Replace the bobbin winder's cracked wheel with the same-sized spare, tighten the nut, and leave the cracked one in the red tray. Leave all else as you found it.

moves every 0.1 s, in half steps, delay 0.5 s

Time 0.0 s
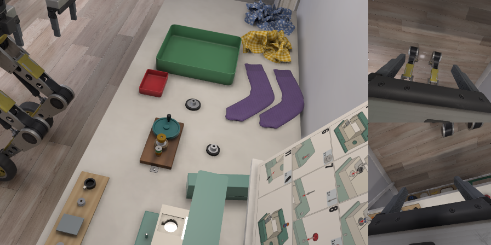C546 R390656457500600500527500596110e319612444 L409679534500600500473500404110e423636604

hold
B503500499
B510500496
B520500491
B530500486
B539499483
B547499479
B555499476
B561499473
B565498472
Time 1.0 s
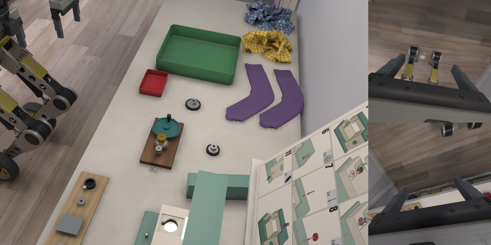C546 R393656454500600500528500596110e322612443 L414679531500600500472500404110e428636602

B567498470
R498500499 B569498469
B569498469
B568498470
L498500499 B565498471
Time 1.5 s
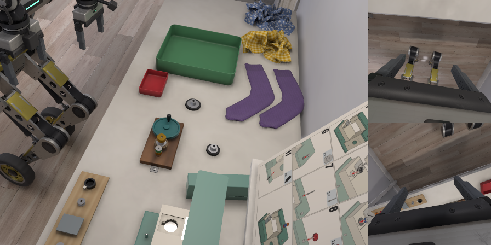C546 R411656440500600500536500593110e337613436 L438679515500600500464500407110e456636585

B560498473
B554499476
B547499479
B540499482
R500500500 B531500486
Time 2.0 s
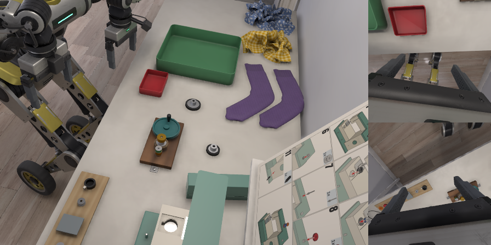C546 R431656420500600500547500588110e358613424 L467679491500600500453500412110e493636559

B522500491
B511500495
hold
hold
hold
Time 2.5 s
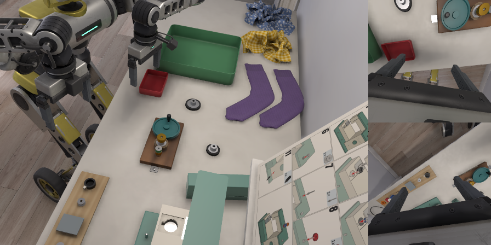C546 R445656403500600500554500584110e373613413 L486679472500600500446500416110e519636536

hold
L502500501
hold
hold
hold
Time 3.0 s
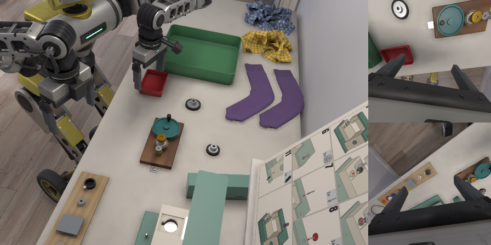C546 R447656401500600500555500584110e376613411 L489679469500600500445500416110e524636530

hold
R497500498500502500500
R494500495501506498500
R488500493502512497500
R483502490504516495500
R480502487505518494500
R475504486506522492500e467520500
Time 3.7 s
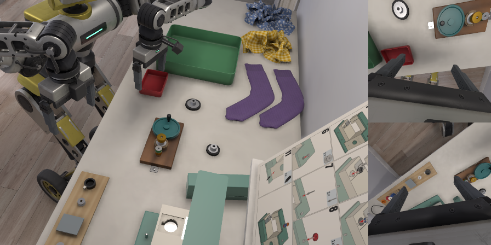C546 R447656401500600500555500584110e376613411 L489679469500600500445500416110e524636531

R472508487507526490500e462524501
R471510486510530490500e461530498
R471514486512532491500
R474518488514532491500
R476522492517532490500
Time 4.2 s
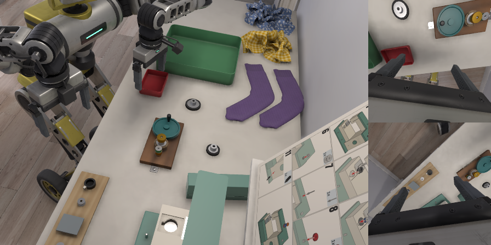C546 R443657398504600503565495576110e372616410 L489679469500600500445500416110e524636531

R481526496520532490500
R487530500523532490500
R495534506524530491500
R506534512526528492500e489564484
R516534519526524495500e500566480
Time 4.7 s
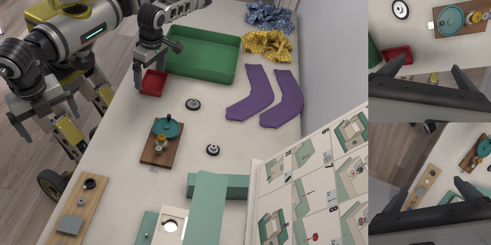C546 R435660395516598511583481553110e361625409 L489679469500600500445500416110e524636531

R522532524525518496500e511568476
R528528526524512498500e519562474
R531522526520506497500e525554474
R532520527516500499500e534548475
R537514531512494501500e540544473
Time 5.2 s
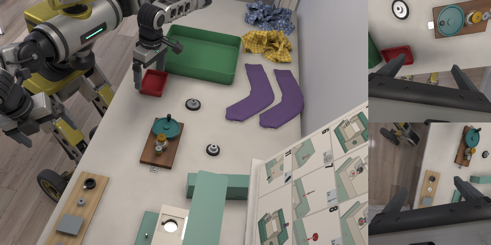C546 R434669396529592526591465522110e355642405 L489679469500600500445500416110e524636531

R542510534508492503500e550532473 Le502494501
R542506537505490504500e553522473
R543502540501490506500e556514475
R543498540498490506500e561502476
R540496540494490508500e561490479
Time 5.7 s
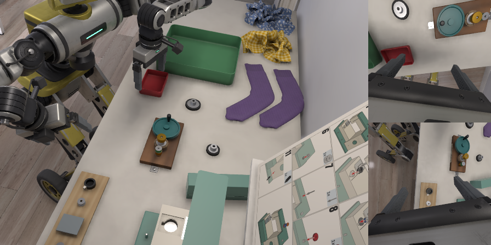C546 R442675403532585541592461509110e360658399 L489679469500600500445500416110e524636531

R535494539491490508500e560484483
R534492538488490509500e560474487 Le498496499
R529490534486490509500e554468491
R524490531482492511500e552464494
R521490528482494511500e547458498
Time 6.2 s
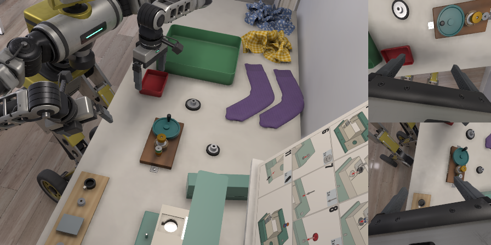C546 R453676414524586545592466517110e375663392 L489679469500600500445500416110e524636531

R518492523480496510500e543454503
R516490519478498509500e538458503
R511490516478500509500e532456507
R509490512480500507500e528458509
R506492509481500506500e520460510
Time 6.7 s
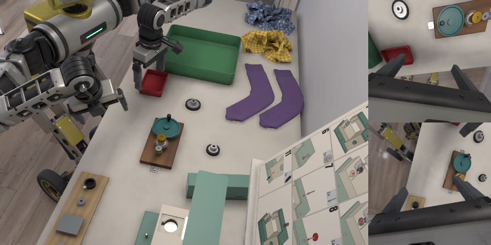C546 R461674423512593534593478528110e391656389 L489679469500600500445500416110e524635531

R505492506482502504500e517462510
R505492504484502505500e513466510
R502494501485502504500e513472510
R502496501488502503500
R502496501492502501500e507482508
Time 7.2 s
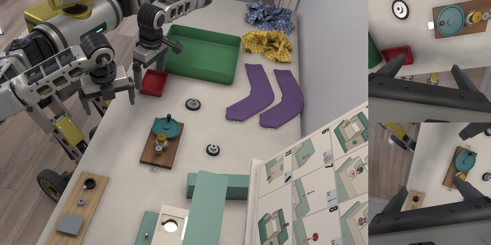C546 R464671427504599516594491532110e401644390 L489679469500600500445500416110e524635531

R501496498494502501500
hold
R500500500
hold
hold
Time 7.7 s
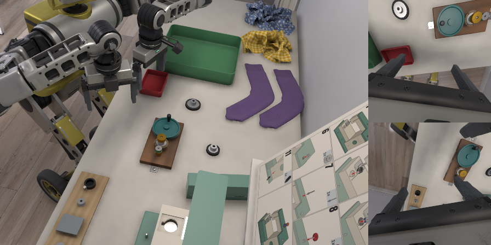C546 R465670428500600502595499531110e405636393 L489679469500600500445500416110e524635531

R529514502500514500474 L506498509495516496485
R560528500500530500460 L510496520490534493460
R589538502500544500460 L516496529484550491500
R603546500500554500460 L516496535483560490468
R609554502500558500500e585502527 L518494539482564487500
R603560500500558500500e580506530 L518494536482564487487
R580558500498554499500 L513494530486554489500
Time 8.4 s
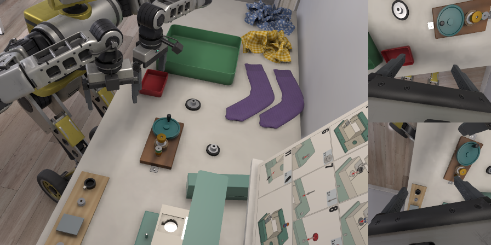C546 R467670428500600500596500527108e407635394 L489679470501600499442500419108e525636532

R553550500498544499500 L509496522489538492500
R526530499500526497500 L503498512494520495500
hold
hold
hold
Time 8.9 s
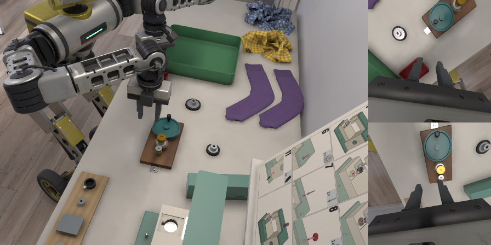C546 R493683429499600500598501480037e428635400 L494677479506598481408498460032e530640547

hold
hold
R502520501
R502540501500498500500
R502552501
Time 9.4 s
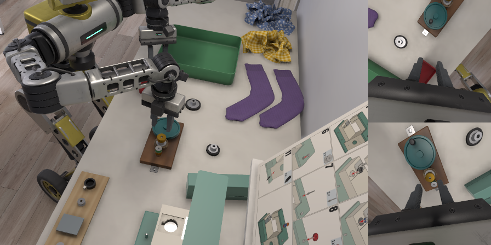C546 R500690428500600500592500460037e433638402 L495677482506596474403500478032e531643553

R501548498500498500500
R500538500
R500526500
R500514500
R500508500500492500479
R500504500500450500500e498500499
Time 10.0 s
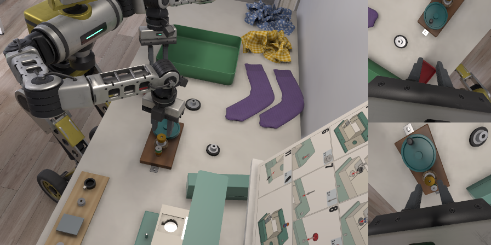C546 R501697429500600500592500461037e434641401 L495677482506597475403500477032e531643553

R500502500500404500500
R500502500500380500500
R502502501500376500500
R503502500500376500500e501508498
R503502500500376500500
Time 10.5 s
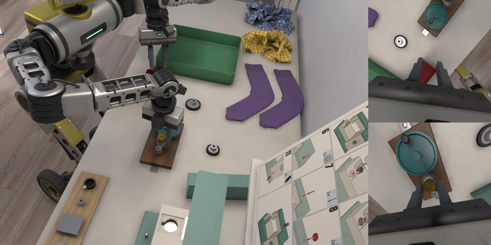C546 R501703429500600500593500463026e434644400 L495677482506597475403500477032e531643553

R503502500500378500500
R503502500500378500500e503510500
R502502501500378500500
R502502501500376500500
R502502501500376500500e498506499
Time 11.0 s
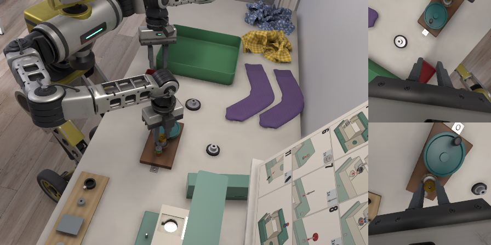C546 R500703429500600500581500558026e435646400 L495677482506597475403500477032e531643553

R502502501500376500500
R502502501500378500500
R502502501500378500500e503508500
R502502501500376500500
R502502501500376500500
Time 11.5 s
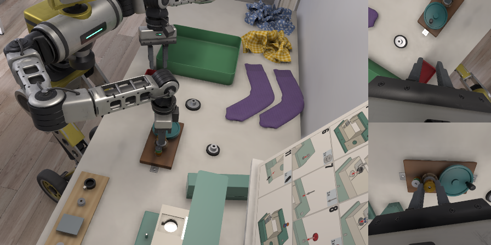C546 R500703429500600500483500599026e435649399 L495677482506597475403500477032e531643553

R502502501500378500500e498504499
R502502501500378500500
R502502501500378500500
R502502501500378500500
R502502501500376500500e500502500
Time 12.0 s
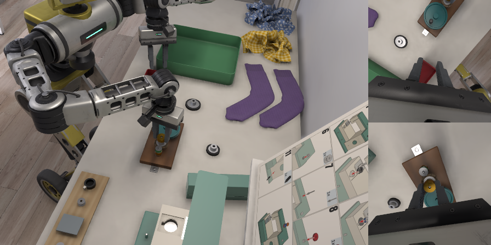C546 R501703428500600500404500528026e435651399 L495677482506597475403500477032e531643553

R502502501500376500500
R502502501500378500500
R502502501500394500511
R502502501500478500500e502496501
R500502500500568500500
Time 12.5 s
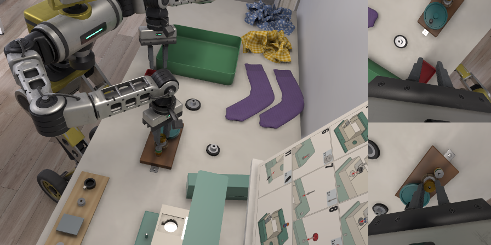C546 R501703428500600500433500426026e435653399 L495677482506597475403500477032e531643553

R500498500500612500500
R500498500500620500500
R500500500500622500500e502494501
R500500500500622500500
R500500500500622500500e497488500
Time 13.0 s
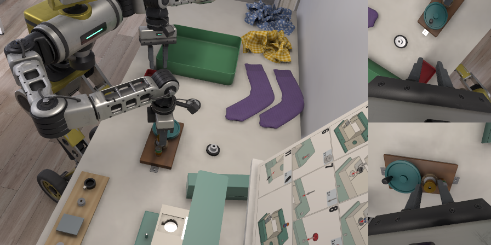C546 R501704429500600500510500401037e435654399 L495677482506597475403500477032e531643553

R500500500500622500500
R500498500500622500500
R500500500500622500500
R500500500500622500500e497488500
R500500500500622500500
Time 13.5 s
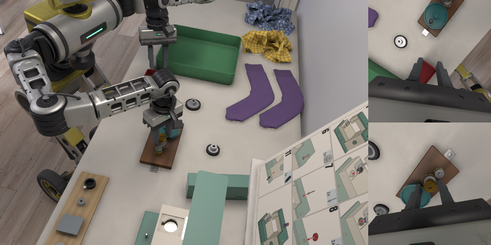C546 R501703429500600500417500444037e435652399 L495677482506597475403500477032e531643553

R500500500500622500500
R500502500500622500500e497492500
R500500500500622500500
R500498500500622500500
R500500500500622500500e499490502
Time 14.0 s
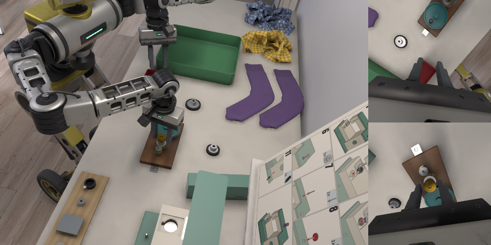C546 R501703429500600500413500550037e435650399 L495677482506597475403500477032e531643553

R500500500500622500500
R500500500500622500500
R500502500501622498500e497490500
R500500500501622498500
R500498500500622500500
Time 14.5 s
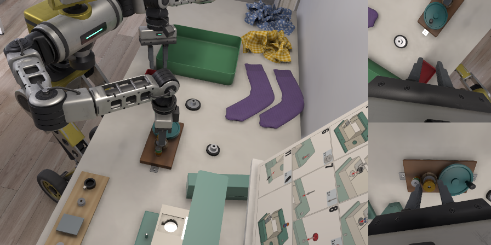C546 R501703429500600500507500600037e435648399 L495677482506597475403500477032e531643553

R500500500500624500500e502488504
R500500500500606500479
R500500500500522500500
R501500498500432500500e498502499
R501500498500388500500
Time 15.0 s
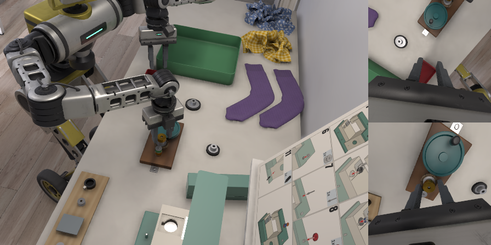C546 R501703429500600500593500537037e435646400 L495677482506597475403500477032e531643553

R501500498500378500500
R501500498500376500500
R503500500500376500500e503508500
R503500500500376500500
R503500500500376500500
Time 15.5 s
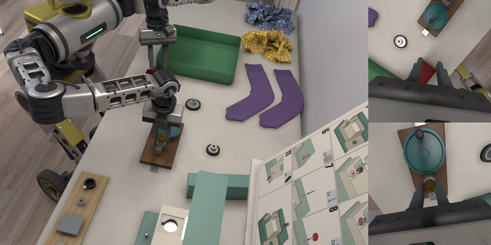C546 R501703429500600500600500495025e435644400 L495677482506597475403500477032e531643553

R503500500500376500500e503510500
R503500500500376500500
R504500501500376500500e504508501
R504500501500376500500
R503500502500374500500e500502500
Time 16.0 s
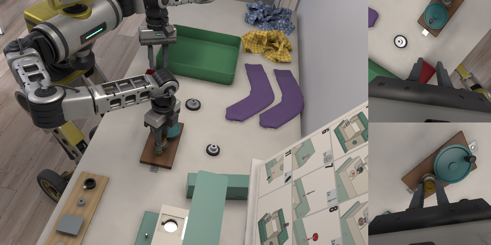C546 R500703429500600500549500587025e435647399 L495677482506597475403500477032e531643553

R503500502500374500500
R503500502500376500500
R503500502502376501500
R503500502502376501500e500504500
R502500504500376500500
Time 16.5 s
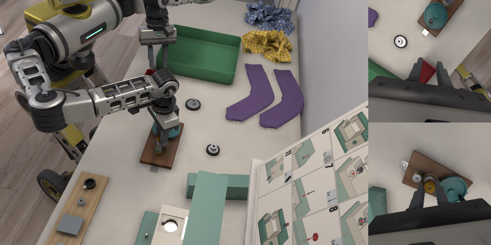C546 R500703428500600500443500582025e435650399 L495677482506597475403500477032e531643553

R500500503500376500500
R500500503502374501500
R500500503502374501500e498504499
R500500503500376500500
R500500503500378500500
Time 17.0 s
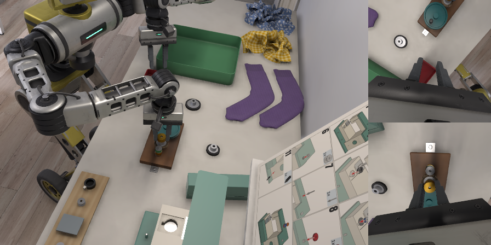C546 R501703428500600500401500484025e435651399 L495677482506597475403500477032e531643553

R499500502502386501500e498504499
R500500500502428501500
R500500500500472500500
hold
hold
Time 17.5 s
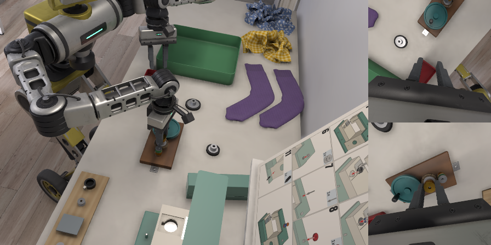C546 R501703428500600500472500404025e435653399 L495677482506597475403500477032e531643553

R500500500500550500512
R500500500500600500500
R500500500500622500500e502494501
R500500500500622500500
R500500500500622500500e497488500
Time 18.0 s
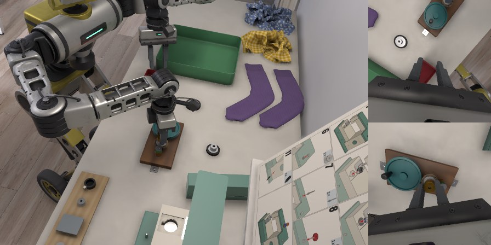C546 R501703429500600500527500404025e435654399 L495677482506597475403500477032e531643553

R500500500500622500500
R500498500500622500500
R500498500500622500500
R500500500500622500500e497490500
R500502500500622500500
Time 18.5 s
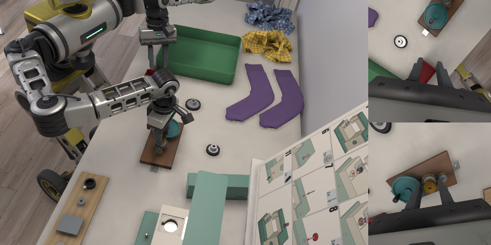C546 R501703429500600500450500414037e435653399 L495677482506597475403500477032e531643553

R500500500500622500500
R500500500500622500500e502494501
R500500500500622500500
R500500500500622500500e499488502
R500502500500622500500
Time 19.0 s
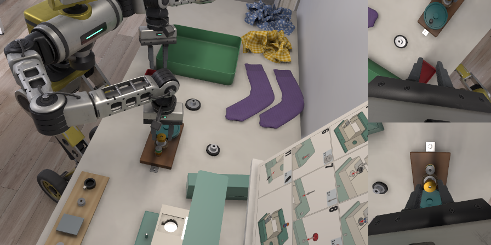C546 R501703429500600500400500508037e435651399 L495677482506597475403500477032e531643553

R500498500500622500500
R500500500500622500500e497490500
R500500500500622500500
R500500500500622500500
R500500500501622498500e499490502
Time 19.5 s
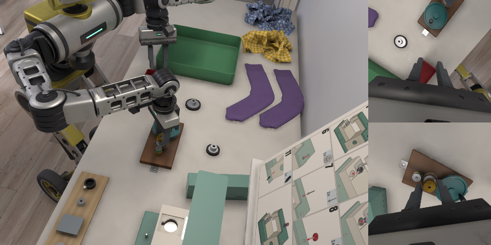C546 R501703429500600500464500593037e435649399 L495677482506597475403500477032e531643553

R500500500501622498500
R500500500500622500500e496484502
R498500499500622500500
R500498500500622500500
R500500500500622500500e500490503
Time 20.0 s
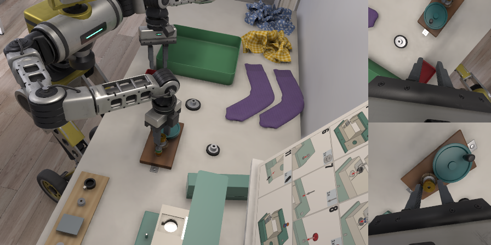C546 R501703429500600500568500573037e435647400 L495677482506597475403500477032e531643553

R500500500500606500479
R500500500500522500500
R500500500500434500500e498502499
R500500500500388500500
R500500500500378500500
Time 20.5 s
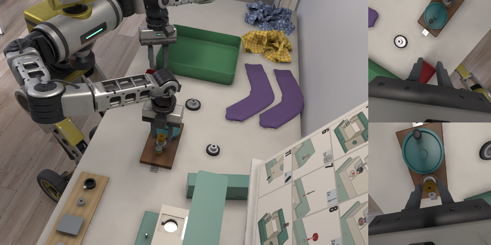C546 R501703429500600500596500471037e434644400 L495677482506597475403500477032e531643553

R501500498500378500500
R501500498500378500500e501508498
R503500500500378500500
R503500500500378500500
R503500500500378500500e503510500
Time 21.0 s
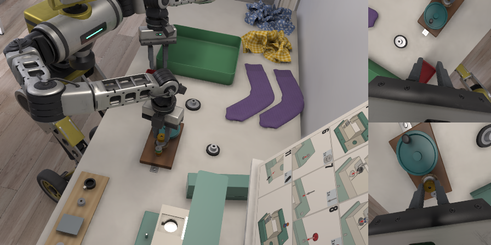C546 R501703429500600500596500473025e434643400 L495677482506597475403500477032e531643553

R503500500500378500500
R503500500500378500500
R503500500500378500500e503508500
R503500500500376500500
R502500501500376500500e500502500
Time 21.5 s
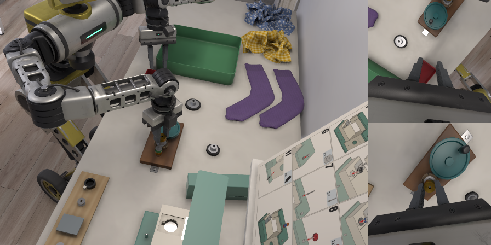C546 R500703429500600500574500567025e435647399 L495677482506597475403500477032e531643553

R502500501500378500500
R502500501500378500500
R502500501500378500500e504508501
R502500501500378500500
R502500501500378500500e500502500
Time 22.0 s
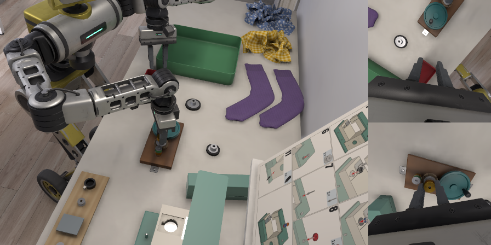C546 R500703429500600500461500592025e435650399 L495677482506597475403500477032e531643553

R502500501500378500500
R502500501500378500500
R502500501500378500500
R502500501500376500500e500500500
R502500501500376500500
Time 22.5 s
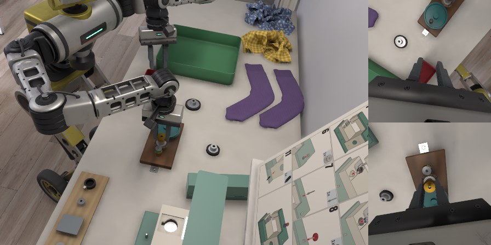C546 R501703428500600500400500506025e435651399 L495677482506597475403500477032e531643553

R502500501500378500500
R500500500500394500512
R500500500500478500500
R500502500500568500500e502494501
R500500500500612500500
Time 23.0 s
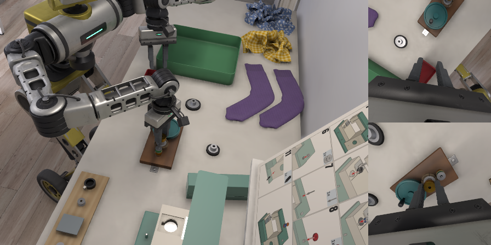C546 R501703428500600500452500412025e435653399 L495677482506597475403500477032e531643553

R500500500500620500500
R500500500500622500500e497490500
R500500500500624500500
R500498500500622500500
R500500500500622500500
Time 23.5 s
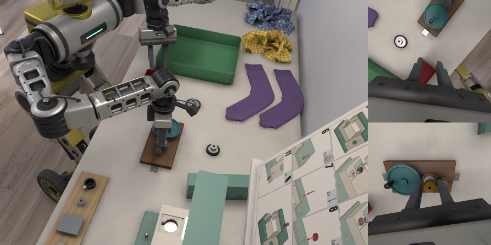C546 R501703429500600500491500400037e435654399 L495677482506597475403500477032e531643553

R500500500500622500500e502492501
R500500500500622500500
R500500500500622500500e499486502
R500502500502622501500
R500500500500622500500
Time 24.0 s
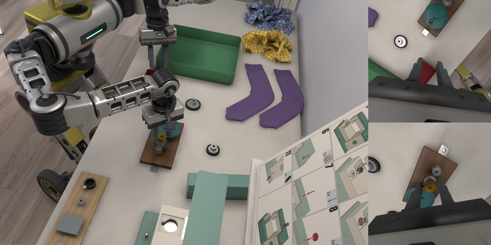C546 R501703429500600500407500464037e435652399 L495677482506597475403500477032e531643553

R500500500500622500500
R500500500500622500500e499488502
R500500500500622500500
R500498500500622500500
R500500500500622500500e499490502
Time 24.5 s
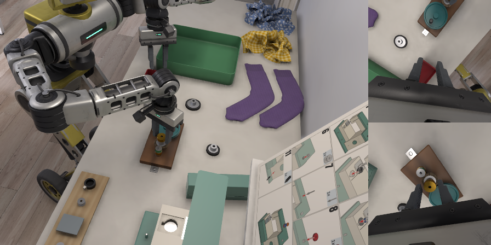C546 R501703429500600500427500568037e435650399 L495677482506597475403500477032e531643553

R500500500500622500500
R500500500500622500500
R500500500500622500500e499490502
R500500500500622500500
R500500500500622500500e498484503
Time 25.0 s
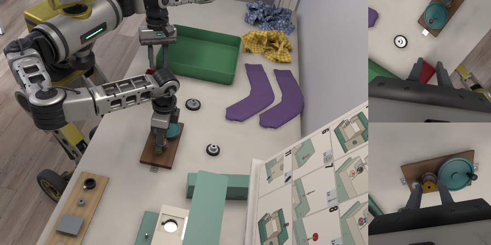C546 R501703429500600500529500596037e435648399 L495677482506597475403500477032e531643553

R500500500500622500500
R500498500500622500500
R500500500500614500500
R500502500500572500500e499490502
R500500500500528500500
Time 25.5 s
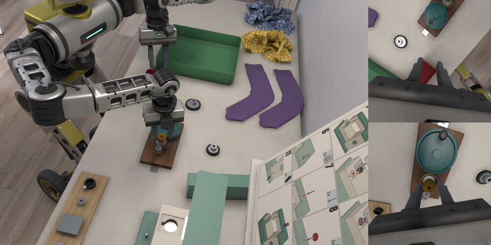C546 R501703429500600500599500515037e435645400 L495677482506597475403500477032e531643553

hold
hold
R500500500500450500479
R500500500500400500500
R500500500500378500500e500510497
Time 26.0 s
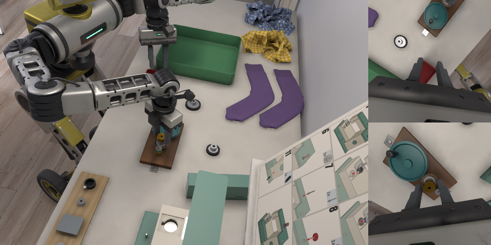C546 R501703429500600500568501427037e435642401 L495677482506597475403500477032e531643553

R501500498500378500500
R501500498501378498500
R501500498501378498500e500510497
R501500498500378500500
R503500500500378500500
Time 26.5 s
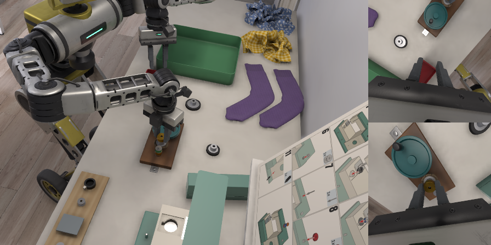C546 R501703429499600500588501452025e435644400 L495677482506597475403500477032e531643553

R503500500501378498500e500510497
R503500500501378498500
R503500500501378498500
R503500500501378498500e498506499
R504500501501378498500
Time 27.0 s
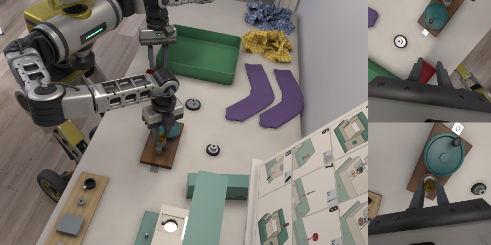C546 R500703429499600500587500549025e435646400 L495677482506597475403500477032e531643553

R504500501501378498500
R503500502501378498500e501508498
R503500502500378500500
R503500502500376500500
R503500502502376501500e500504500
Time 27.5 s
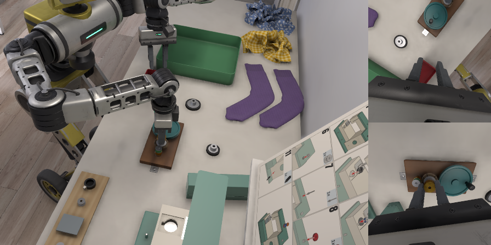C546 R500703429500600500483500599025e435649399 L495677482506597475403500477032e531643553

R503500502502378501500
R502500504500378500500
R500500503500378500500
R500500503500378500500e498504499
R500500503500378500500
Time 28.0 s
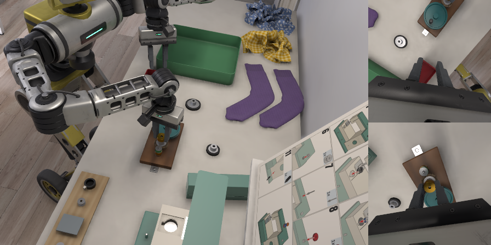C546 R500703428500600500404500528025e435651399 L495677482506597475403500477032e531643553

R500500503502376501500
R500500503500376500500e500502500
R499500502500394500512
R500500500500478500500
R500500500500568500500
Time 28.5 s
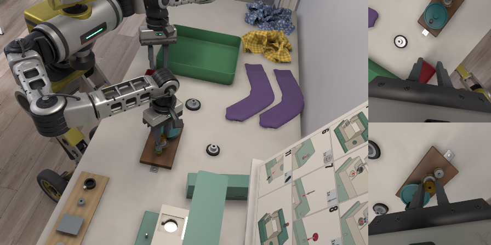C546 R501703428500600500433500426025e435653399 L495677482506597475403500477032e531643553

R500500500500612500500e502494501
R500500500500622500500
R500500500500622500500
R500502500500622500500e497490500
R500500500500622500500
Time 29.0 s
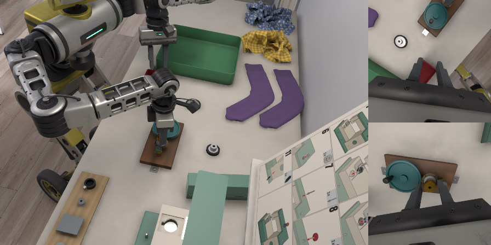C546 R501703429500600500510500401037e435653399 L495677482506597475403500477032e531643553

R500498500500622500500
R500500500500622500500
R500500500500622500500e502494501
R500500500500622500500
R500500500500622500500e499488502
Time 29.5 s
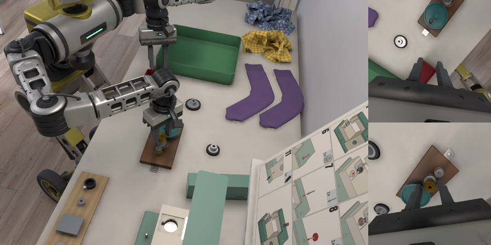C546 R501703429500600500417500444037e435652399 L495677482506597475403500477032e531643553

R500502500500622500500
R500500500500622500500
R500500500500622500500e497490500
R500500500500622500500
R500498500500622500500
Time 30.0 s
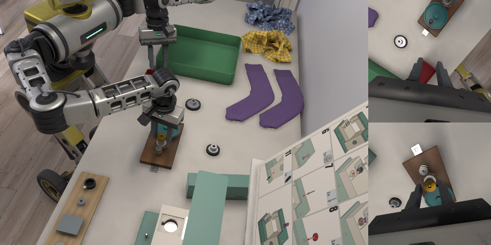C546 R501702429500600500413500550037e435651399 L495677482506597475403500477032e531643553

R500500500500622500500e499490502
R500500500500622500500
R500500500500622500500
R500500500500622500500e499490502
R500500500500622500500
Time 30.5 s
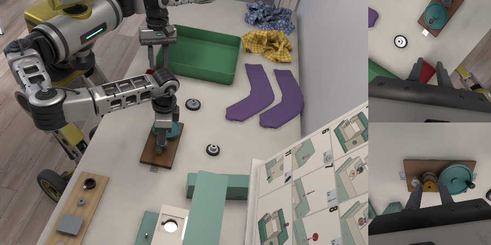C546 R501703429500600500507500600037e435648399 L495677482506597475403500477032e531643553

R500500500500622500500e498484503
R500500500500622500500
R500498500498622499500
R500500500500606500479
R500502500500524500500e497492500
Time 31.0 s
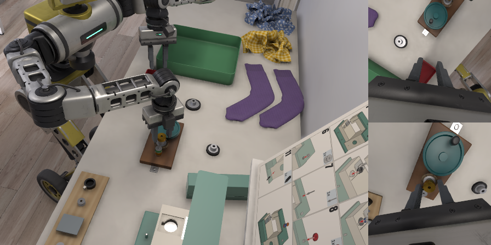C546 R501703429499600500593501537037e435646400 L495677482506597475403500477032e531643553

R500500500500434500500
R500500500500386500500
R501500498501378498500
R501500498500378500500e500510497
R501500498500378500500
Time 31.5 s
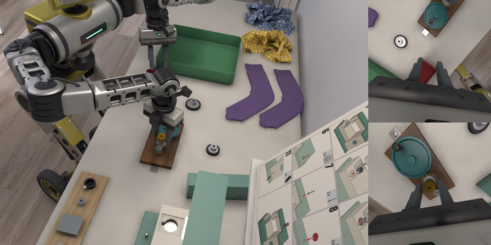C546 R501703429500600500576500436025e435643401 L495677482506597475403500477032e531643553

R501500498500378500500
R503500500500378500500e503508500
R503500500500378500500
R503500500500378500500
R503500500500378500500e503510500
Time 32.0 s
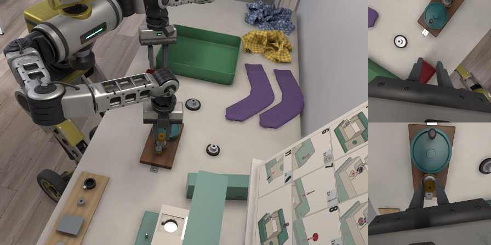C546 R501703429500600500598500517025e435645400 L495677482506597475403500477032e531643553

R503500500501378498500
R504500501501378498500e498504499
R504500501500376500500
R503500502500376500500
R503502502500378500500
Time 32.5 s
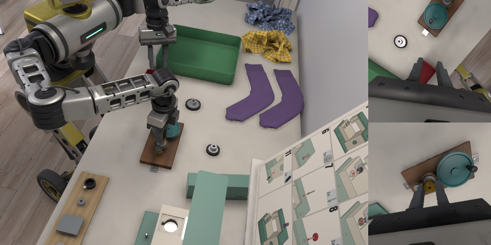C546 R500702429500600500527500596025e435648399 L495677482506597475403500477032e531643553

R503502502500378500500e500502500
R503502502502378501500
R503502502502378501500
R500502503500378500500
R500502503500376500500e498502499
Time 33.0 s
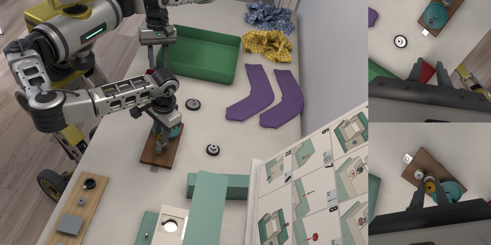C546 R500702428500600500425500566025e435650399 L495677482506597475403500477032e531643553

R500502503502376501500
R502502501502378501500
R502502501500378500500
R500502500500378500500e498504499
R499500502500386500500
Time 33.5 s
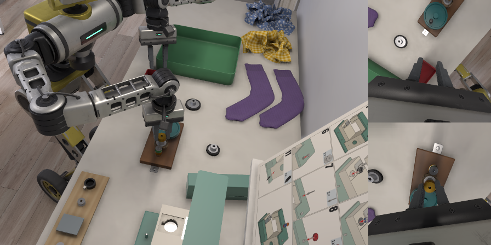C546 R501702428500600500408500462025e435652399 L495677482506597475403500477032e531643553

R500498500500428500500
R500496500500472500500
hold
hold
hold
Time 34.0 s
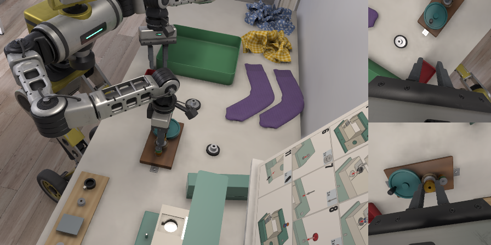C546 R501702429500600500495500400025e435653399 L495677482506597475403500477032e531643553

R500476500
R497452498
R489442484500506500500
R478450466500512500500 L501500496
R459466441500518500500e450484477 L503506470
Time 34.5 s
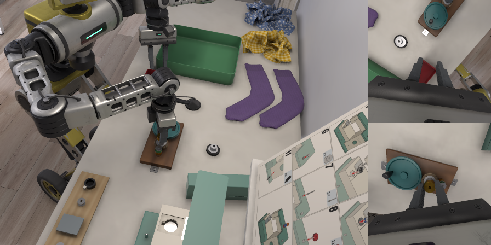C546 R501702429500600500527500404025e435654399 L495677482506597475403500477032e531643553

R445484421500524500500e430492470 L506512442
R437492410502530501500e423502469 L508518413
R437494410502530501500e422508474 L511522396
R437492410500528500500e427504480 L510524387
R436492412499528502500e431504485 L511524386
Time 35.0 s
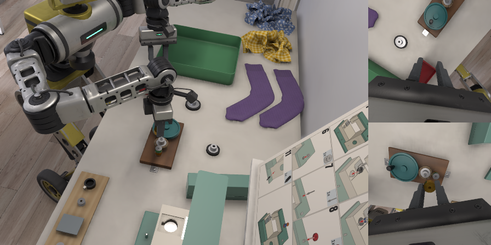C546 R497690424500600500521500402025e433650398 L495677481506596474403500477032e531643553

R438492413499528502500e437502490 L511522386
R441494415500528500500 L512524388
R450494430500522500500 L511530398
R465496451500516500500 L509538414
R482498474499508502500 L505546446
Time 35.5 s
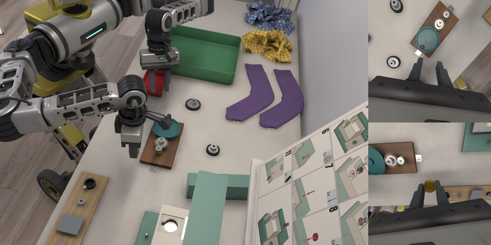C546 R481688400500600500495500400025e413650391 L497682456506597475403500477032e528644534

L502548477
L502532494
L501512498500502500500
hold
hold
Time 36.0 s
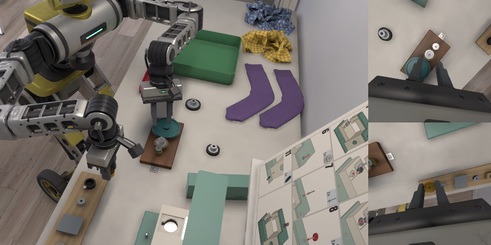C546 R468687382500600501475501403025e399651389 L500690430506597475403500477032e518648513

L499520502
L499540502499498502500
L502548501
L502542501
L500526500
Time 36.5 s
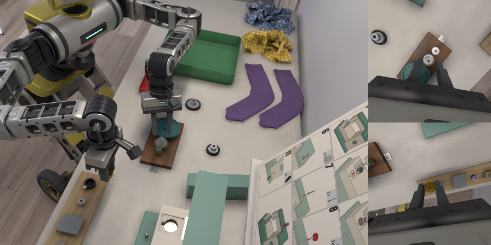C546 R468687382499600500475500403025e399651389 L500696428506597475402500478032e517651511

L499512502500500500478
hold
hold
hold
L500496500
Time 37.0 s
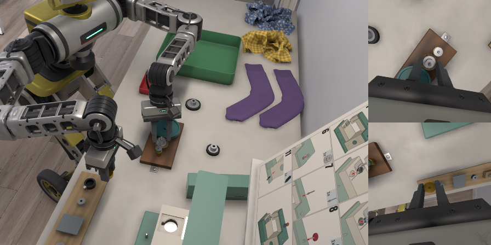C546 R468687382500600500475500403025e399651389 L501706428505597475403499477032e518656511

L500482500
L500464500
L498454499
L500450500
L500444507500496500500
L498442519500488500500
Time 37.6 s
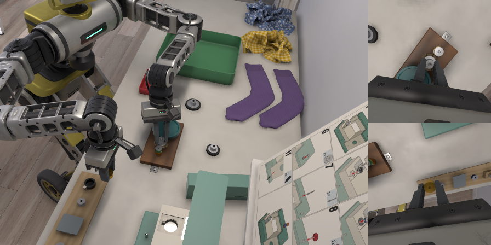C546 R468687382500600500475500403025e399651389 L501706429505597475403499477018e519657511

L497460540500466500500
L497484560500442500500
L496500575500430500500
L493502580500430500500
L493504582502430501500
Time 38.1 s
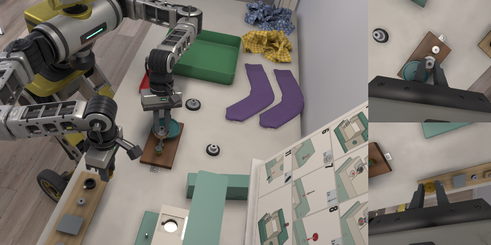C546 R468687382500600500475500403025e399651389 L500693429506597475403499475018e518650512

L493504582502428501500
L493504582502428501500
L491502581502428501500
L491502581502428501500e509480532
L490502583502428501500e502462534
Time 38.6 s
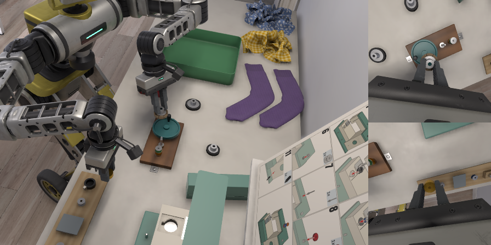C546 R468687382500600500475500403025e399651389 L499689447519596481430499429018e522645520

L490502583502428501500e501460538
L489502582500428500500
L489504582500428500500
L487504583502428501500
L487502583502430501500
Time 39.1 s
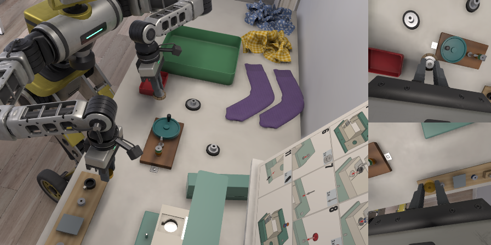C546 R468687382500600500475500403025e399651389 L497690469526597496488499401018e525641528

L488502579500430500500
L488508569500432500500
L489516557502440501500e504498538
L493532540502464501500e504504525
L496544522e507518510
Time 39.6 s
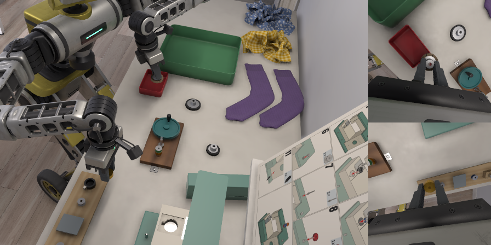C546 R468687382500600500475500403025e399651389 L494691491522597513551500414018e526634539

L498532509500498500500
hold
hold
hold
L500520497
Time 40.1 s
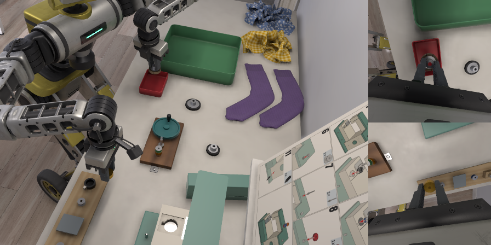C546 R468687382500600500475500403025e399651389 L491696506513597522585500447018e528634550

L500540497
L500550497
L500546497
L498538499
L498528499
hold
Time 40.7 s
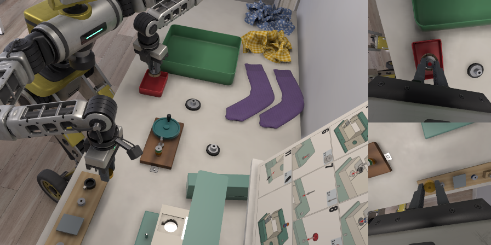C546 R468687382500600500475500403025e399651389 L491700507513597522585500448018e529637550

L500504500
hold
hold
L500500500500500500514
hold
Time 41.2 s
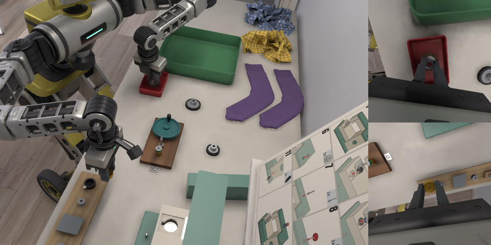C546 R468687382500600500475500403025e399651389 L491712506513597522585500447018e531643547

hold
hold
L500484500500500500503
L500458500
L504432495500502500505
L511412486500504500500e486452512
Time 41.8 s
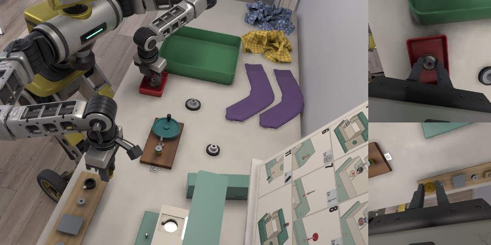C546 R468687382500600500475500403025e399651389 L491712506513597522585500447032e531643546

L523420470501518498500e486458499
L537452451500542493500e490480483
L549480435500560493500e494502468
L556494422500566490500e498506469
L560500417500566490500
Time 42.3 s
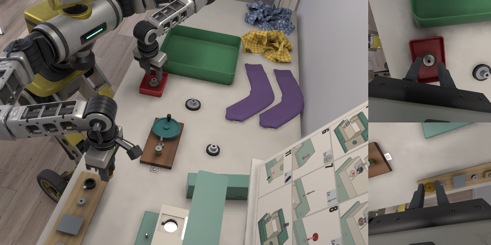C546 R468687382500600500475500403025e399651389 L491704506514597521585500447040e530639548

L559502415500566490500
L559502415499566492500
L557502415499566492500
L557502415499566492500
L558502413497566490500
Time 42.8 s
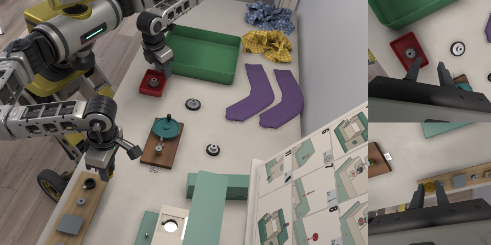C546 R468687382500600500475500403025e399651389 L501692492525596514558496419040e528635544

L557502415497566490500
L555502414497566490500
L555502414497566490500
L553502413499566492500
L552502414499566492500
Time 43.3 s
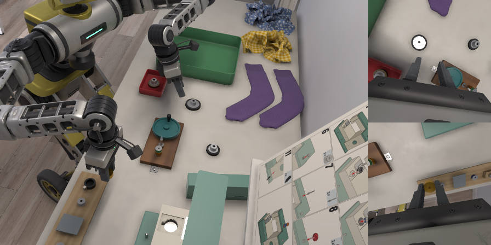C546 R468687382500600500475500403025e399651389 L517692469536593495501494400040e528639537

L550504417497566490500
L544510428497560490500
L535522441498548493500
L523536460499532494500
L511548478
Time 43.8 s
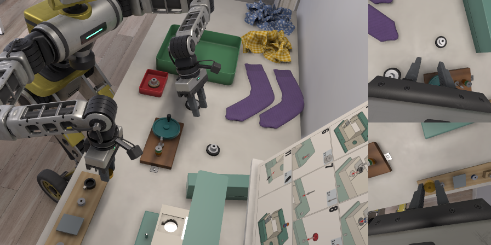C546 R468687382500600500475500403025e399651389 L532692447533591473444496417040e527644532

L504540491498504499500
L501520498
L502504501
hold
hold
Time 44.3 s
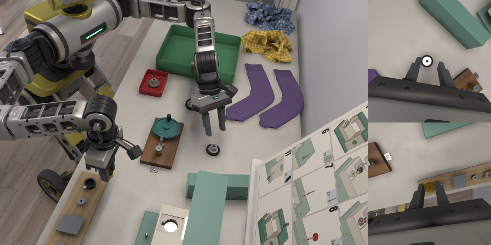C546 R468687382500600500475500403025e399651389 L542697430522589459412500452040e526651524

L500522500500498500496
L499542502500498500492
L500550503
L502542504
L500528503
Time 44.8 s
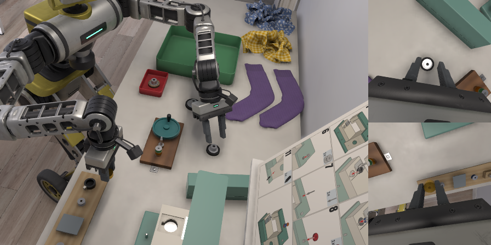C546 R468687382500600500475500403025e399651389 L543702429522588458412500453040e526654524

L500514500500500500478
hold
hold
hold
L500498500
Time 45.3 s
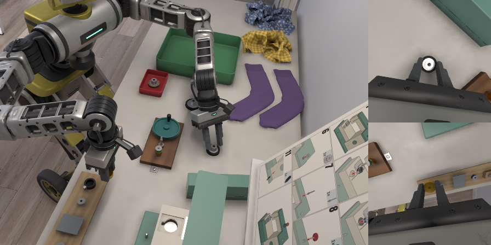C546 R468687382500600500475500403025e399651389 L543712429522588459412500453032e526658524

L500476500
L500450500
L497426500
L490416500500502500500
L464422498500512500500
L435438496500524500500
L411462495500534500500
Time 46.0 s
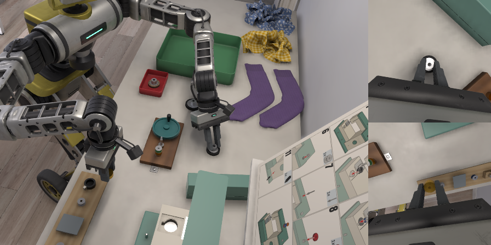C546 R468687382499600500475500403025e399651389 L543711429522588459412500452018e526658524

L396480495500538500500e497484500
L389490494502540501500
L389490494502540501500
L401500495499536502500
L420512497499530502500
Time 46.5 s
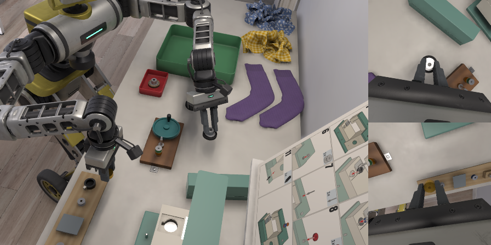C546 R468687382499600500475500403025e399651389 L535692429519588457408500460018e525649525

L451528498500518500500
L478536499
L493526500
L497510500
L500500500
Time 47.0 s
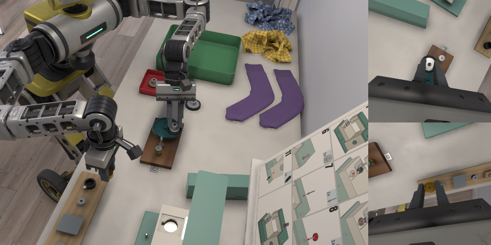C546 R468687382500600500475500403025e399651389 L507688427503588453400500495018e524647523

hold
hold
hold
L500502500
L500506503
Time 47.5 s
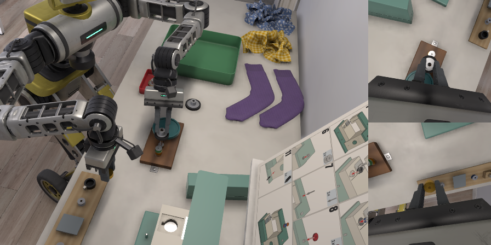C546 R468687382500600500475500403025e399651389 L500694427499588453400500503018e524650521

L500510503
L500512503
L500512503
L502512501
L500512500
L500512500
L500512500
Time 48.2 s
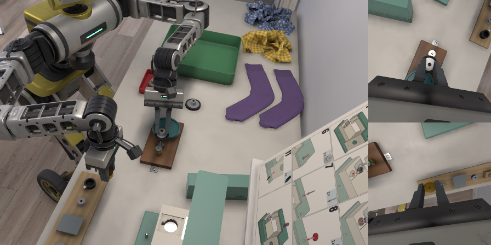C546 R468687382500600500475500403025e399651389 L501696427499588453400500502018e524650522

L500512500
L500512500
L500512500
L500510500
L500510500
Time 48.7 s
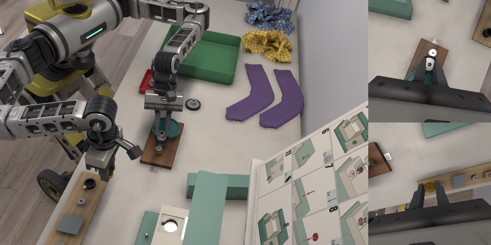C546 R468687382500600500475500403025e399651389 L501699428499588453400500502018e525652522

L500512500
L500512500
L500512500
L500512500
L500512500
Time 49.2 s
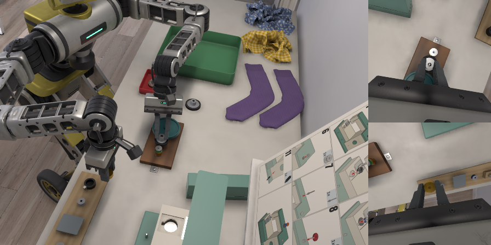C546 R468687382500600500475500403025e399651389 L501702428499588453400500502018e525654522

L500508500
L500504500
hold
hold
L500500500
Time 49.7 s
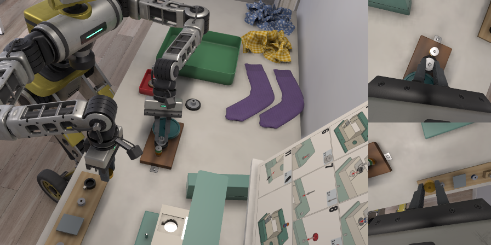C546 R468687382500600500475500403025e399651389 L501705428499588453400500502018e525655522

hold
hold
hold
L500500500500500500514
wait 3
L500490500
L500466500
L501442506
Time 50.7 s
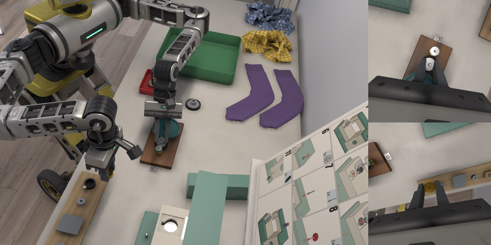C546 R468687382500600500475500403025e399651389 L501706428499588453400500502026e525656522

L504428521
R507500508500498500500 L509428544500502500505
R522498531498490499500 L513442575
R541498559498482499500 L518456599502500501509
R557498581500476500500 L521464608
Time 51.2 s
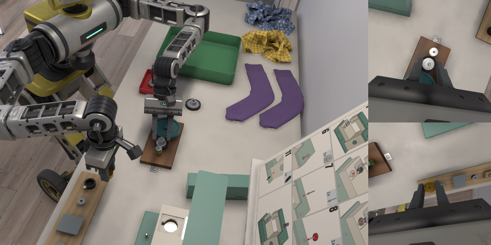C546 R468687382500600500475500403025e399651389 L501701428499588453400500502032e525654522

R566500592500472500500 L521466608500500500504
R568500596500468500500e574486515 L520466610
R568498596501468498500e577484521 L520466610502500501503
R568498596501470498500e581488526 L520466610502500501500
R567502593501470498500e582492531 L520468600
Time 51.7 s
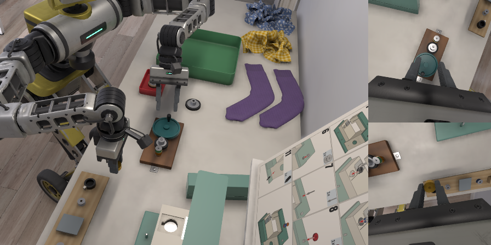C546 R474687390500600500484500401025e403650389 L504685446499588453400500503041e529647536

R561512586500470500500e575494534 L514476581
R549524567500476500500e557504528 L509484554
R528540539 L505492526
R512542514 L502498507502500501503
R503526502501500498500
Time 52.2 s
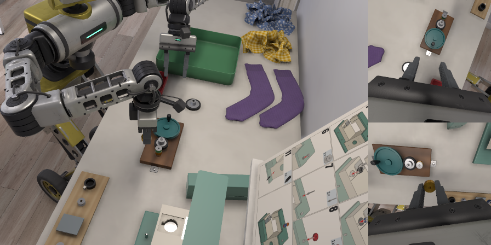C546 R492687416500600500512500401025e423648394 L509676475499588452400500503048e531645564

hold
hold
hold
hold
R499510502499506502500
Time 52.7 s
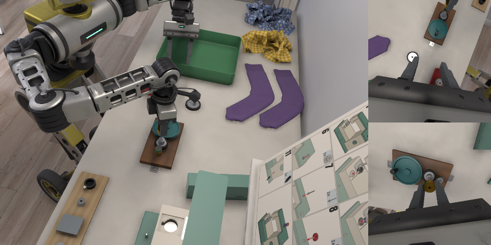C546 R501694428500600500526500403025e436650400 L511673484498588453400500503051e529646577

R498522503499512502500
R499528502500510500500
R498522499
R498518499
R500516500
R502514501
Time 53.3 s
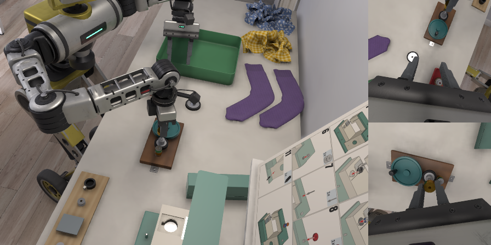C546 R501696429500600500523500403025e435650399 L511673484498588453400500503051e529646577

R500512500
hold
R498504499
hold
hold
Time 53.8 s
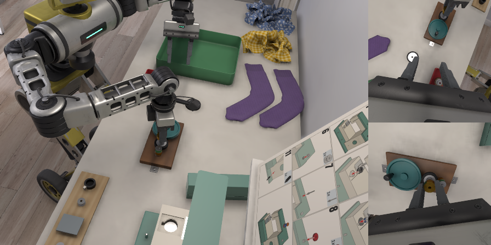C546 R501702429500600500520500402025e435653399 L511673484498588453400500503051e529646577

R498504499500550500500
R498504499500600500500e502494501
R498504499500620500500
R500502500500622500500
R499502502500624500500e502496501
R499502502500624500500
R499502502500622500500e497488500
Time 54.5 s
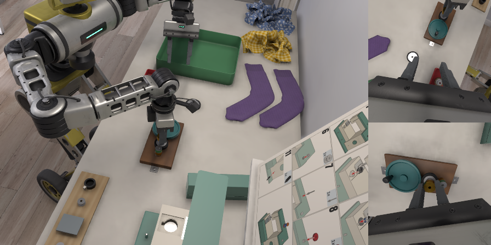C546 R501702429500600500507500400025e435654399 L511673484498588453400500503051e529646577

R499502502500622500500
R499502502500622500500
R500502500500622500500
R502502501500622500500e497492500
R502502501501622498500
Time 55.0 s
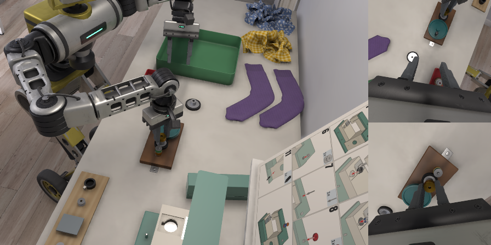C546 R501702428500600500414500450025e435653399 L511673484498588453400500503051e529646577

R502502501500622497500
R502502501498622499500e502494501 L500500500
R502502501500622500500
R503502500500622497500e499488502
R503502500500624497500
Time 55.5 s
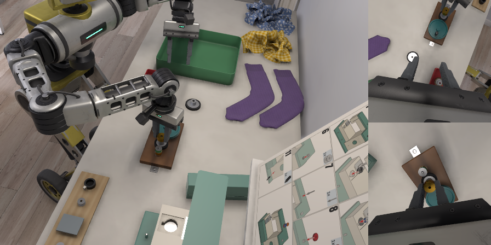C546 R500703428500600500417500556025e435651399 L511673484498588453400500503051e529646577

R503502500500624500500 L500500500
R503502500500622500500e499490502
R501502498500622497500
R501502498498622499500
R501500498498622499500e499488502
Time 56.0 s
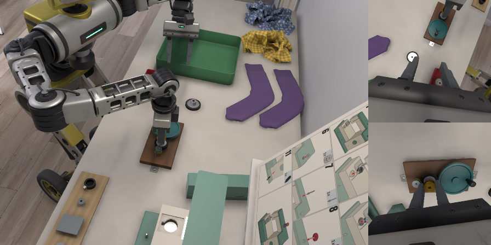C546 R500703429500600500514500599025e435649399 L511673484498588453400500503051e529646577

R501500498498622499500
R501500498498622499500
R501500498498622499500e496486502
R501500498498606499512
R501500498498524499500
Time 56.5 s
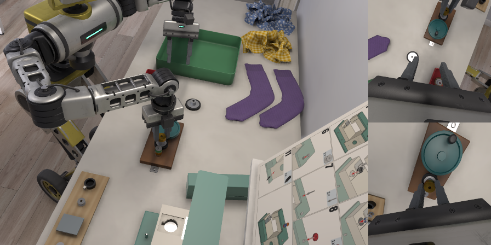C546 R500703429500600500595500531025e435647400 L511673484498588453400500503051e529646577

R500500500500434500500
R500500500500388500500e501508498
R500500500500378500500
R500500500500376500500
R500502500500378500500e500510497
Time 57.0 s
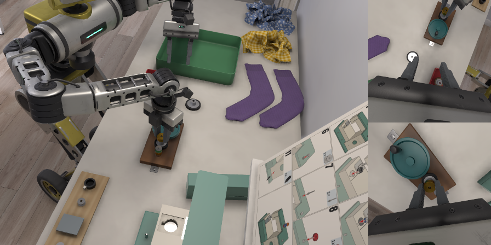C546 R501703429500600500572500431036e435643400 L511673484498588453400500503051e529646577

R500500500500378500500
R499500502499378502500
R500502500499378502500e504510501
R500500500500378500500
R500500500500378500500e498502499
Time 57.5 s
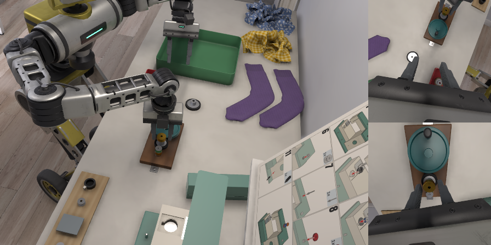C546 R501703429500600500599500511037e435646400 L511673484498588453400500503051e529646577

R500500500499378502500
R500500500499378502500
R500500500500378500500
R500500500500378500500e497506498
R500500500499378502500
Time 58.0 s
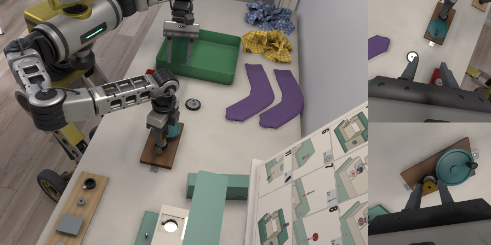C546 R501703429500600500533500594037e435649399 L511673484498588453400499503051e529646577

R500500500499378502500
R500500500500378500500e498502499
R500500500500378500500
R500500500500378500500
R500500500499378502500
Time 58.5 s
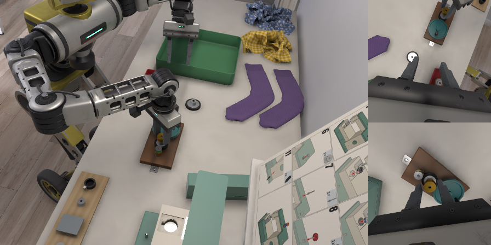C546 R501703428500600500430501571037e435651399 L511673484498588453400500503051e529646577

R500500500499378502500e500502500
R500500500500378500500
R500500500500378500500
R500500500500378500500
R502500501500394500479e500500500
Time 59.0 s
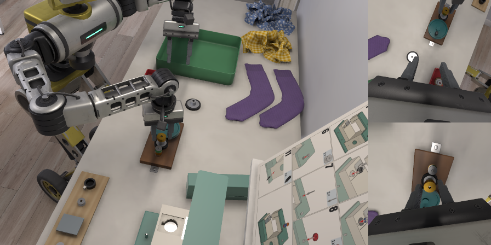C546 R501703429500600500405500468037e435652399 L511673484498588453400500503051e529646577

R500500500500478500500
R500500500500568500500
R500500500500612500500
R500500500500620500500e502494501
R500500500500622500500
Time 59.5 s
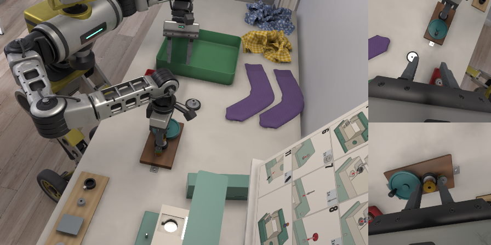C546 R501703429500600500488500401037e435654399 L511673484498588453400500503051e529646577

R500500500500622500500e497488500
R500500500500622500500
R500500500500622500500
R500500500501622498500
R500500500500624497500e496490499
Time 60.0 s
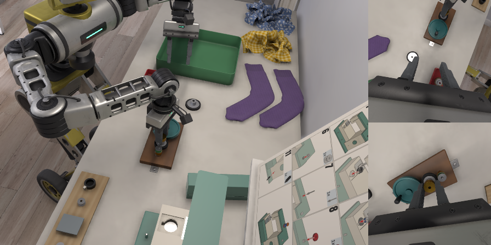C546 R501703428500600500444500417025e435653399 L511673484498588453400500503051e529646577

R502500501498624499500
R502500501500622500500
R502500501500622497500e502494501
R502500501500622497500
R502500501501622498500e497488500
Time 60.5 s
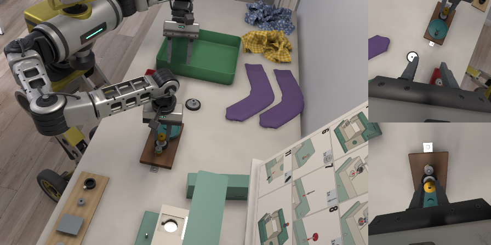C546 R501703428500600500401500514025e435652399 L511673484498588453400500503051e529646577

R503500500500622500500
R503500500498622499500
R503500500500622497500
R501500498500622497500e499488502
R501500498498622499500
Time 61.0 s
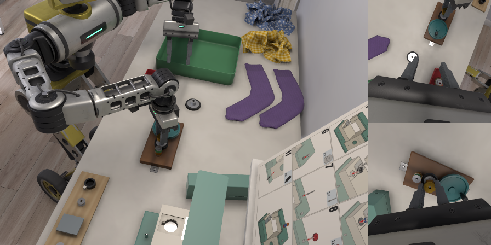C546 R500703429500600500470500595025e435650399 L511673484498588453400500503051e529646577

R501500498498622499500
R501500498500622497500e499490502
R501500498500622497500
R501500498498622499500
R501500498498624499500e500488503
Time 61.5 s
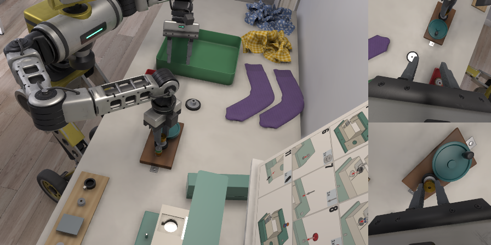C546 R500703429500600500573500569025e435648399 L511673484498588453400500503051e529646577

R501500498498616499500
R501500498498572499500
R501500498498526499500
hold
hold
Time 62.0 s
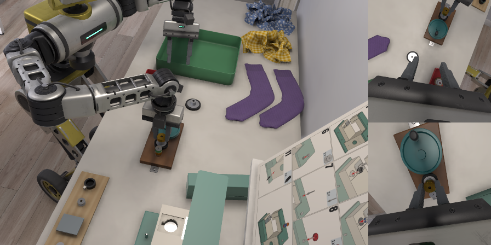C546 R501703429500600500594500465025e435645400 L511673484498588453400500503051e529646577

R500500500498450499512e500500500
R500500500498400499500
R500500500500380500500
R500500500500380500500e501508498
R500500500500378500500
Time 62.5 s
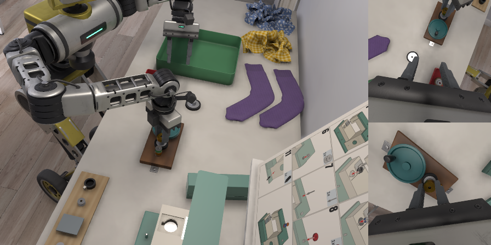C546 R501703429500600500562500421025e435644400 L511673484498588453400500503051e529646577

R498500499499378502500
R498502499499378502500e503508500
R500502500500378500500
R502500501500378500500
R500500500500378500500e503508500
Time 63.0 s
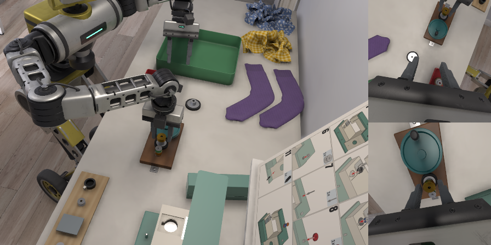C546 R501703429500600500599500488037e435646400 L511673484498588453400500503051e529646577

R499500502499378502500
R499500502499378502500
R500500500500378500500e504506501
R501500498500378500500
R500500500500378500500
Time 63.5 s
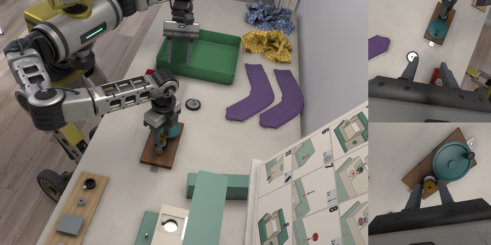C546 R501703428500600500554500584037e435649399 L511673484498588453400500503051e529646577

R500500500499378502500e500504500
R500500500499378502500
R500500500500378500500
R500500500500378500500e498502499
R500500500499378502500
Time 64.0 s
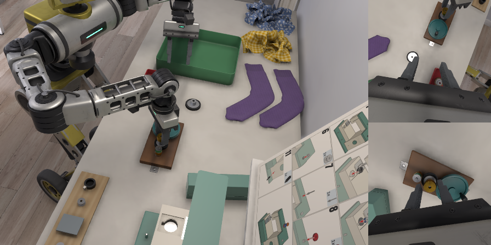C546 R501703428501600500447501585037e435650399 L511673484498588453400500503051e529646577

R502500501499378502500
R500500500500378500500
R498500499500378500500e497504498
R500500500500378500500
R502500501500378500500
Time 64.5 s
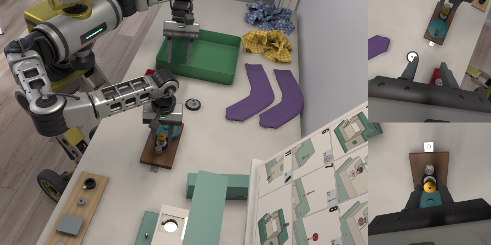C546 R501703428500600500401500490037e435652399 L511673484498588453400500503051e529646577

R500500500500394500479e500500500
R500500500500476500500
R500500500500566500500
R500500500500614500500
R500500500500622500500e502494501
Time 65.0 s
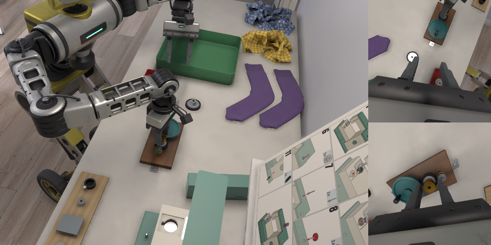C546 R501703428500600499466500406037e435654399 L511673484498588453400500503051e529646577

R500500500500622500500
R500500500500622500500
R500500500500622500500e497490500
R500500500500622500500
R500500500500622500500
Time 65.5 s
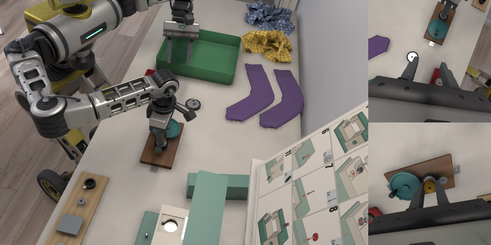C546 R501703428500600500464500407025e435654399 L511673484498588453400500503051e529646577

R502500501500622497500
R502500501500622497500e497488500
R502500501501622498500
R502500501501624498500
R502500501500624497500
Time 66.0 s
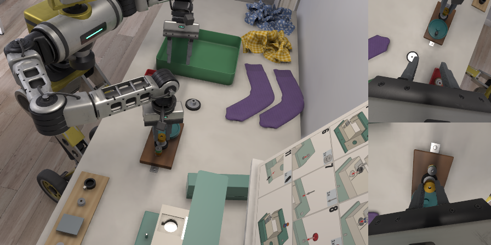C546 R501703428500600500402500481025e435652399 L511673484498588453400500503051e529646577

R502500501498622499500e497490500
R503500500501622498500
R503500500500622497500
R503500500498622499500e499490502
R503500500498622499500
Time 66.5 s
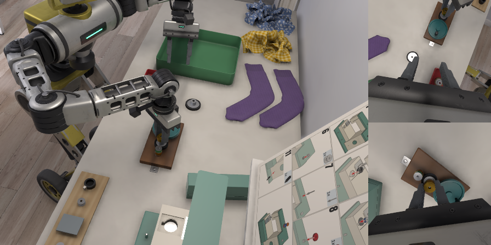C546 R500703428500600500450500586025e435650399 L511673484498588453400500503051e529646577

R501500498498622499500
R501500498498622499500e499488502
R501500498498622499500
R501500498498622499500
R501500498498622499500e500490503
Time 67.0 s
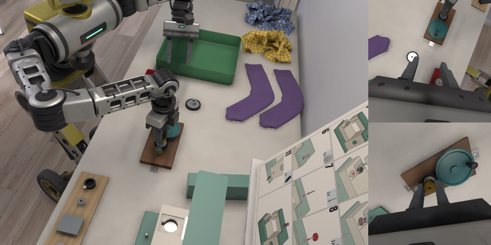C546 R500703429500600500556500583025e435648399 L511673484498588453400500503051e529646577

R501500498498622499500
R501500498498606499512e498484503
R501500498498524499500
R500500500500440500500
R499500502500420500500
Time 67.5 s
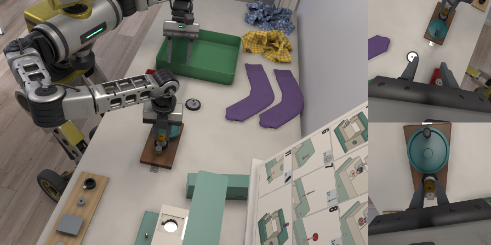C546 R501703429500600500599500487025e435646400 L511673484498588453400500503051e529646577

R498500499500440500500
R500500500500456500500
R500500500500460500500
R500500500500460500500
R500500500500454500500e500498500
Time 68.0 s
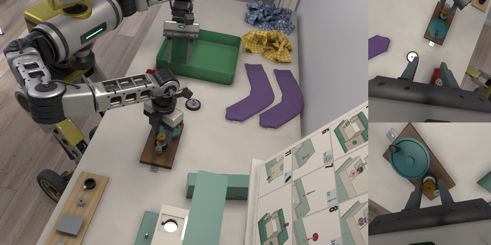C546 R501703429500600499584500445037e435645400 L511673484498588453400500503051e529646577

R500500500500428500500
R500500500500398500500
R500502500499382502500e503510500
R500500500499378502500
R500498500500378500500e498502499
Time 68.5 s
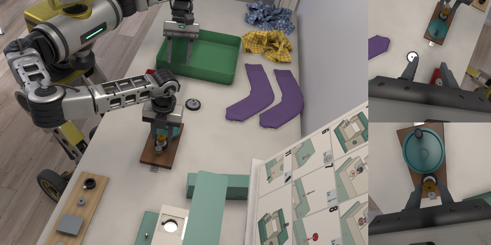C546 R501703429500600500599500488037e435647400 L511673484498588453400500503051e529646577

R500500500500378500500
R500502500499378502500
R500502500499378502500
R500500500500378500500e498504499
R500500500500378500500
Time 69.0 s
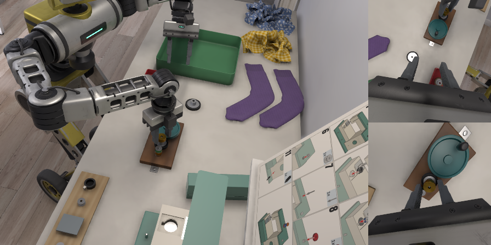C546 R501703429500600499571500570037e435648399 L511673484498588453400500503051e529646577

R500498500499378502500
R500500500499378502500
R500500500500378500500e498502499
R500500500500378500500
R500500500500378500500
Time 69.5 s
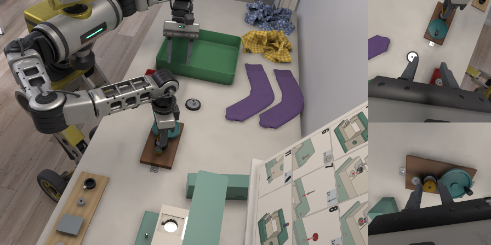C546 R501703428500600500468500595037e435650399 L511673484498588453400500503051e529646577

R500502500499378502500
R500500500499378502500e500500500
R500500500500378500500
R500498500500378500500
R500500500500378500500
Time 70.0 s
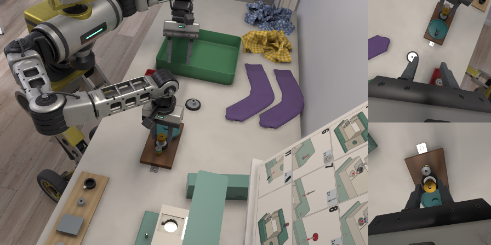C546 R501703428500600500401500512037e435652399 L511673484498588453400500503051e529646577

R502500501500378500500e500500500
R500502500499386502500
R500500500500428500500
R500500500500472500500
hold
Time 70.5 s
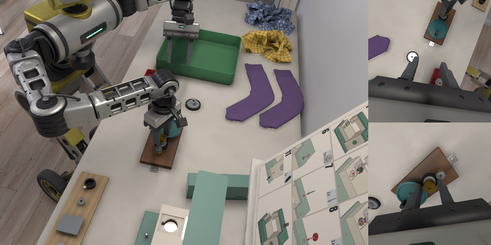C546 R501703428500600499446500416037e435654399 L511673484498588453400500503051e529646577

hold
R500500500500550500479
R500500500500600500500
R500500500500622500500e502494501
R500500500501622498500
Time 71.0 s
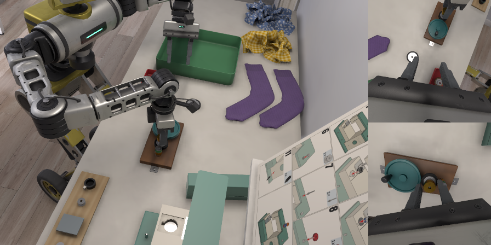C546 R501703428500600500520499402037e435654399 L511673484498588453400500503051e529646577

R500500500501622498500e496490499
R500500500500622500500
R500500500500622500500
R500500500500622500500
R500500500500622500500e502494501
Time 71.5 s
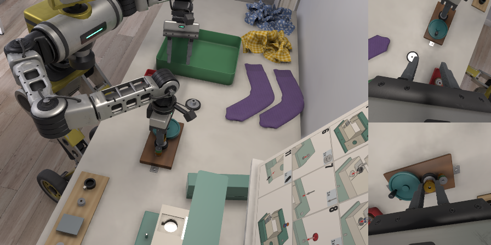C546 R501703429500600499464499407025e435654399 L511673484498588453400500503051e529646577

R500500500500622497500
R502500501498622499500e497488500
R502500501500622500500
R502500501500622497500
R502500501500622497500e496490499
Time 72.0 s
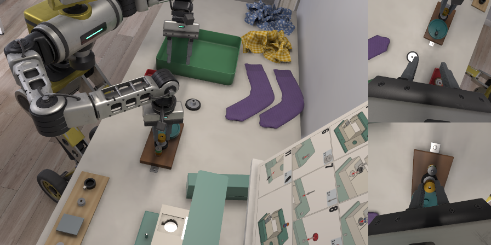C546 R501703428500600500400500492025e435653399 L511673484498588453400500503051e529646577

R502500501501622498500
R503500500500622500500
R503500500498622499500e497492500
R503500500500624497500
R501500498500624497500
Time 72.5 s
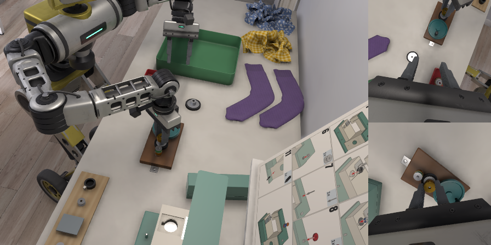C546 R500703428500600500449500586025e435651399 L511673484498588453400500503051e529646577

R501500498498622499500e499488502
R501500498498622499500
R501500498498622499500
R501500498498622499500e499490502
R501500498498622499500
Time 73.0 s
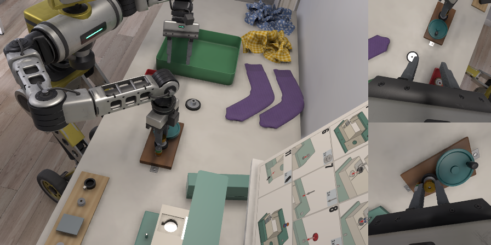C546 R500703429500600500556500583025e435649399 L511673484498588453400500503051e529646577

R501500498498622499500e498484503
R501500498498606499512
R501500498498528499500
R500500500500442500500
R497500500500396500500
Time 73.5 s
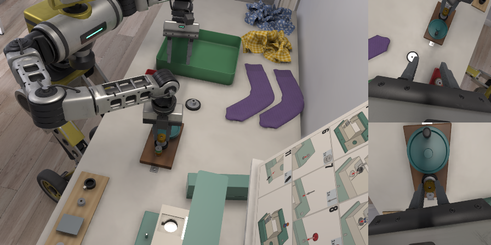C546 R501703429500600500599500486025e435646400 L511673484498588453400500503051e529646577

R500500500500388500500e501508498
R500500500500388500500
R500500500500388500500
R500502500500388500500e498502499
R500500500499386502500
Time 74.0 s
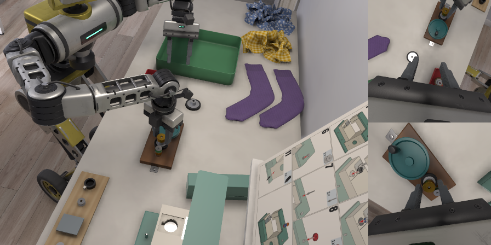C546 R501703428500600500583500444037e435645400 L511673484498588453400500503051e529646577

R500498500499386502500
R500500500500388500500
R500500500500388500500
R499502502500388500500e498502499
R500500500500388500500
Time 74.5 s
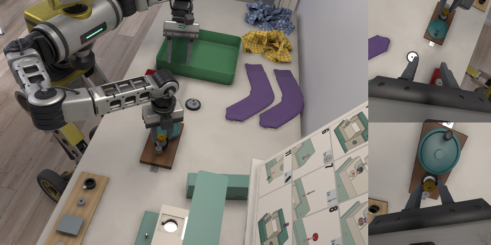C546 R501704428500600500591500542037e434648399 L511673484498588453400500503051e529646577

R500500500500388500500
R500500500499388502500
R500500500499388502500e500502500
R500500500500388500500
R500500500500388500500
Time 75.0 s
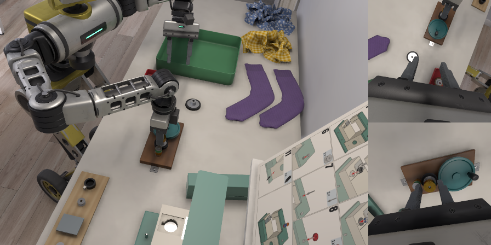C546 R501703429500600500510500600037e435650399 L511673484498588453400500503051e529646577

R500502500500388500500
R502500501500388500500e500500500
R500500500499388502500
R500500500499402502479
R500500500500482500500
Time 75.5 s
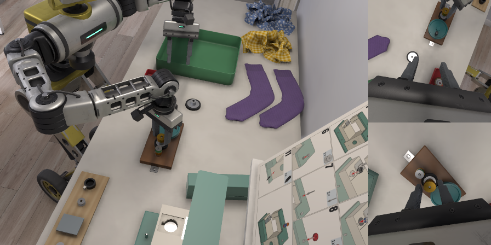C546 R501703429500600500420500560037e435651399 L511673484498588453400500503051e529646577

R500500500501570498500
R500500500501614498500e496490499
R500500500500622500500
R500500500500622500500
R500500500498622499500
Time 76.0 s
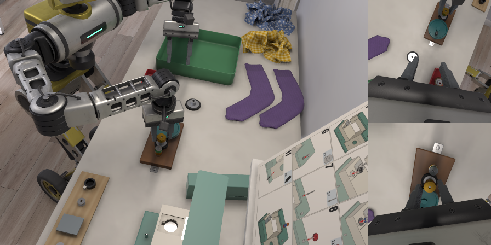C546 R501703429500600499406500465032e435653399 L511673484498588453400500503051e529646577

R500500500498622499500e502492501
R500500500500622497500
R500500500500622497500e497488500
R500500500500618500500
R500500500500598500500
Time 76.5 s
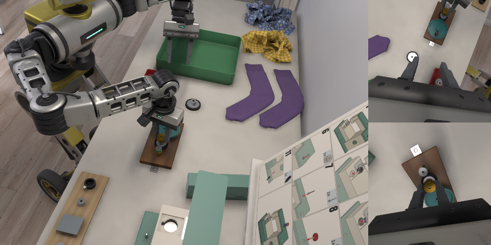C546 R501704429500600500414500551026e435652399 L511673484498588453400500503051e529646577

R500500500500576500500
R500500500500566500500
R500500500500564500500e497490500
R500500500500562500500
R500500500500562500500
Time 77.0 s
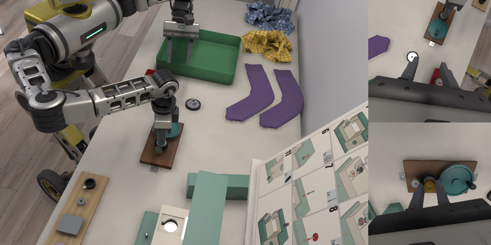C546 R501704429500600500507500600026e435650399 L511673484498588453400499503051e529646577

R500500500500562500500
R500500500498562499500
R501500498498562499500
R500500500500562500500e497492500
R500500500500564500500
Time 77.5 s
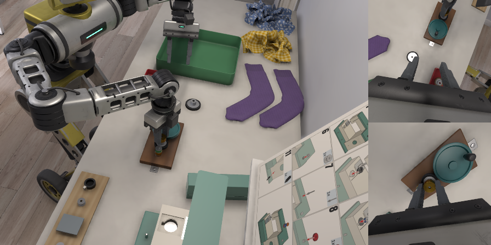C546 R501704429500600500565500576026e435648399 L511673484498588453400500503051e529646577

R500500500500562500500
R500500500500548500500
R500500500500494500500
hold
hold
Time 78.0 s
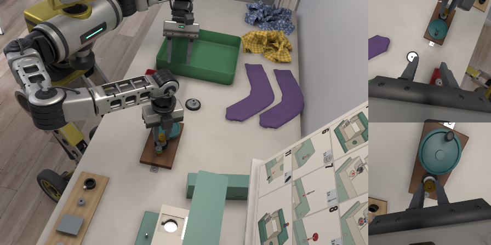C546 R501704429500600499596500529025e435647399 L511673484498588453400500503051e529646577

hold
hold
R500500500500500500515
hold
hold
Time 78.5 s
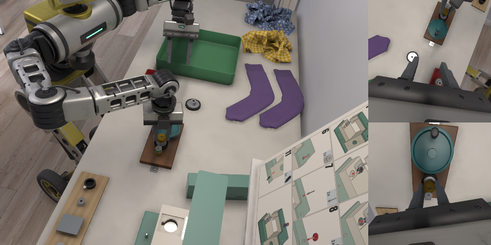C546 R501704429500600499599500511025e435647399 L511673484498588453400500503051e529646577

hold
R500498500
R500478500
R498454499500498500500
R489436494500490500503
R477430488500476500509
R455432473500452500500e454470485
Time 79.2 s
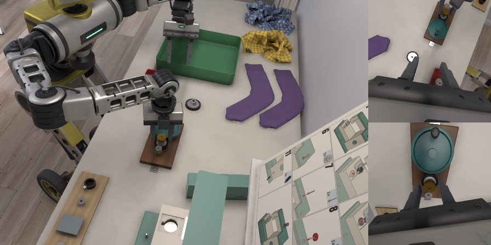C546 R501704429500600499599500511040e435647399 L511673484498588453400500503051e529646577

R436438465500430500507
R426442459502420501500
R427446457500418503504
R439456464500432503500
R456468475500450500500
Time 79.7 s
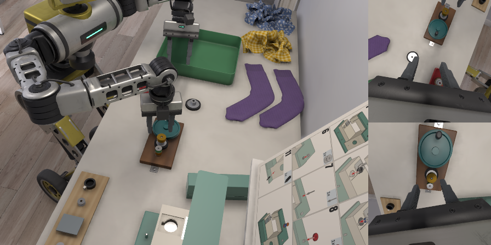C546 R498691427500600499598500519049e432643399 L511673484498588453400500503051e529646577

R475482486500472500500
hold
hold
hold
hold
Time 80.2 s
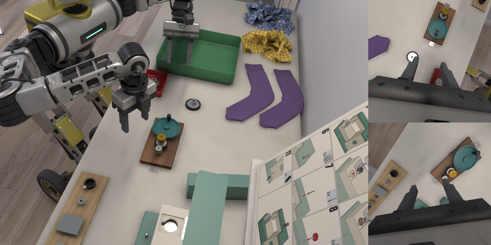C546 R481676417500600500565500576060e415640393 L511673484498588453400500503051e529646577

hold
hold
hold
hold
hold
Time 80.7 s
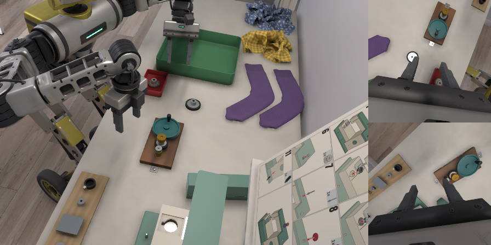C546 R478674416500600500555500583060e412640393 L511673484498588453400500503051e529646577

hold
hold
hold
hold
hold
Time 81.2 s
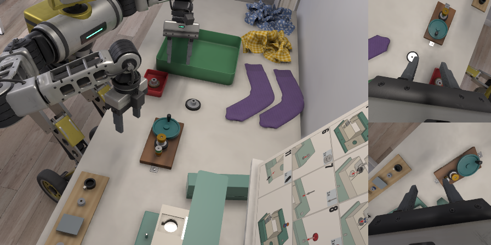C546 R478674415500600500556500583060e412640393 L511673484498588453400500503051e529646577

hold
hold
hold
hold
hold
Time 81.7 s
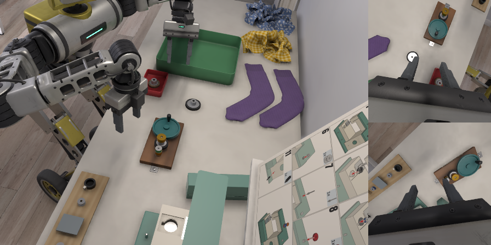C546 R478674415500600500556500583060e412640393 L511673484498588453400500503051e529646577

done
